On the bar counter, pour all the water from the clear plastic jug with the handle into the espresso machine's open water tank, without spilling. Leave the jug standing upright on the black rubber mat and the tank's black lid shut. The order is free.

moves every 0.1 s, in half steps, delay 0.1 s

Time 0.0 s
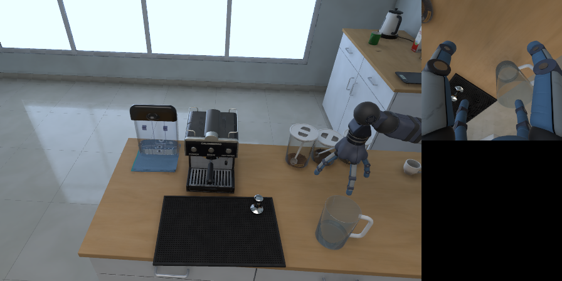C539 R623685438500600500495500400150t500414647i586500647m500586647r414500647e687640437

hold
R498500501501502502500
R499500503502504506500
R498502505503508508500
R496502506503510509500
R494502506503514516500
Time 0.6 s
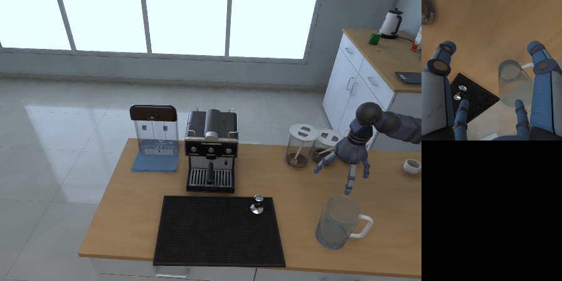C539 R622685439496600502491501400150t500414647i586500647m500586647r414500647e689642437

R496500506504518522500
R496496508504524528500
R496492508501528534500
R499486504498530537500
R504480499496532542500
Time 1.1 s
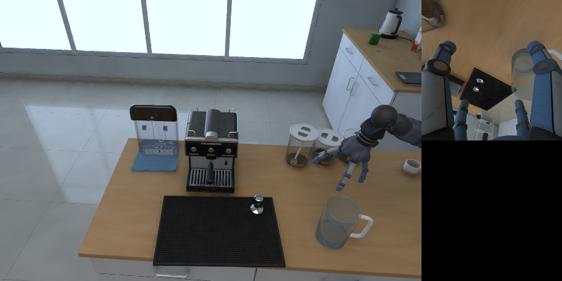C539 R621683441472596507470499405150t500414647i586500647m500586647r414500647e697649438

R511472494490530544500
R519466489486528543500
R526460482481526543500
R531458479478524540500
R534460477479518535500
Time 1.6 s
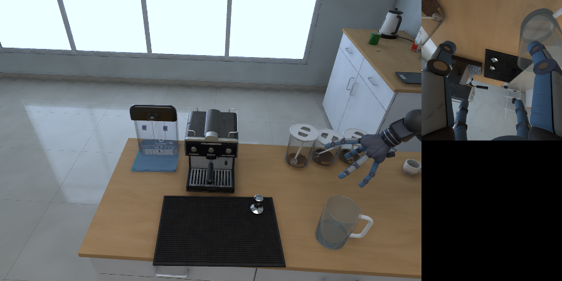C539 R624674438439579509451472418150t500414647i586500647m500586647r414500647e714660438

R534462477481514530500
R531468479483510523500
R524476483485506518500
R521484486489504512500
R516488490493502509500
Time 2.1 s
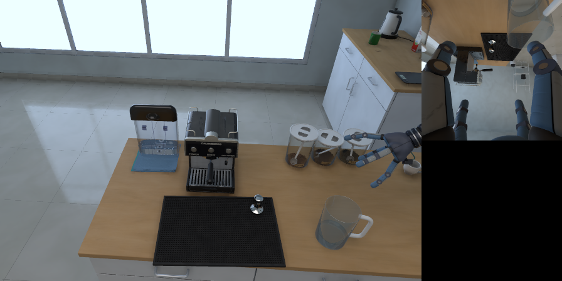C539 R632664433423564505452448429150t500414647i586500647m500586647r414500647e728664437

R508492493496502506500
hold
hold
hold
hold
B501499501
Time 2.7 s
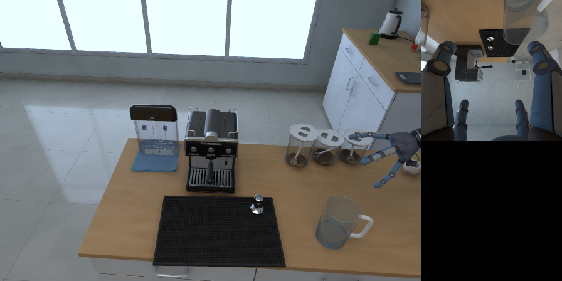C539 R634663432421561505453445431150t500414647i586500647m500586647r414500647e730665437

B502495505
B504490511
B507485517
B510480522
B512475527
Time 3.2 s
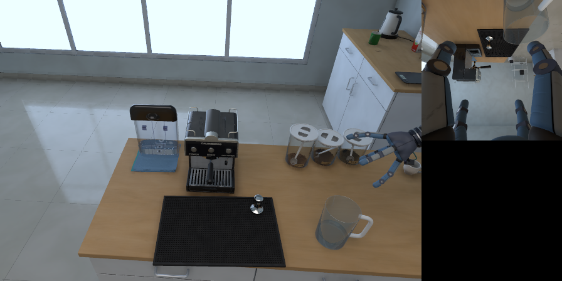C539 R632663432421561502456445430150t500414647i586500647m500586647r414500647e728665441

B514470532
B516466537
B519462542
B521459546
B523455550
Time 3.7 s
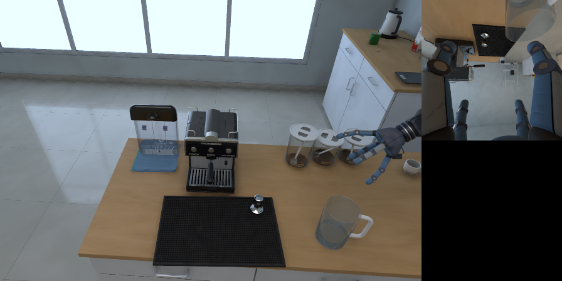C539 R625663434422561491466445424150t500414647i586500647m500586647r414500647e720665455

B525451554
B527448558
B528445562
B530443564
B531441566
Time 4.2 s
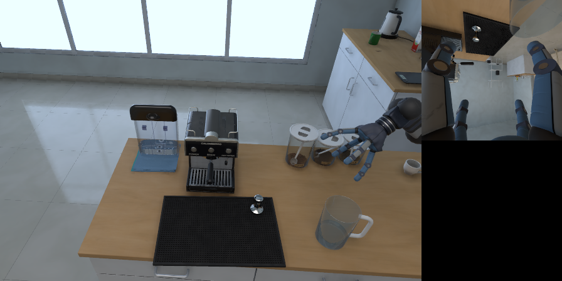C539 R614663435425561474483445418150t500414647i586500647m500586647r414500647e702665475

B533439569
B534437571
B534436572
B534435573
B535434574
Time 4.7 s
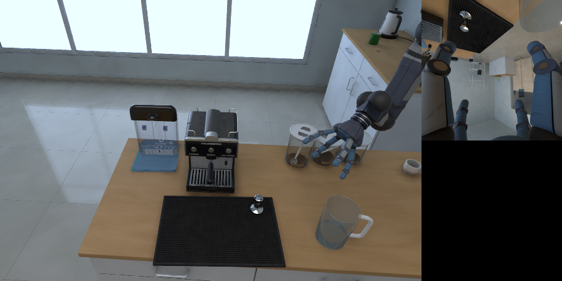C539 R600663433435561456505445417150t500414647i586500647m500586647r414500647e675665494

B535434574
B535435574
B535435573
B534436572
B533437570
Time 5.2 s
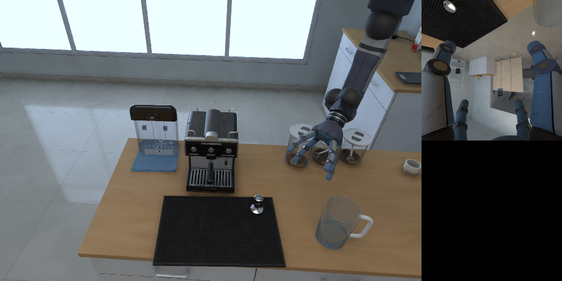C539 R586663427449561439528445421150t500414647i586500647m500586647r414500647e642665507

B532439569
B531441567
B530443564
B528445560
B527448557
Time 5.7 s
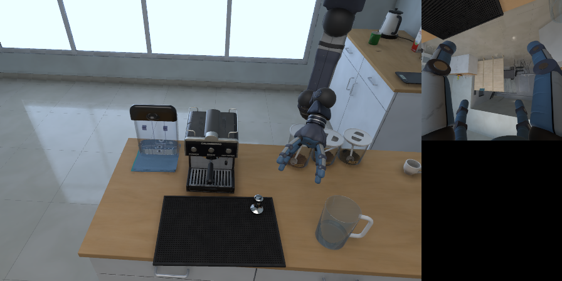C539 R576663418466561429546445431150t500414647i586500647m500586647r414500647e610665509

B525452554
B523456550
B520459546
B518462541
B516467537
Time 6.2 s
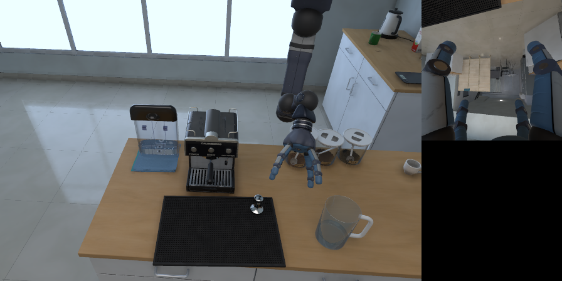C539 R570663410481561423559445441150t500414647i586500647m500586647r414500647e584665506

B514472532
B512476527
B509480521
B506485516
B504491510
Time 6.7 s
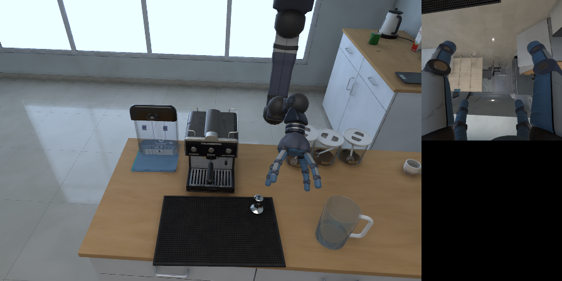C539 R567663405489561422565445447150t500414647i586500647m500586647r414500647e571665501

B502496505
hold
hold
hold
hold
R500506500e500506500
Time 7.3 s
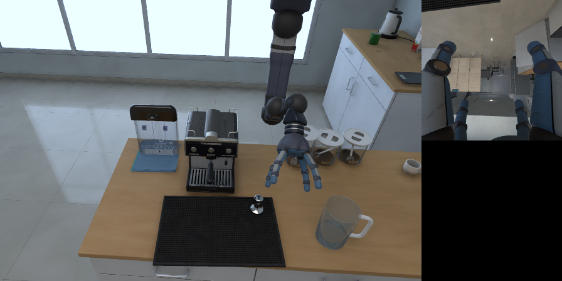C539 R567663404490561422565445448150t500414647i586500647m500586647r414500647e568665501

R500520500e500520500
R500534500e500534500
R500540500e500540500
R500532500e500534500
hold
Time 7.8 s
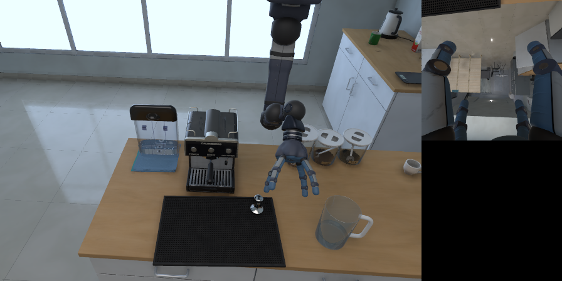C539 R567670404490561422565445448150t500414647i586500647m500586647r414500647e568671501

R502502499
hold
hold
hold
R503504501498500496500
R508508503499500492500
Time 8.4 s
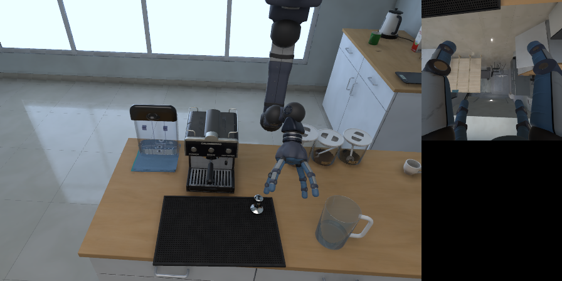C539 R567671404490561422565445448150t500414647i586500647m500586647r414500647e568673501

R516516506496498486500
R526522509494496481500
R533526512493498473500
R543528518493496464500e505510541
R553530527492496457500e506506548
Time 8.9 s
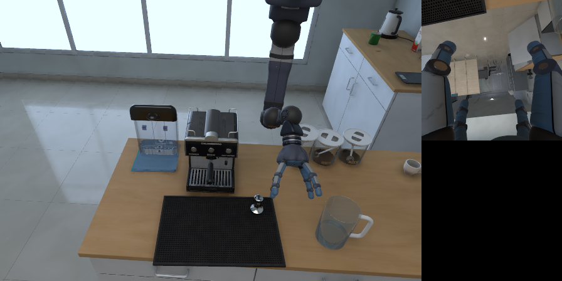C539 R573676406501559419557433452150t500414647i586500647m500586647r414500647e569675508

R561532535494494450500e514506562
R568530540496494445500e516502567
R564524542497494443500
R562522543499492442500
R560520542499492444500
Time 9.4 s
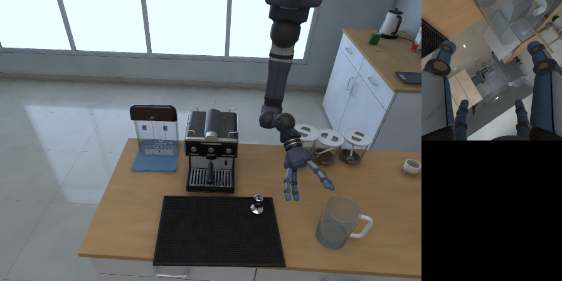C539 R590683415529547417521412457150t500414647i586500647m500586647r414500647e573676524

R555518537501492443500
R549520533503492442500
R539524524502494445500
R530528520501496447500
R516528513500498454500
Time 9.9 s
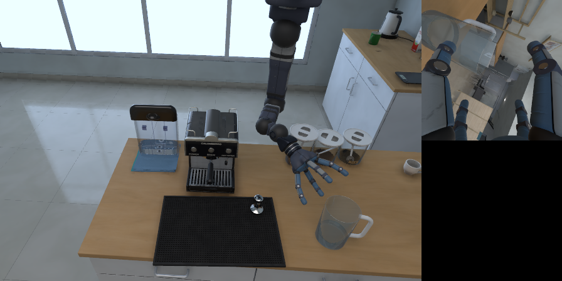C539 R605688425554526420476414456150t500414647i586500647m500586647r414500647e577674534

R506526508500500461500
R502520504499502468500
R500516504500502476500
R497510503500502485500
R499506503500502491500
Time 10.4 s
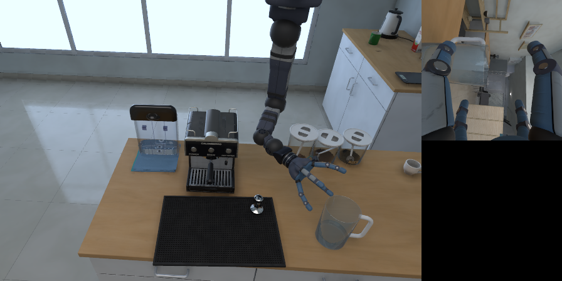C539 R607693427560506420448427456150t500414647i586500647m500586647r414500647e578674534

R501502502500502496500
hold
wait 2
Rt500498499i502500499m500502499r498500499
Rt500491495i509500495m500509495r491500495
Rt500482488i519500489m500519489r481500489
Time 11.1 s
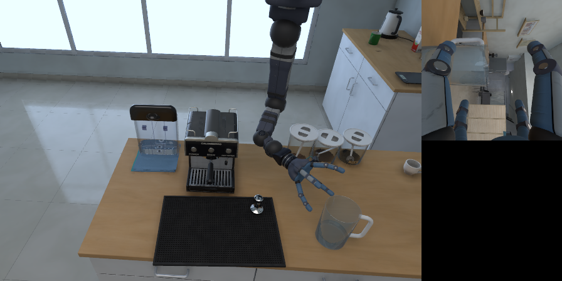C539 R607694427559503419444429457150t500414646i586500647m500586647r414500647e578674535

Rt500476483i525500485m500525485r475500485
Rt500481485i521500486m500521486r479500486
hold
Ri505500495m500505495r495500495
hold
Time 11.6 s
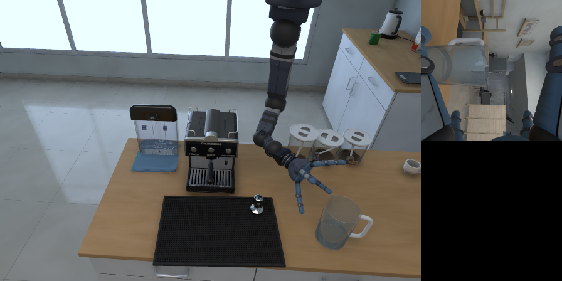C539 R607694427559503419444429457150t500388628i612500631m500612631r388500631e578674535

hold
R503508497t500504503i497500502m500497502r503500502
R505518491t500505504i494500504m500494504r506500504
R509534485
R514548481500498500500t500504504i494500503m500494503r506500503
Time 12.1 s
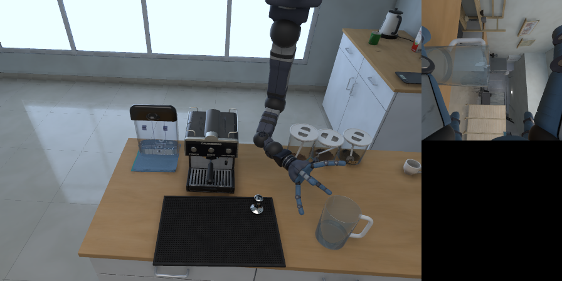C539 R608696426559503419444429457150t500390629i611500631m500611631r389500631e578674534

R517556475t500501501i499500500m500499500r501500500
R521560469t500506503i493500504m500493504r507500504
R527556462500500500500t500503502i499500501m500499501r501500501
R530548459t500504502i495500503m500495503r505500503
R528536464t500507505i489500506m500489506r511500506
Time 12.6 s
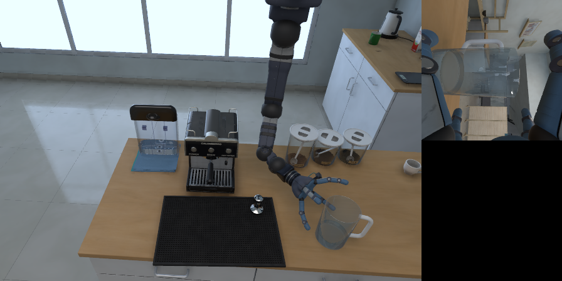C539 R613710419559502420444429457150t500396634i604500635m500604635r396500635e572676521

R522526471t500500501i500500499m500500499r500500499
R515516478i503500498m500503498r497500498
R511510484t500496498
R506506493
hold
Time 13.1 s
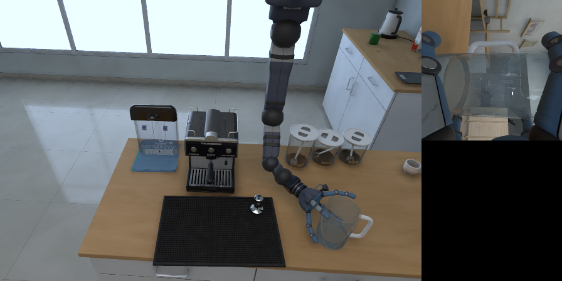C539 R618717412559502420444429457150t500397635i603500635m500603635r397500635e571675509

hold
Rt500503502i498500501m500498501r502500501
Rt500506505i495500504m500495504r505500504
hold
Rt500505503
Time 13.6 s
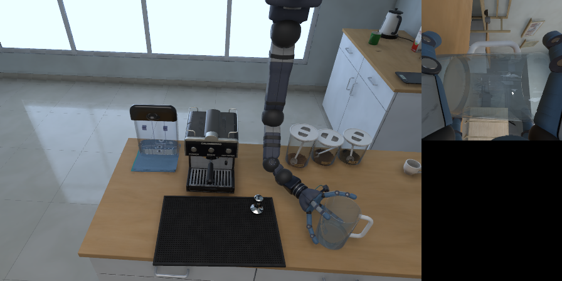C539 R619717411559502420444429457150t500399637i602500636m500602636r398500636e571675509

Rt500506504i495500504m500495504r505500504
Ri495500504m500495504r505500504
Ri494500504m500494504r506500504
Rt500504502i493500504m500498501r507500504
Rt500504502i493500504r507500504
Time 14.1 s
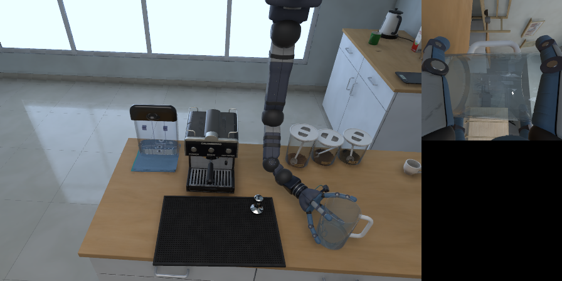C539 R618717411559502420444429457150t500406642i595500642m500597641r405500642e571675509

Ri494500504r506500504
Rt500502501i494500503r506500503
Rt500502501i493500502r502500501
Rt500502501i493500501
Rt500502501i499500500
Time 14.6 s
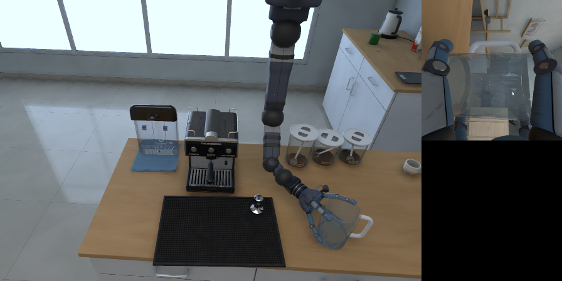C539 R618717411559502420444429457150t500411645i587500646m500596641r411500645e571675509

Rt500502501i501500500
Rt500503501
Rt500503501
hold
hold
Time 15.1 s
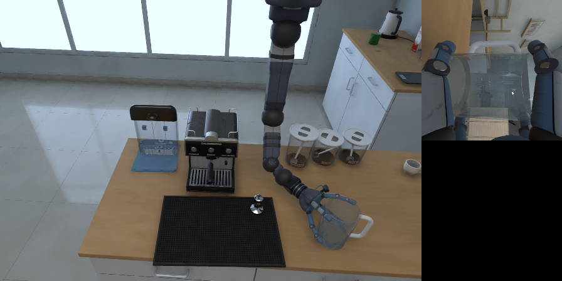C539 R619717411559502420444429457150t500415646i587499646m500596641r410500645e571675509

Rt500501500
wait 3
Rt500498500i495501502m500495502r506500502
Rt500505502i484501505m500485506r517500505
Rt500514504i472501506m500474509r529500507
Rt500520505i463501506m501467509r536499507
Rm502469508r534498506
R502500499t500516503i466504505m504471507r533496506
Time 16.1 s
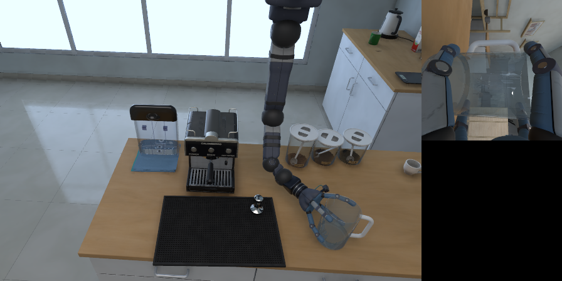C539 R618717411559502420444429457150t500421649i581496648m497589644r417503647e571675509

R501490497i468506505m505473507
R503474497i468507505r533494506
R503448492500498500500t500516503i469509504m507475506
R500426485i470510504m508476506r532493505
R492418462
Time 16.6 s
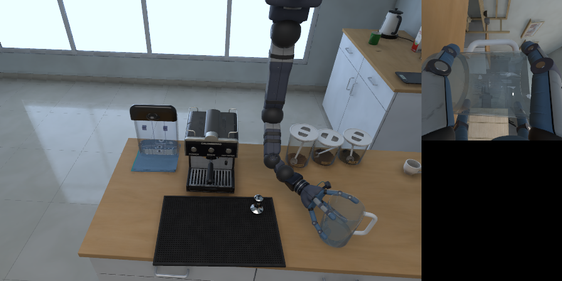C539 R619709410560503420445430455150t500420648i579494648m495586645r418503648e572675513

R485420441498502496500i470511504m509477506r532492505
R480420424
R477426423498502496500t499517503i470513504m510477506r532491505
R473428422498504496500
R469430424t499517503m511477505r532490505
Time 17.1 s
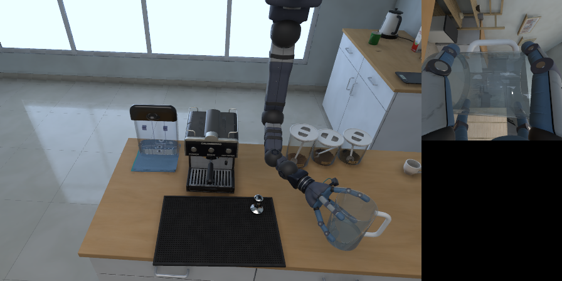C539 R614689393559501419442431457150t500420648i579495648m495587645r418502648e571675507

R468430427499504498500
R466428427t499517503i470514504m512477505r532489505
R466428432502504499500
R462426432502506499500t499517504i470515504m513477506r532488505
R459424435500506500500t499517503m514478505r532487504
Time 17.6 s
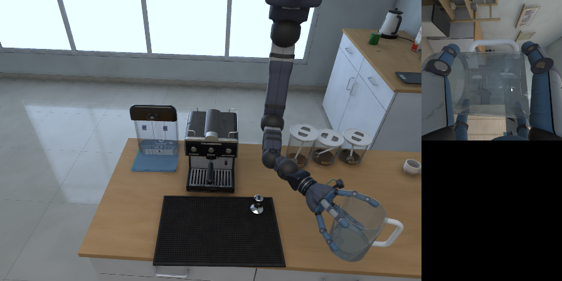C539 R605670374556501417440432458150t500420648i579495648m495587645r418502648e567670490

R458424438500506500500t499518503i470516503
R456422443500506500500t499518503m515478505r532486504
R455420446500506500500t499518503
R451420447500506500500t499518503i470517503m516478505r532485504
R451420452500506500500t498518503i470517504
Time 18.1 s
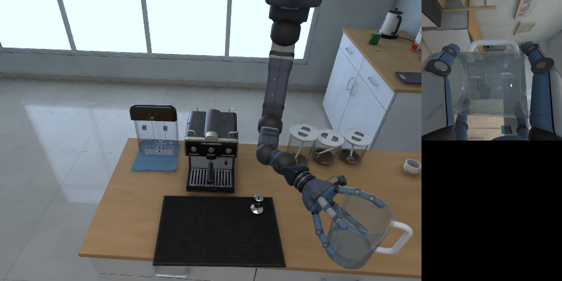C539 R593649358552502414438432461150t500420648i580495648m495587645r418502648e562662474

R445420459501508502500t498518503i470518504m517478505r532484504
R440420463501510502500t498518503
R435422467499512503500t498518504i469518504
R432424473498512501500t498518504i469519504m518479505r532483504
R426426480498512501500t498518504
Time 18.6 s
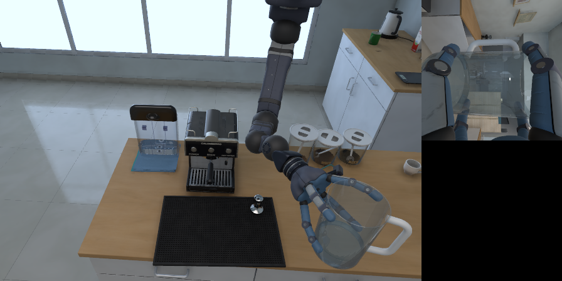C539 R577628347544503410436431466150t500420648i580495648m496587645r418502648e554650462

R423428483499514503500t498518503i469520503r532482504
R421432489499516503500t498518503
R417436495499516503500t498518503m519479504
R413440501499516503500t498518503i468520503r531481503
R412442503497516503500t498518503
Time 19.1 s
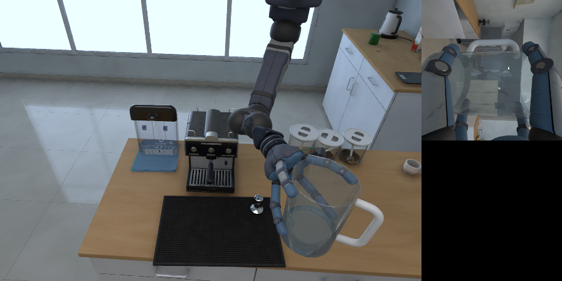C539 R554610344532504405434429475150t500420648i580496648m496587645r418502648e544640457

R411446510497516503500t498518503i468521503
R409450516499518503500t497518504m519478505
R408454518499518503500t497518504
R409456522497518503500t497518504r532481504
R407462527497518503500t497518503i469522503
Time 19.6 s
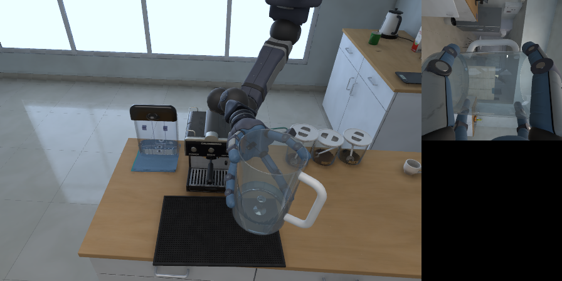C539 R529597348516503401433427487150t500420649i580496648m496587645r418501648e533633457

R407464532497518503500t497518503
R407468536499518503500t497518503
R408470540499520503500t497518503
R410472544497520503500t497518503
R411476547498518505500t497518503
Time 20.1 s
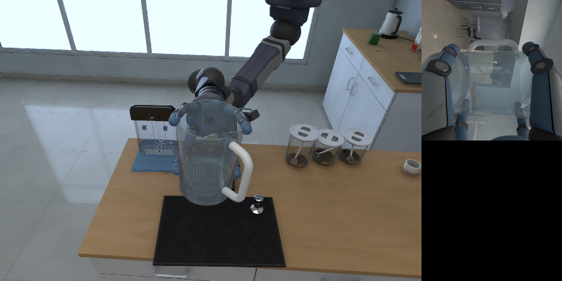C539 R504588358498502400434425500150t500420649i580496648m496587645r418502648e522628462

R413478551498518505500t497518503
R416482552499520503500t497518504
R427486547499518503500t497518504
R441488541499514503500t497518503
R452490536499510503500t497519503
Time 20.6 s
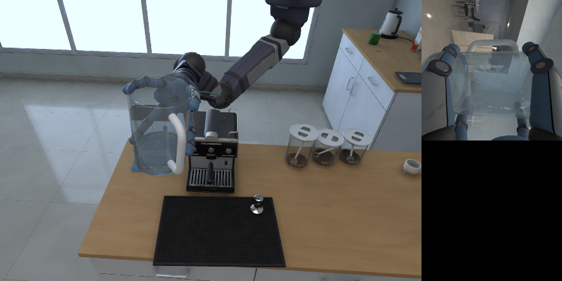C539 R481584371482501402438423511150t500420649i580496648m496587644r418502648e514627470

R461492530499510503500t497519503
R477496517t497519503
R493498505t496518503
Rt496518503
Rt496519503
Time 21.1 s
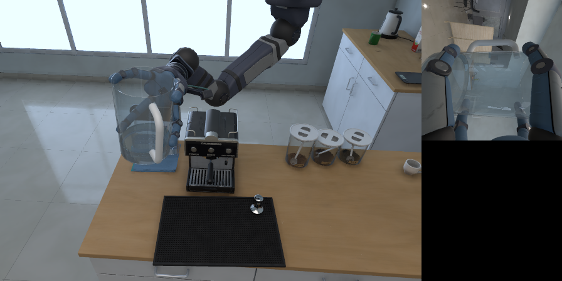C539 R475583377477500403439422514150t500420649i580496648m496588644r418502648e511627473

R496498502t496519503
R482496514501504502500t496519503
R465496530499508503500t496519504
R453494542499512503500t496519504
R447496549500514504500t496519504
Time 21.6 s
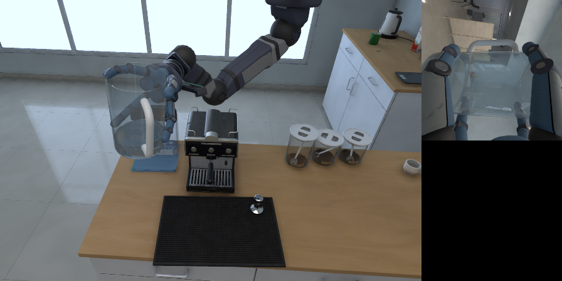C539 R469583381473500404441421517150t500420649i580496648m496588644r418502648e509627475

R436494563500516504500t496519503
R425496578500520504500t496519503
R423496588501522506500t496519503
R426500591501522506500t496519503
R429502592500522504500t496519503
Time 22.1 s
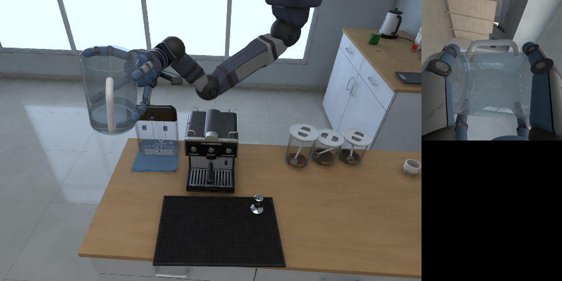C539 R450582401456499410448418526150t500420649i580496648m496588644r418502648e504628486

R434504594502522504500t496519503
R437504597502522506500t496519503
R444506601501520506500t496519503
R447508604500520504500t496519503
R451508604502522504500t496519504
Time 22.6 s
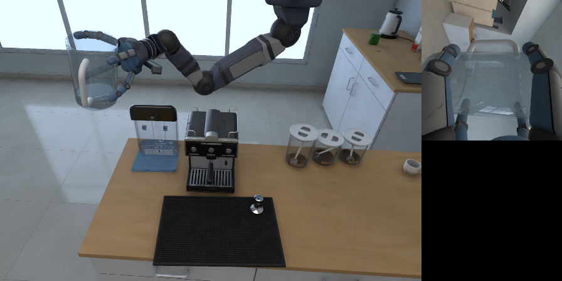C539 R433584429440498420458416534150t500420648i580496648m496588644r418502648e500632500

R454508605502522506500t496519504
R458512608502522506500t496519504
R463512610502522506500t496519503
R466514608503522503500t496519503
R472516610503522503500t496519503
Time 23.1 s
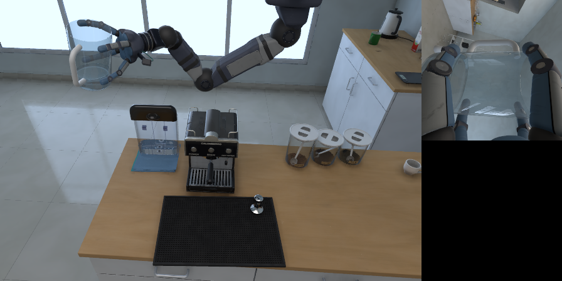C539 R421587458425497434469414540150t500420649i580496648m496588644r418502648e500637515

R474518611502520506500t496519503
R480522614502520506500t496519503
R484522614503522503500t496519503
R490526611503520503500t496519503
R493530610503520503500t496519503
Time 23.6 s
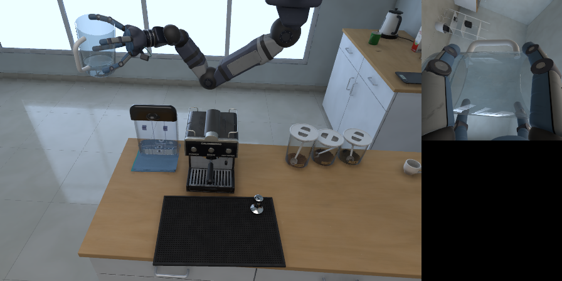C539 R416593490414496450480411542150t500420649i580496648m496588644r418502648e505642530

R498534612503520503500t496519504
R502538610503520503500t496519504
R507544606503518503500t496519503
R510550603503516503500t496519503
R514558598502516504500t496519503
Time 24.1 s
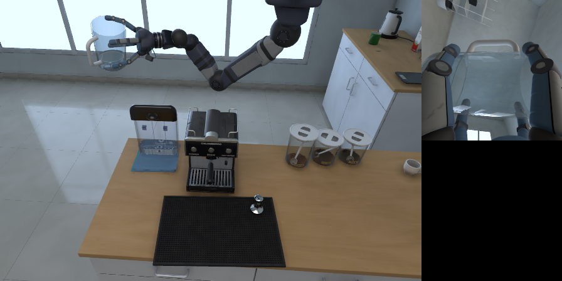C539 R416604520406496465489410541150t500420649i580496648m496588644r418502648e515650541

R517568593501516502500t496519503
R520580581501514502500t496519503
R521588569500514504500t496519503
R523600553500512504500t496519503
R525606542500512504500t496519504
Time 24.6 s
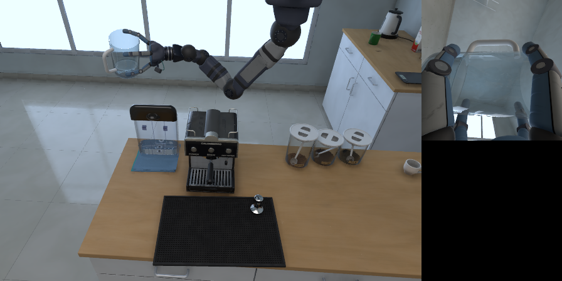C539 R421625542403493478497409542150t500420648i580496648m496588644r418502648e531662543

R529608536502512504500t496519504
R533608531504514505500t496519504
R540604531508516503500t496519503
R544602527512518502500t496519503
R544594522514518503500t496519503
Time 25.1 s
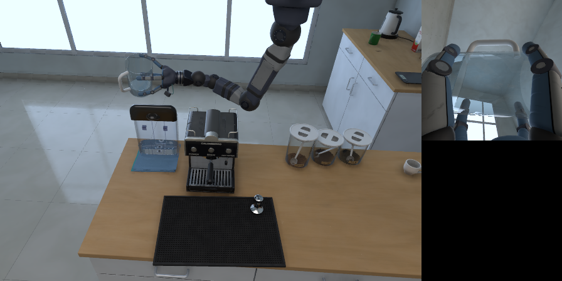C539 R431655552401491490505407537150t500420649i580496648m496587644r418502648e549671535

R544584516519516503500t496519503
R535560506521512504500t496519503
R524536496524508505500t496519503
R512516488528504505500t496519504
R506506484531502506500t496519504
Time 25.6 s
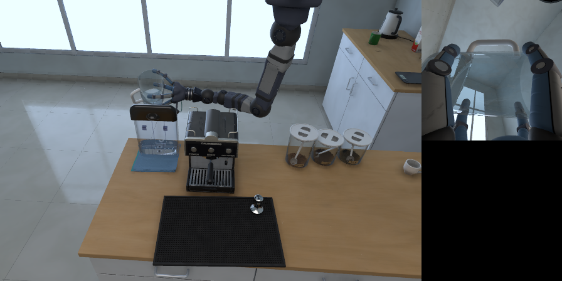C539 R440672554401488500512402517150t500420648i580496648m496587645r418501648e561675528

R501500487525500507500t496518504
R500498491515500504500t496519503
R500498496t496519503
Rt496519503
Rt496518503
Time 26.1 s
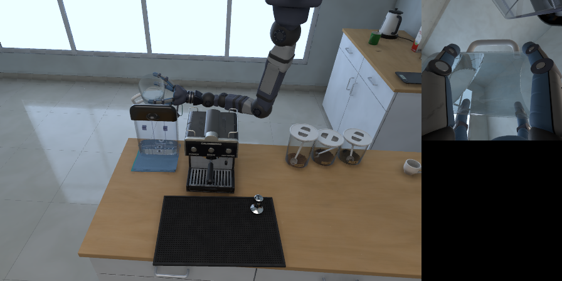C539 R441672552401485498515401502150t500420649i580496648m496587645r418501648e562675527

Rt496518503
R500498500503500501500t496518503
R499496498507500501500t496519504
R499496494512500503500t496519504
R499494487518498505500t496519504
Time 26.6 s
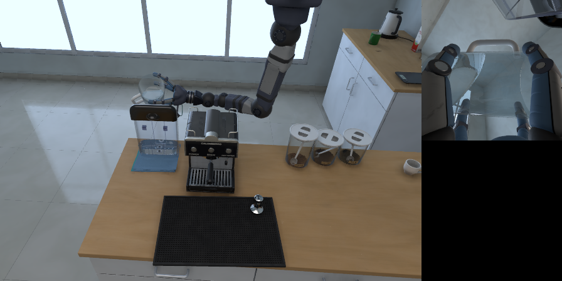C539 R441672551401485498515401499150t500420649i580496648m496587645r418501648e562675527

R499494483523498507500t496519503
R500492485527498508500t496519503
R500492485527498506500t496519503
R499490492524498505500t496518503
R499490494522498506500t496518503
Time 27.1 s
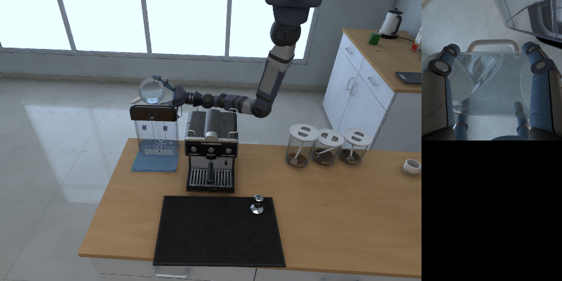C539 R441671547402480492521405478150t500420649i580496648m496587645r418502648e561675527

R499492498519500505500t496518503
R499494498517500504500t500521502i463504501m504467507r537499503
R499494498512500503500
R499494498511500504500
R501494497510500502500t500523502i463506501m505467507r536496502
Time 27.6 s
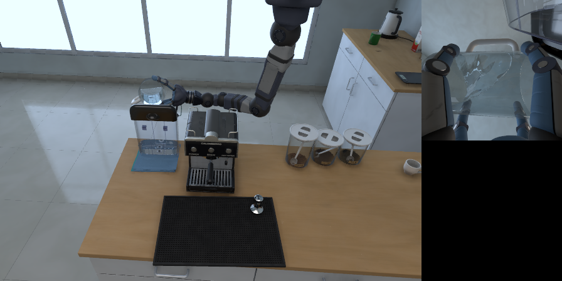C539 R441669546403478489524410464150t500420648i579493647m495585645r421504648e560674528

R499494498510500502500
R499494498508500503500t500524503m505466507r536495502
R499494498508500503500
R500494500507500501500
R500496500507500501500
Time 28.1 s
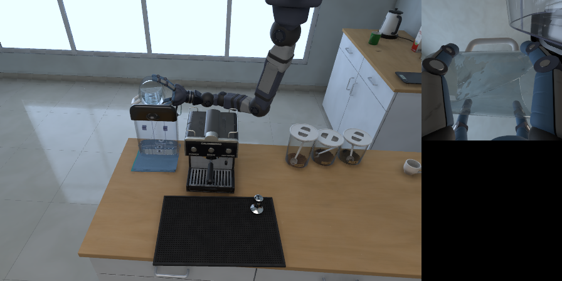C539 R441668546403477487526413457149t500419647i578493647m494584646r422505647e560674529

R499496498508500503500
R499496498508500503500
R499494498507500501500
R499494498505500502500
R499494498505500502500
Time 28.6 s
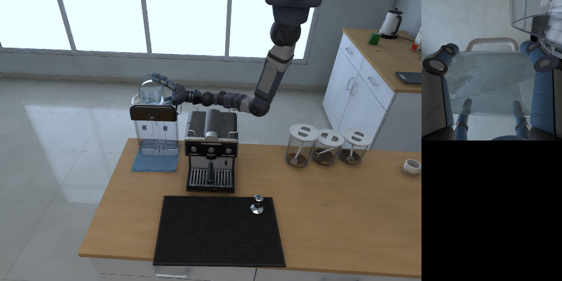C539 R441667545404477486527417452149t500419647i578492647m494584646r422505647e559674529

R499494498508500503500
R500494500508500503500
R499496498507500501500
R501494497507500501500
R501494497507500501500
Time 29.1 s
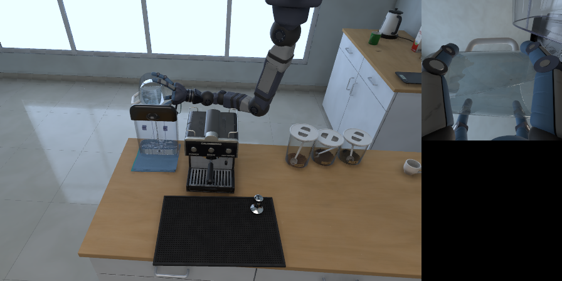C539 R441666545404477485528420447149t500419647i578492647m494584646r422505647e559674529

R499496498508500503500
R498496496508500503500
R499494498507500501500
R501494497507500501500
R501496497505500502500
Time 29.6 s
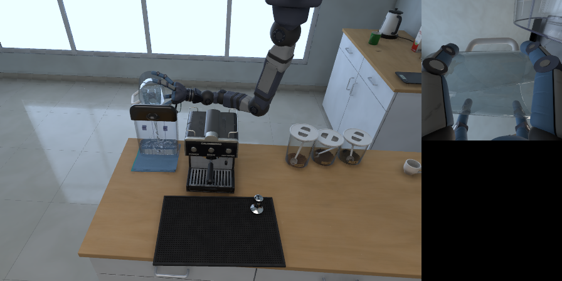C539 R442665544404476483529424441149t500419647i578492647m494584646r422505647e559674529

R499496498505500502500
R499496498505500502500
R499496498505500502500
R501496497505500502500
R499496498505500502500
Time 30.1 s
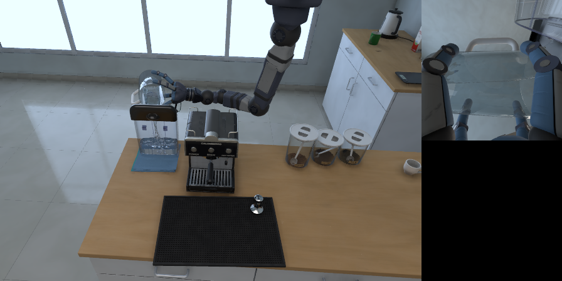C539 R442664543405476482530428438149t500419647i578492647m494584646r422505647e559674530

R499496498504500500500
R501496497504500500500
R501498497504500500500
R499498498504500500500
R499496498505500502500
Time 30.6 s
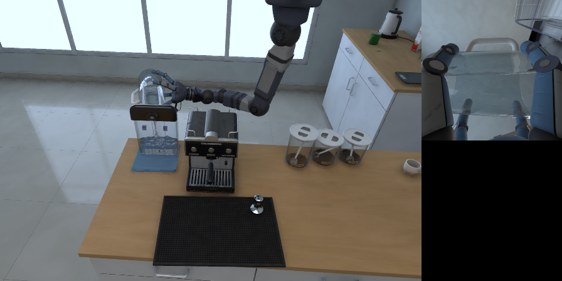C539 R442664543405476481530430435149t500419647i578492647m494584646r422505647e559674529

hold
hold
hold
hold
hold
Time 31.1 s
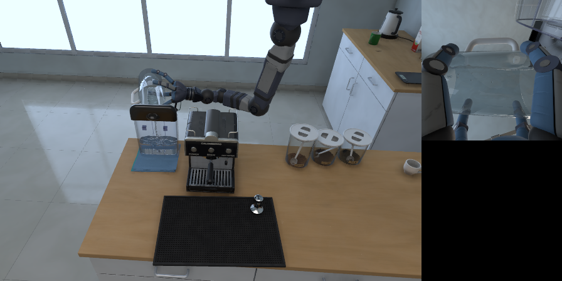C539 R442663543405476481531432434149t500419647i578492647m494584646r422505647e559674530

hold
hold
hold
hold
hold
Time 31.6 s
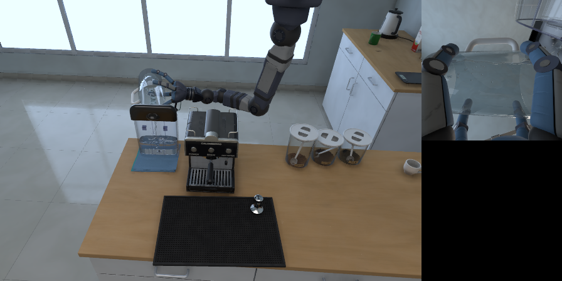C539 R442663543405476481531432434149t500419647i578493647m494584646r422505647e559674530

hold
hold
hold
hold
hold
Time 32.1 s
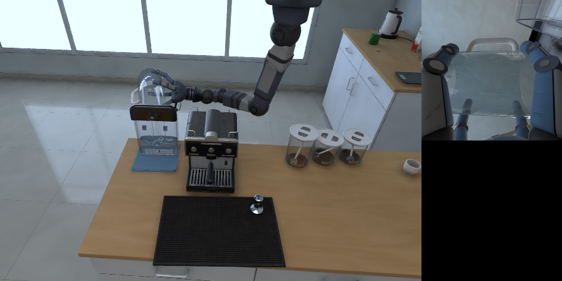C539 R442663543405476481531432434149t500419647i578493647m494584646r422505647e559674530

hold
hold
hold
hold
hold
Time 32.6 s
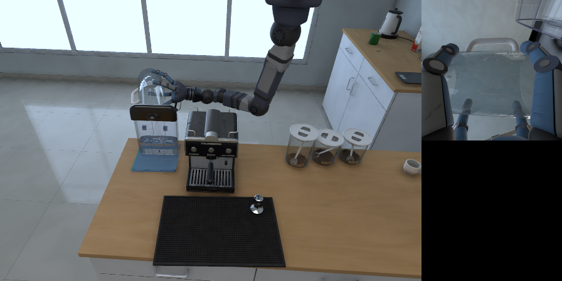C539 R442663543405476481531432434149t500419647i578493647m494584646r422505647e559674530

hold
hold
hold
hold
hold
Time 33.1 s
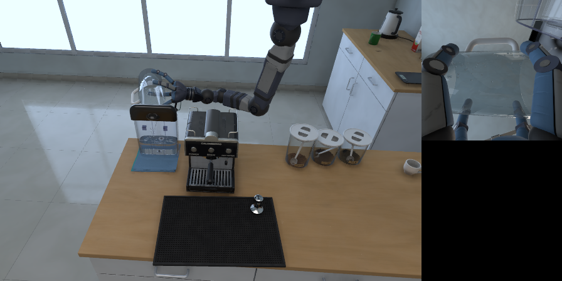C539 R442663543405476481531432434149t500419647i578493647m494584646r422505647e559674530

hold
hold
hold
hold
hold
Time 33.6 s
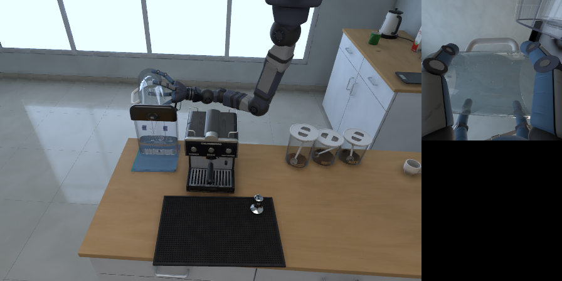C539 R442663543405476481531432434149t500419647i578493647m494584646r422505647e559674530

hold
hold
hold
hold
hold
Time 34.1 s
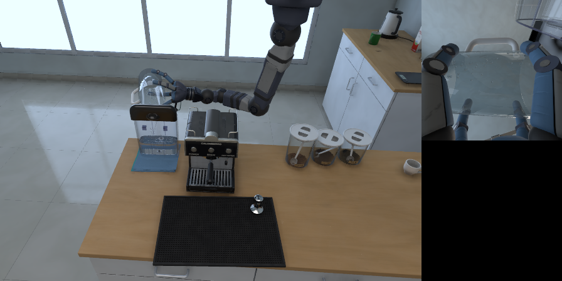C539 R442663543405476481531432434149t500419647i578493647m494584646r422505647e559674530

hold
hold
hold
hold
hold
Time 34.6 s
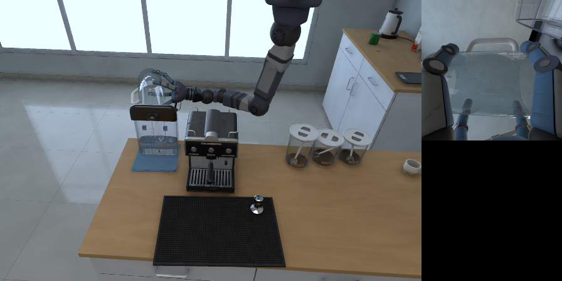C539 R442663543405476481531432434149t500419647i578493647m494584646r422505647e559674530

hold
hold
hold
hold
hold
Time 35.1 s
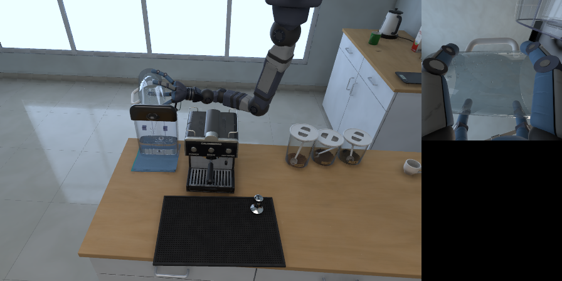C539 R442663543405476481531432434149t500419647i578493647m494584646r422505647e559674530

hold
hold
hold
hold
hold
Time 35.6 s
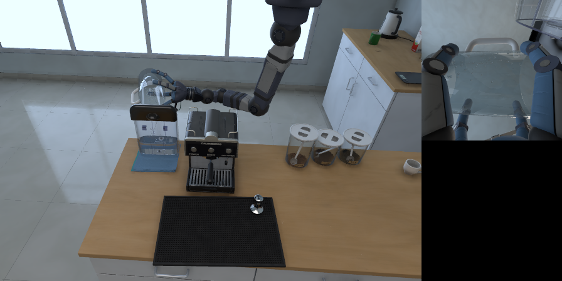C539 R442663543405476481531432434149t500419647i578493647m494584646r422505647e559674530

hold
hold
hold
hold
hold
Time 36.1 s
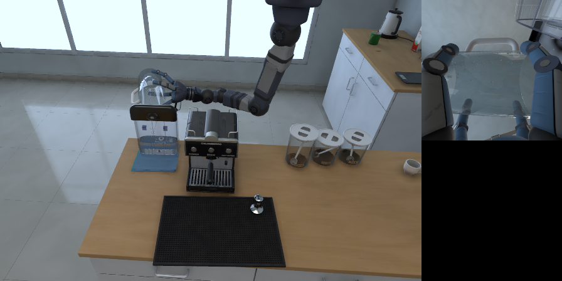C539 R442663543405476481531432434149t500419647i578493647m494584646r422505647e559674530

hold
hold
hold
R499498498503500501500
R501496497505498502500
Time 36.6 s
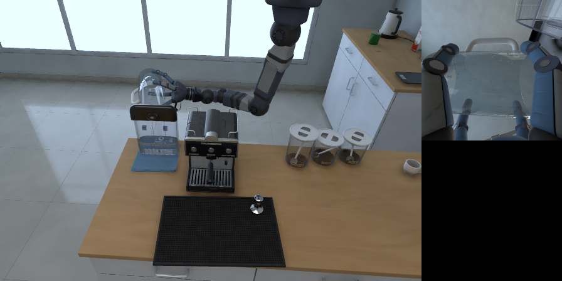C539 R442663543405476481531432434149t500419647i578493647m494584646r422505647e559674530

R501494497505498502500
R501494497507500501500
R500494496507500501500
R500494496507500501500
R500494496510500502500
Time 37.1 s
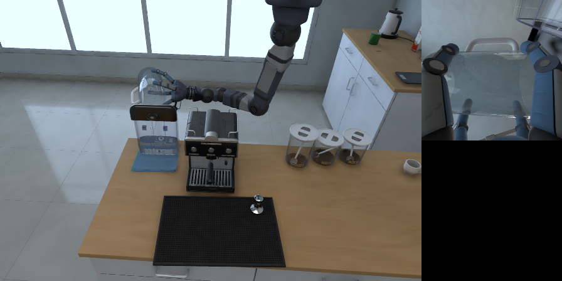C539 R442662542405476479532436430149t500419647i578493647m494584646r422505647e559674530

R502494495511500504500
R502492495511500504500
R502492495510500502500
R500492496512500502500
R501492493512500503500
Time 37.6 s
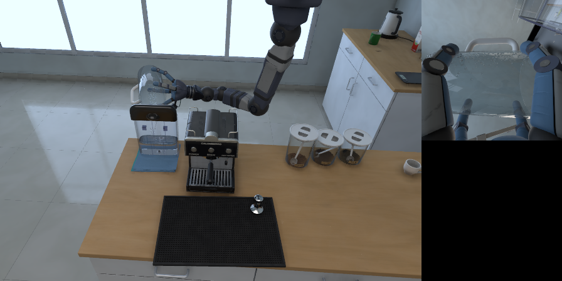C539 R443660540406476476533444424149t500419647i578493647m494584646r422505647e559674530

R501492493512500503500
R501494493510500502500
R500494496510500502500
R500494496508500503500
hold
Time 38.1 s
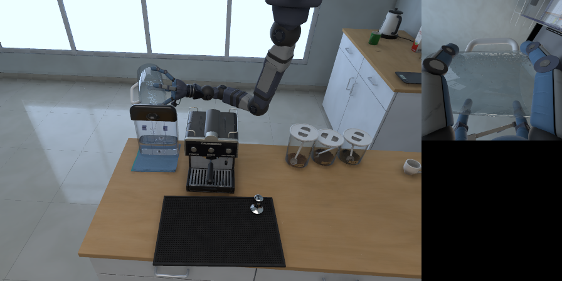C539 R443659538406476474535453419149t500419647i578493647m494584646r422505647e559674530

hold
hold
hold
R500500500497500499500
R499500503492500497500
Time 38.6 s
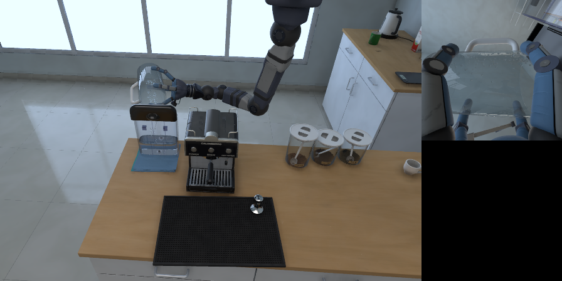C539 R443658538407476474535454418149t500419647i578493647m494584646r422505647e558674530

R497502508483500496500
R497504512475500493500
R496506515468500492500
R496506517464500492500
R496504515464500492500
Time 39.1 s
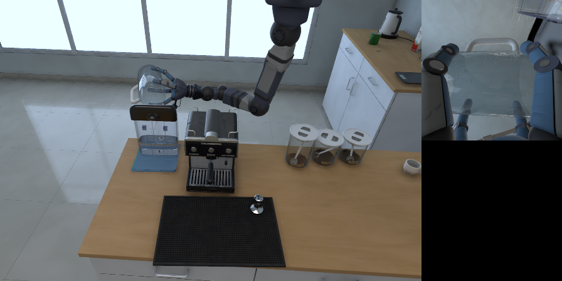C539 R442659541405476479532435431149t500419647i578493647m494584646r422505647e559674530

R496502511471500493500
R496500506481500495500
R498498505488502497500
hold
hold
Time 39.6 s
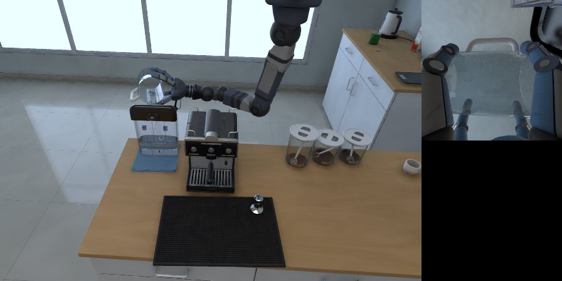C539 R441660544404477484528421446149t500419647i578493647m494584646r422505647e560674529

hold
hold
R501500502496498500500
R499498503490498498500
R498496505482500495500
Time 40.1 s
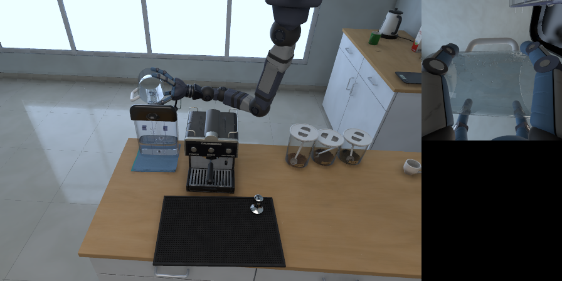C539 R442660544404477484528419448149t500419647i578493647m494584646r422505647e560674529

R498494505473500494500
R499492507466500493500
R497488508462500493500
R497484508458500490500
R497480508454502489500
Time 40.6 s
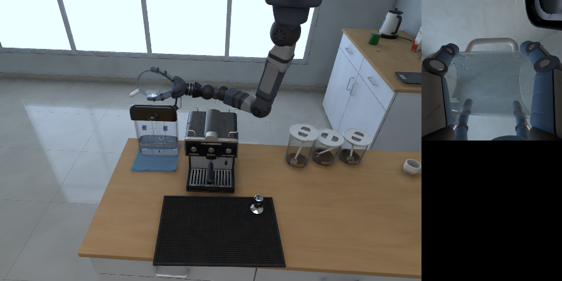C539 R441658546402480490522406474149t500419647i578493647m494584646r422505647e561675527

R500478509452502490500
R497480508452500490500
R490482511455500491500
R477484512459500492500
R446484517463498494500
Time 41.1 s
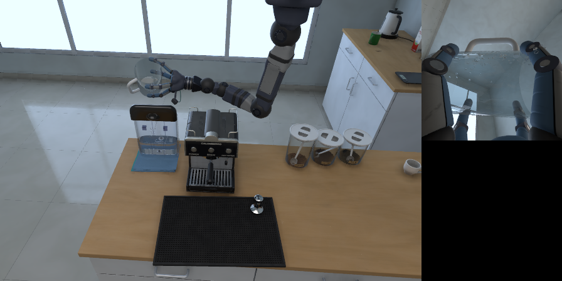C539 R439653549401488498512402517149t500419647i578492647m494584646r422505647e561675527

R417486519466498497500
R402484516472498497500
R400486511477498497500
R399482504482498499500
R401478497486498497500
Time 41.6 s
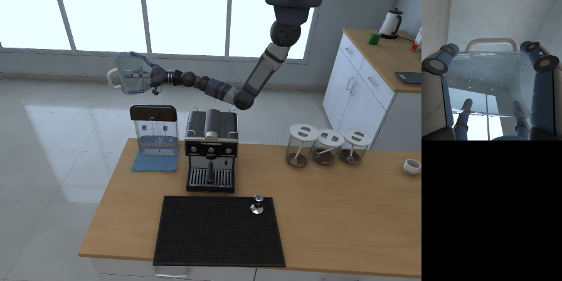C539 R416649553400490499508410543149t500419647i578492647m494584646r422505647e542669534

R403472492488500497500t500525503i463508502m507466507r536494502
R403468488488500498500
R406464480488498498500
R408460474490498498500
R412454468490500498500
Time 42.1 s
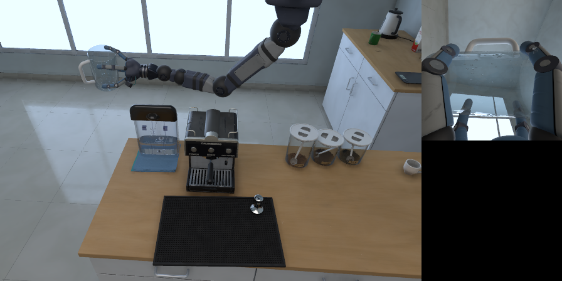C539 R390641549400491499507416554148t500420647i578493647m494584647r422505647e519655537

R419450463490500498500
R428450459492500497500
R439452461495500498500
R458462468497500497500
R474474481497500499500
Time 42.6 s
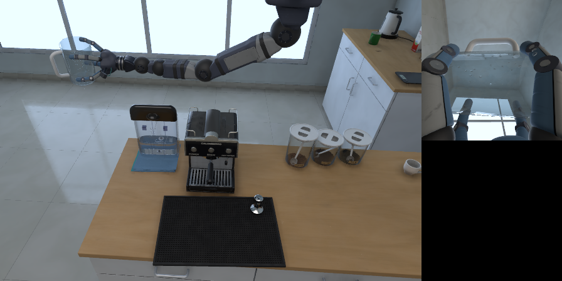C539 R370629540400493499505420560148t500420647i578493647m494584647r422505647e500635533

R489490490
R497496497
hold
hold
hold
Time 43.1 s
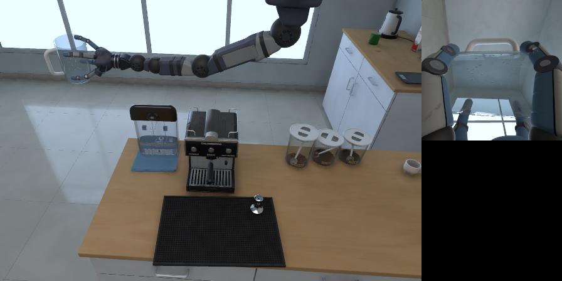C539 R368626538400493499505421561148t500420647i578493647m494584647r422505647e497630531

hold
B501501500
B506504500
B514507499
Ri463509502 B523512498
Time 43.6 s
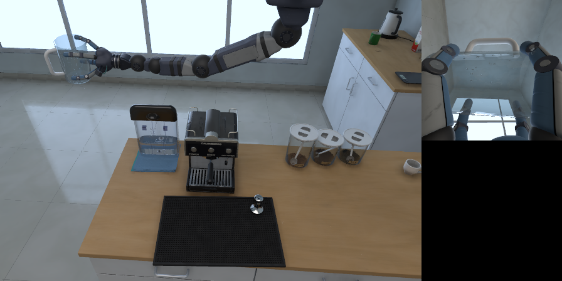C539 R369626537400493499505421561148t500420647i578493647m494584647r422505647e498630531

B530516497
B536520497
B542523497
B548525496
B553528496
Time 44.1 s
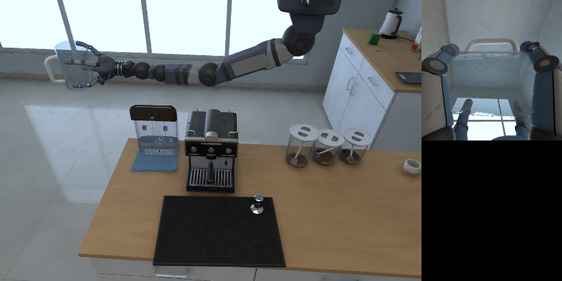C539 R377626519400493500505421561148t500420647i578493647m494584647r422505647e505630513

B557530496
B559532495
B561532495
B562533495
B561533495
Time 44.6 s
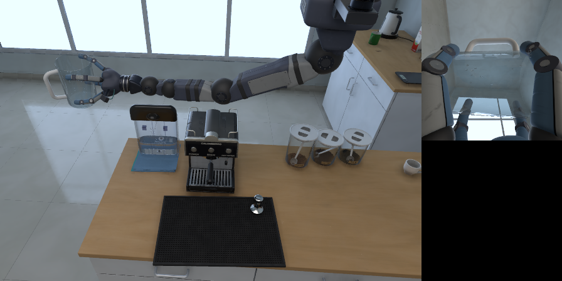C539 R390626489400493502506421561148t500420647i578493647m494584647r422505647e517630482

B560532495
B558531495
B554529496
B550527496
B545524496
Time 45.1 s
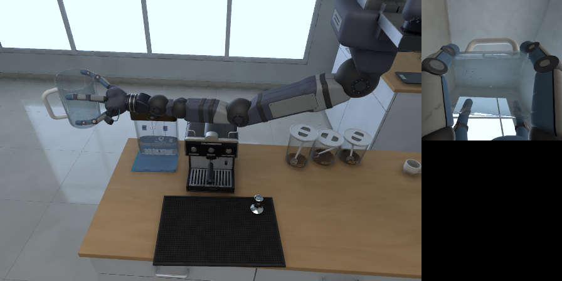C539 R402627458400493504508421561148t500420647i578493647m494584647r422505647e530630449

B539521497
B533517498
B526513498
B518510498
Ri463510502r536493502 B510506499
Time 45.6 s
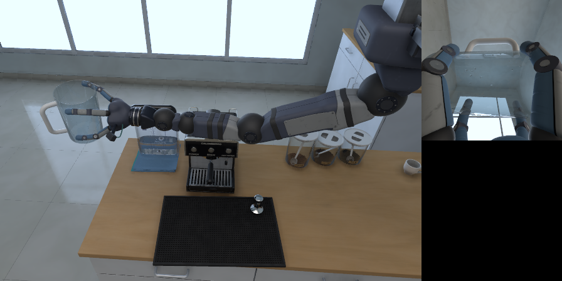C539 R409626441400493505508421561148t500420647i578493647m494584647r422505647e537630428

hold
hold
hold
hold
hold
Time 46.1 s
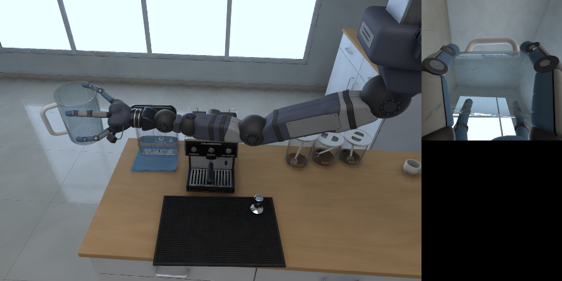C539 R410626439400493505508421561149t500420647i578493647m494584647r422505647e538630425

hold
hold
hold
hold
hold
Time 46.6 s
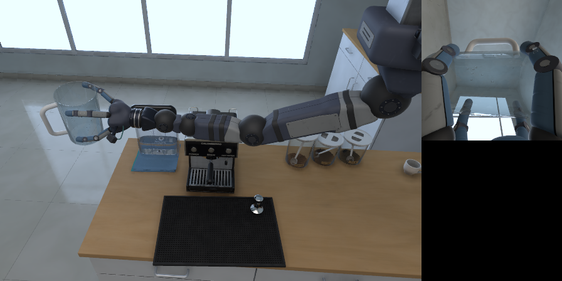C539 R410626439400493505508421561149t500420647i578493647m494584647r422505647e538630425

hold
hold
hold
Rt499524503m508466507r537493502
hold
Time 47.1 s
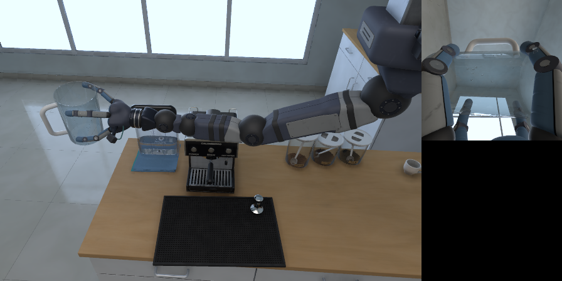C539 R410626439400493505508421561149t500420647i578493647m494584647r422505647e538630425

hold
hold
R506506499
R517514498497500499500
R537526497494498496500
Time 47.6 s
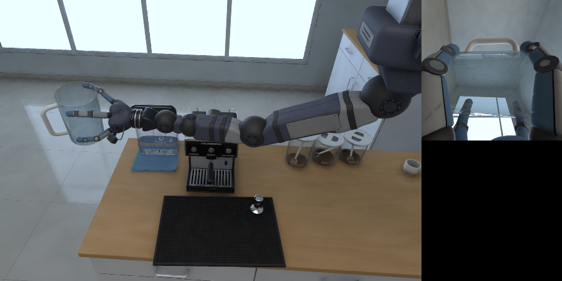C539 R411627439400493505508421561149t500420647i578493647m494584647r422505647e538631425

R554532495492498497500
R573538490491500496500
R587538485491500496500
R592542478491498496500
R588548471492498497500
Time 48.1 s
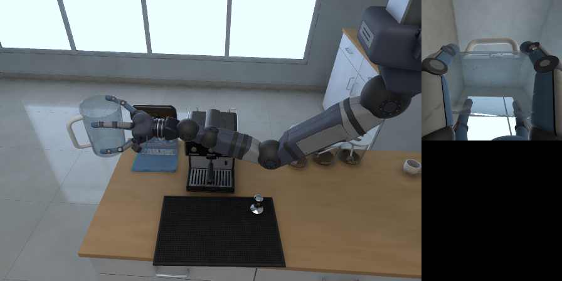C539 R429637436400499504504426567149t500420647i578493647m494585647r422505647e553651423

R579554460490500498500
R572560452490500498500
R566566449491500500500
R561570449491500500500
R557574449491498500500
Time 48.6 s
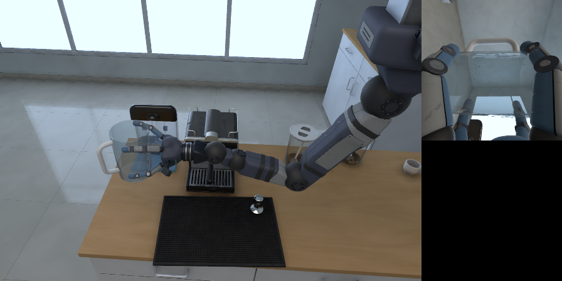C539 R449653425400501504502432573149t500420647i578493647m494585647r422506647e575667416

R553576451
R553578453497500499500
R553580455
R556582460500502500500
R559582466503502501500t499524503i463511502m508467506
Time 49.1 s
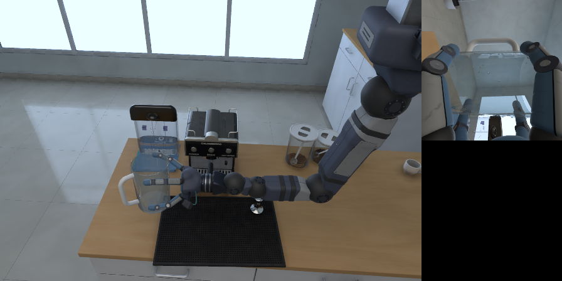C539 R464675412400502503501435576149t500420647i578493647m494584647r422505647e593673410

R562580471504502500500
R564580476506502499500
R566582480506500499500
R563582486509500500500
R546578493
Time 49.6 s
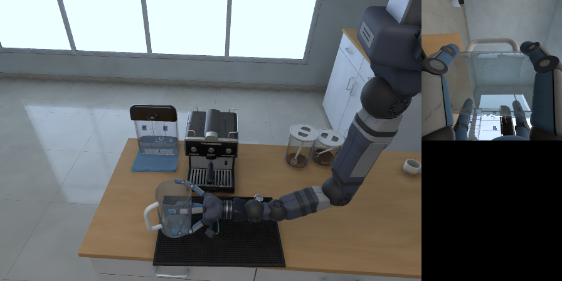C539 R482697405400502505502431572149t500420647i578493647m494584647r422506647e607675409

R525572496504500500500
R510556497
R504540498
R500526500
R502520499
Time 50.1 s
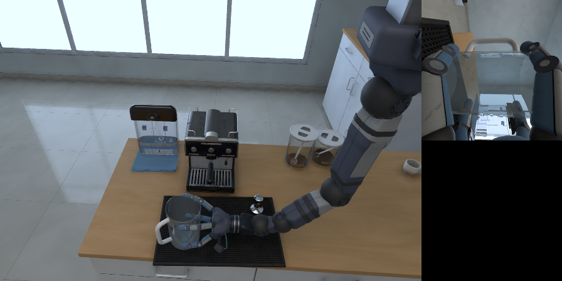C539 R487713404400502505502429570149t500420647i578493647m494584647r422506647e606675408

hold
hold
hold
hold
hold
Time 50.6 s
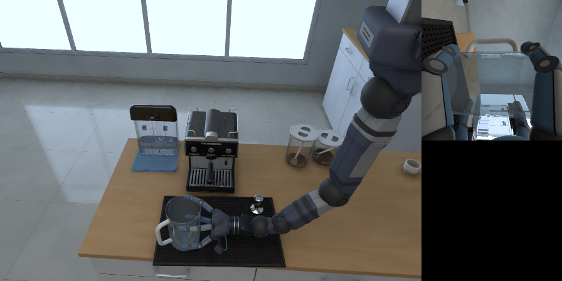C539 R487714404400502505502429570149t500421647i578494647m494585646r422507647e604675408

hold
hold
hold
hold
hold
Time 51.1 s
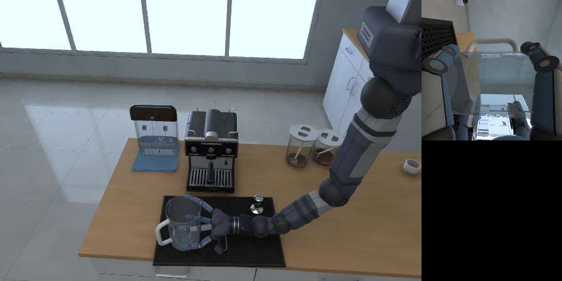C539 R487714404400502505502429570149t500421647i578494647m494585646r422507647e604675408

R503506501t499519503i469504503m503473507r530496503
Rt500507501i489503502m502490503r511497502
Rt500499500i501500500m500500501r499500500
Rm500501500
Rt500499500i501500500r499499500
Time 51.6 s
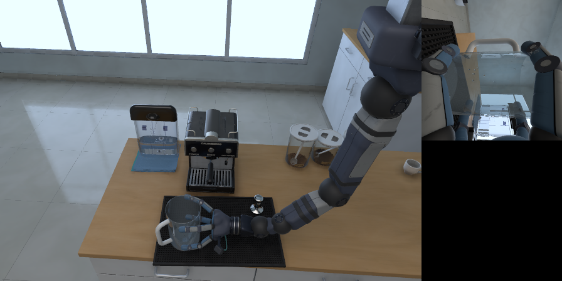C539 R487714404400502505502429571150t500420647i580493646m494588646r421508647e604675408

Rt500499500m501499500
Rt500497500i502501500m501501499r497498500
Rt500493499i508503499m503505497r492496499
R500500500t500489497i513504497m504510494r488494497
Rt500489495i512505495m505511493r488495495
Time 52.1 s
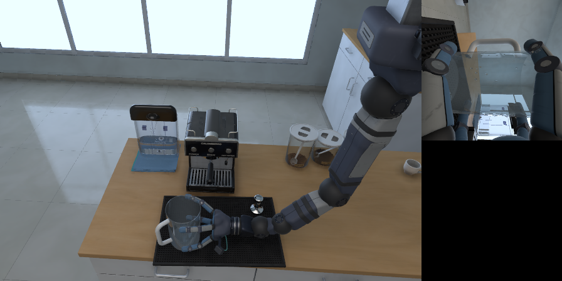C539 R488714404400502505502429570150t500414646i586495646m495591644r415505646e604675408

Rt500488493i511504494m503511492r488496493
Rt500490492i510503492m502511492r488498491
Rt500490493i510501493m501510494r490499492
Rt500495495m501506496
Ri504500497m501501499
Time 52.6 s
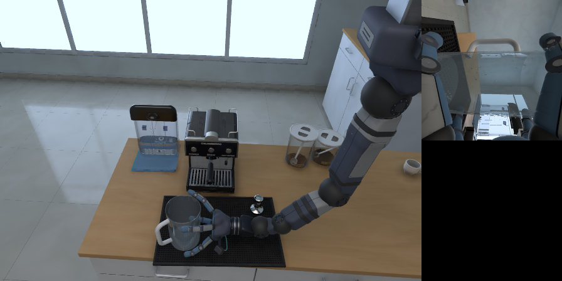C539 R487714404400502505502429570150t500397636i601500637m500607633r399500637e604675408

Rm500498501
Rm500497502
R504492498
R510482497m500498501
R521468496503500501500
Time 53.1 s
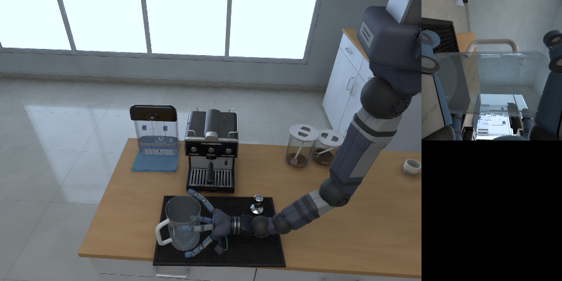C539 R488713404400502505502429570150t500396634i604500635m500605634r397500635e605675408

R530454496
R538436496
R544420498500502500500
R538406503497504499500
R523398511493504499500
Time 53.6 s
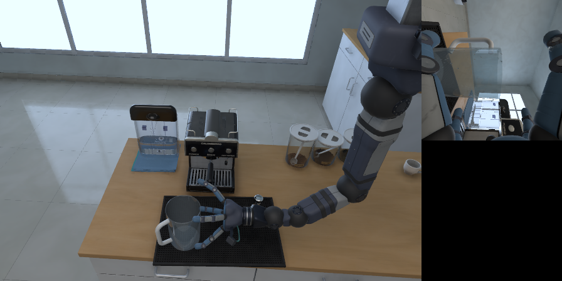C539 R497697403400503506502428569150t500396634i604500635m500604635r397500635e620675412

R498394519490508498500
R479396524487510496500
R459404530484512495500
R449416541483516493500
R440424550481518494500
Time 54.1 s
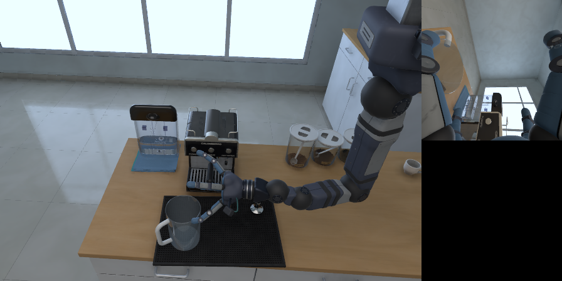C539 R493670410401508514506437577150t500396634i604500635m500604635r397500635e621675413

R439432560479518493500
R439440566479520493500
R439444571479520493500
R440446573477518494500
R443446574476518497500
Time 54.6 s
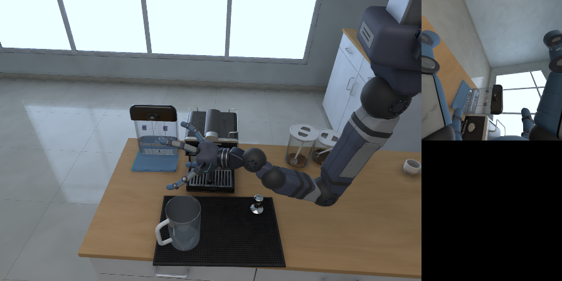C539 R477653428406519528516452586150t500396634i604500635m500604635r397500635e595674407

R444448575476516497500
R443450578476516497500
R446452583477516498500
R448458584479516499500
R451466590482516500500
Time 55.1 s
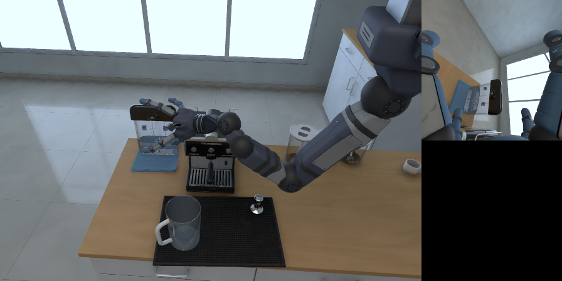C539 R462640449411528537529472591150t500396634i604500635m500604635r397500635e568664411

R453474593482516500500
R459482597482516500500
R463488599484514499500
R469496603484514499500
R475500605482516500500
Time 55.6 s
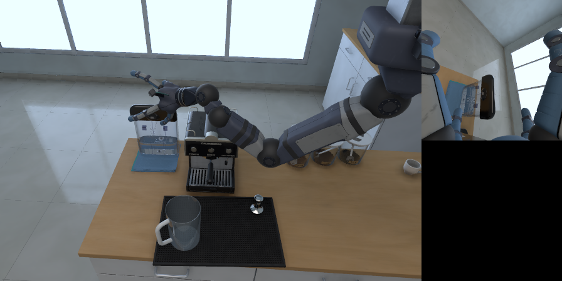C539 R450634476417535544542487590150t500396634i604500635m500604635r397500635e553650425

R483508603481514498500
R491516601484512499500
R497530582488510499500
R499542556494504501500
R501540533496500502500
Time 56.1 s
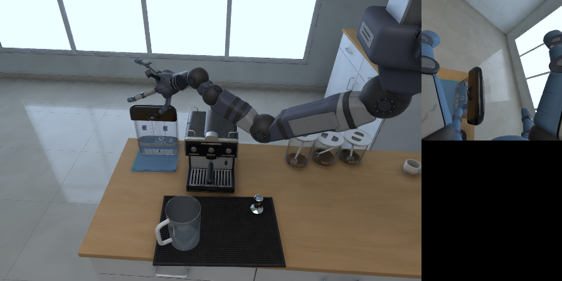C539 R447639501423542549553499585150t500396634i604500635m500604635r397500635e549639440

R502530517498500501500
R500514504
hold
hold
hold
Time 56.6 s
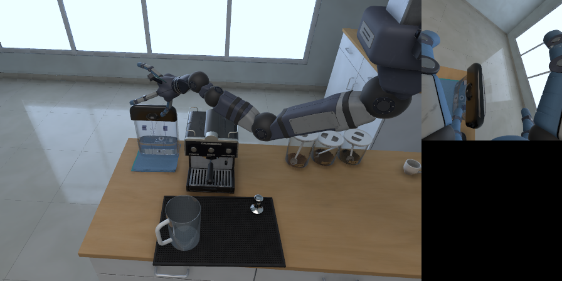C539 R448644505423542548553500585150t500396634i604500635m500604635r397500635e551639443

R501500506
R500502513
R500506527
R500510536
R501510538
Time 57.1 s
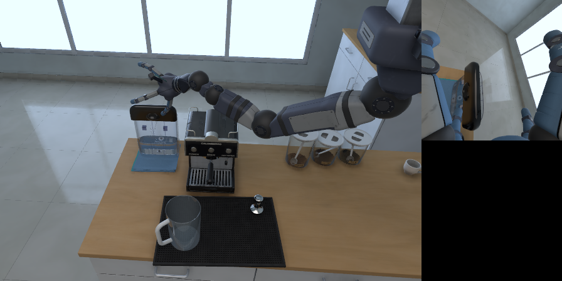C539 R448645509423542548553500585150t500396634i604500635m500604635r397500635e551638445

R501508533
R501502533
R502500535
R502500535
R501506533r499500500
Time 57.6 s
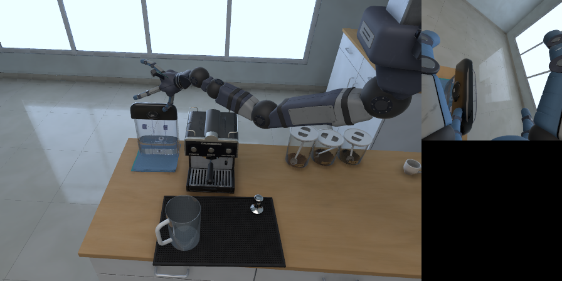C539 R448646519423542548553500585150t500396634i604500635m500604635r397500635e551633451

R502512530
R502516526
R501522520
R500524518
R500522509
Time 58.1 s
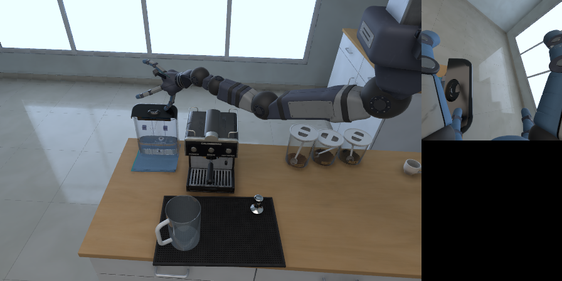C539 R448651526423542548553500585150t500396634i604500635m500604635r396500635e551627456

R500518504
R501516502
R501510502
hold
hold
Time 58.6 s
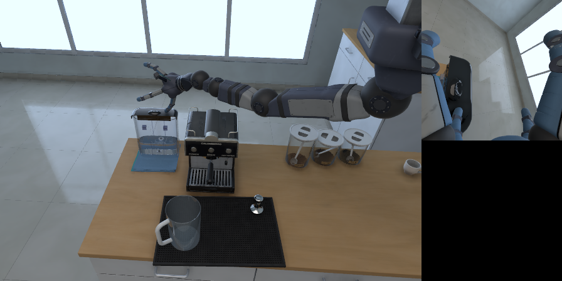C539 R448654527423542548553500585150t500396634i604500635m500604635r397500636e550626457

Rr498501498
hold
Rr497500497
R499496498
R500484500r496500497
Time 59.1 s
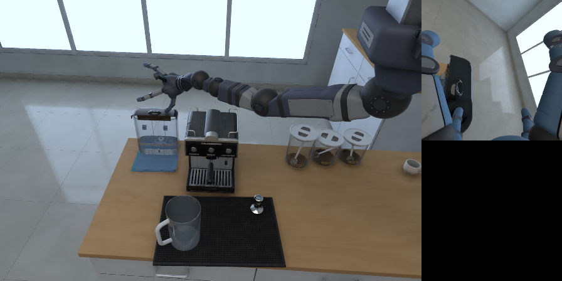C539 R448654527423543548553500585150t500396634i604500635m500604635r398500635e550625457

R500464500r497500498
R500448500r498500499
R508434494
R521424487r499500500
R539432476
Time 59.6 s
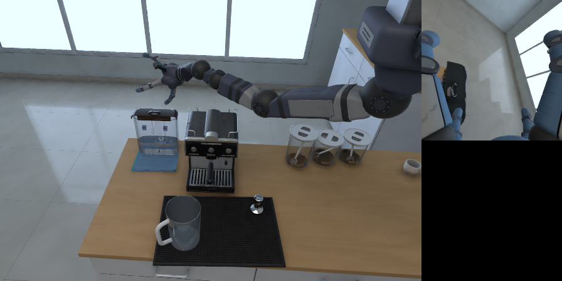C539 R449641526423542548553500585150t500396634i604500635m500604635r397500635e551626457

R550442470
R550456470
R541466475
R530480480
R519488488
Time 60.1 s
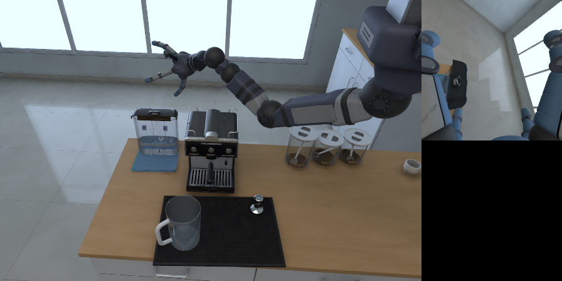C539 R461628518423542548553500585150t500396634i604500635m500604635r396500635e556635456

R509494495
hold
hold
hold
hold
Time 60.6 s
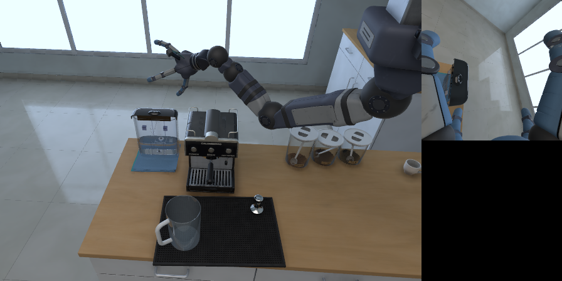C539 R463627517423542548553500585150t500396634i604500635m500604635r396500635e557637456

hold
hold
hold
hold
hold
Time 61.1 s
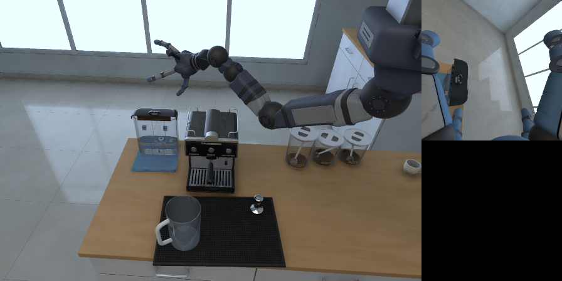C539 R463627517423542548553500585150t500396634i604500635m500604635r396500635e557637456

hold
hold
hold
hold
hold
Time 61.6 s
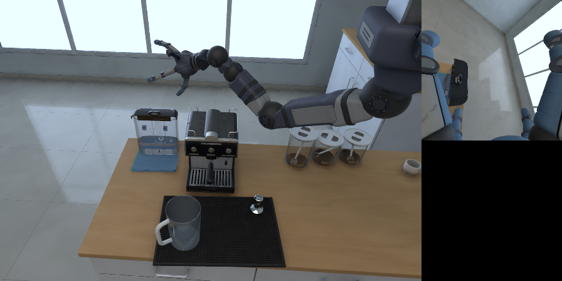C539 R463627517423542548553500585150t500396634i604500635m500604635r396500635e557637456

hold
hold
hold
hold
hold
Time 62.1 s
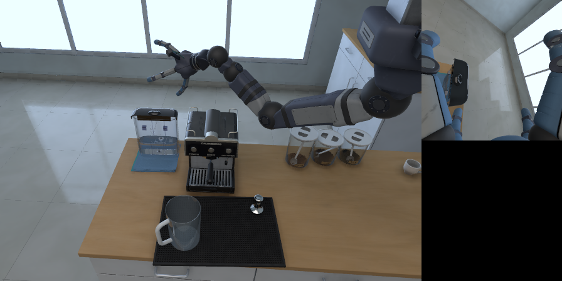C539 R463627517423542548553500585150t500396634i604500635m500604635r396500635e557637456

done
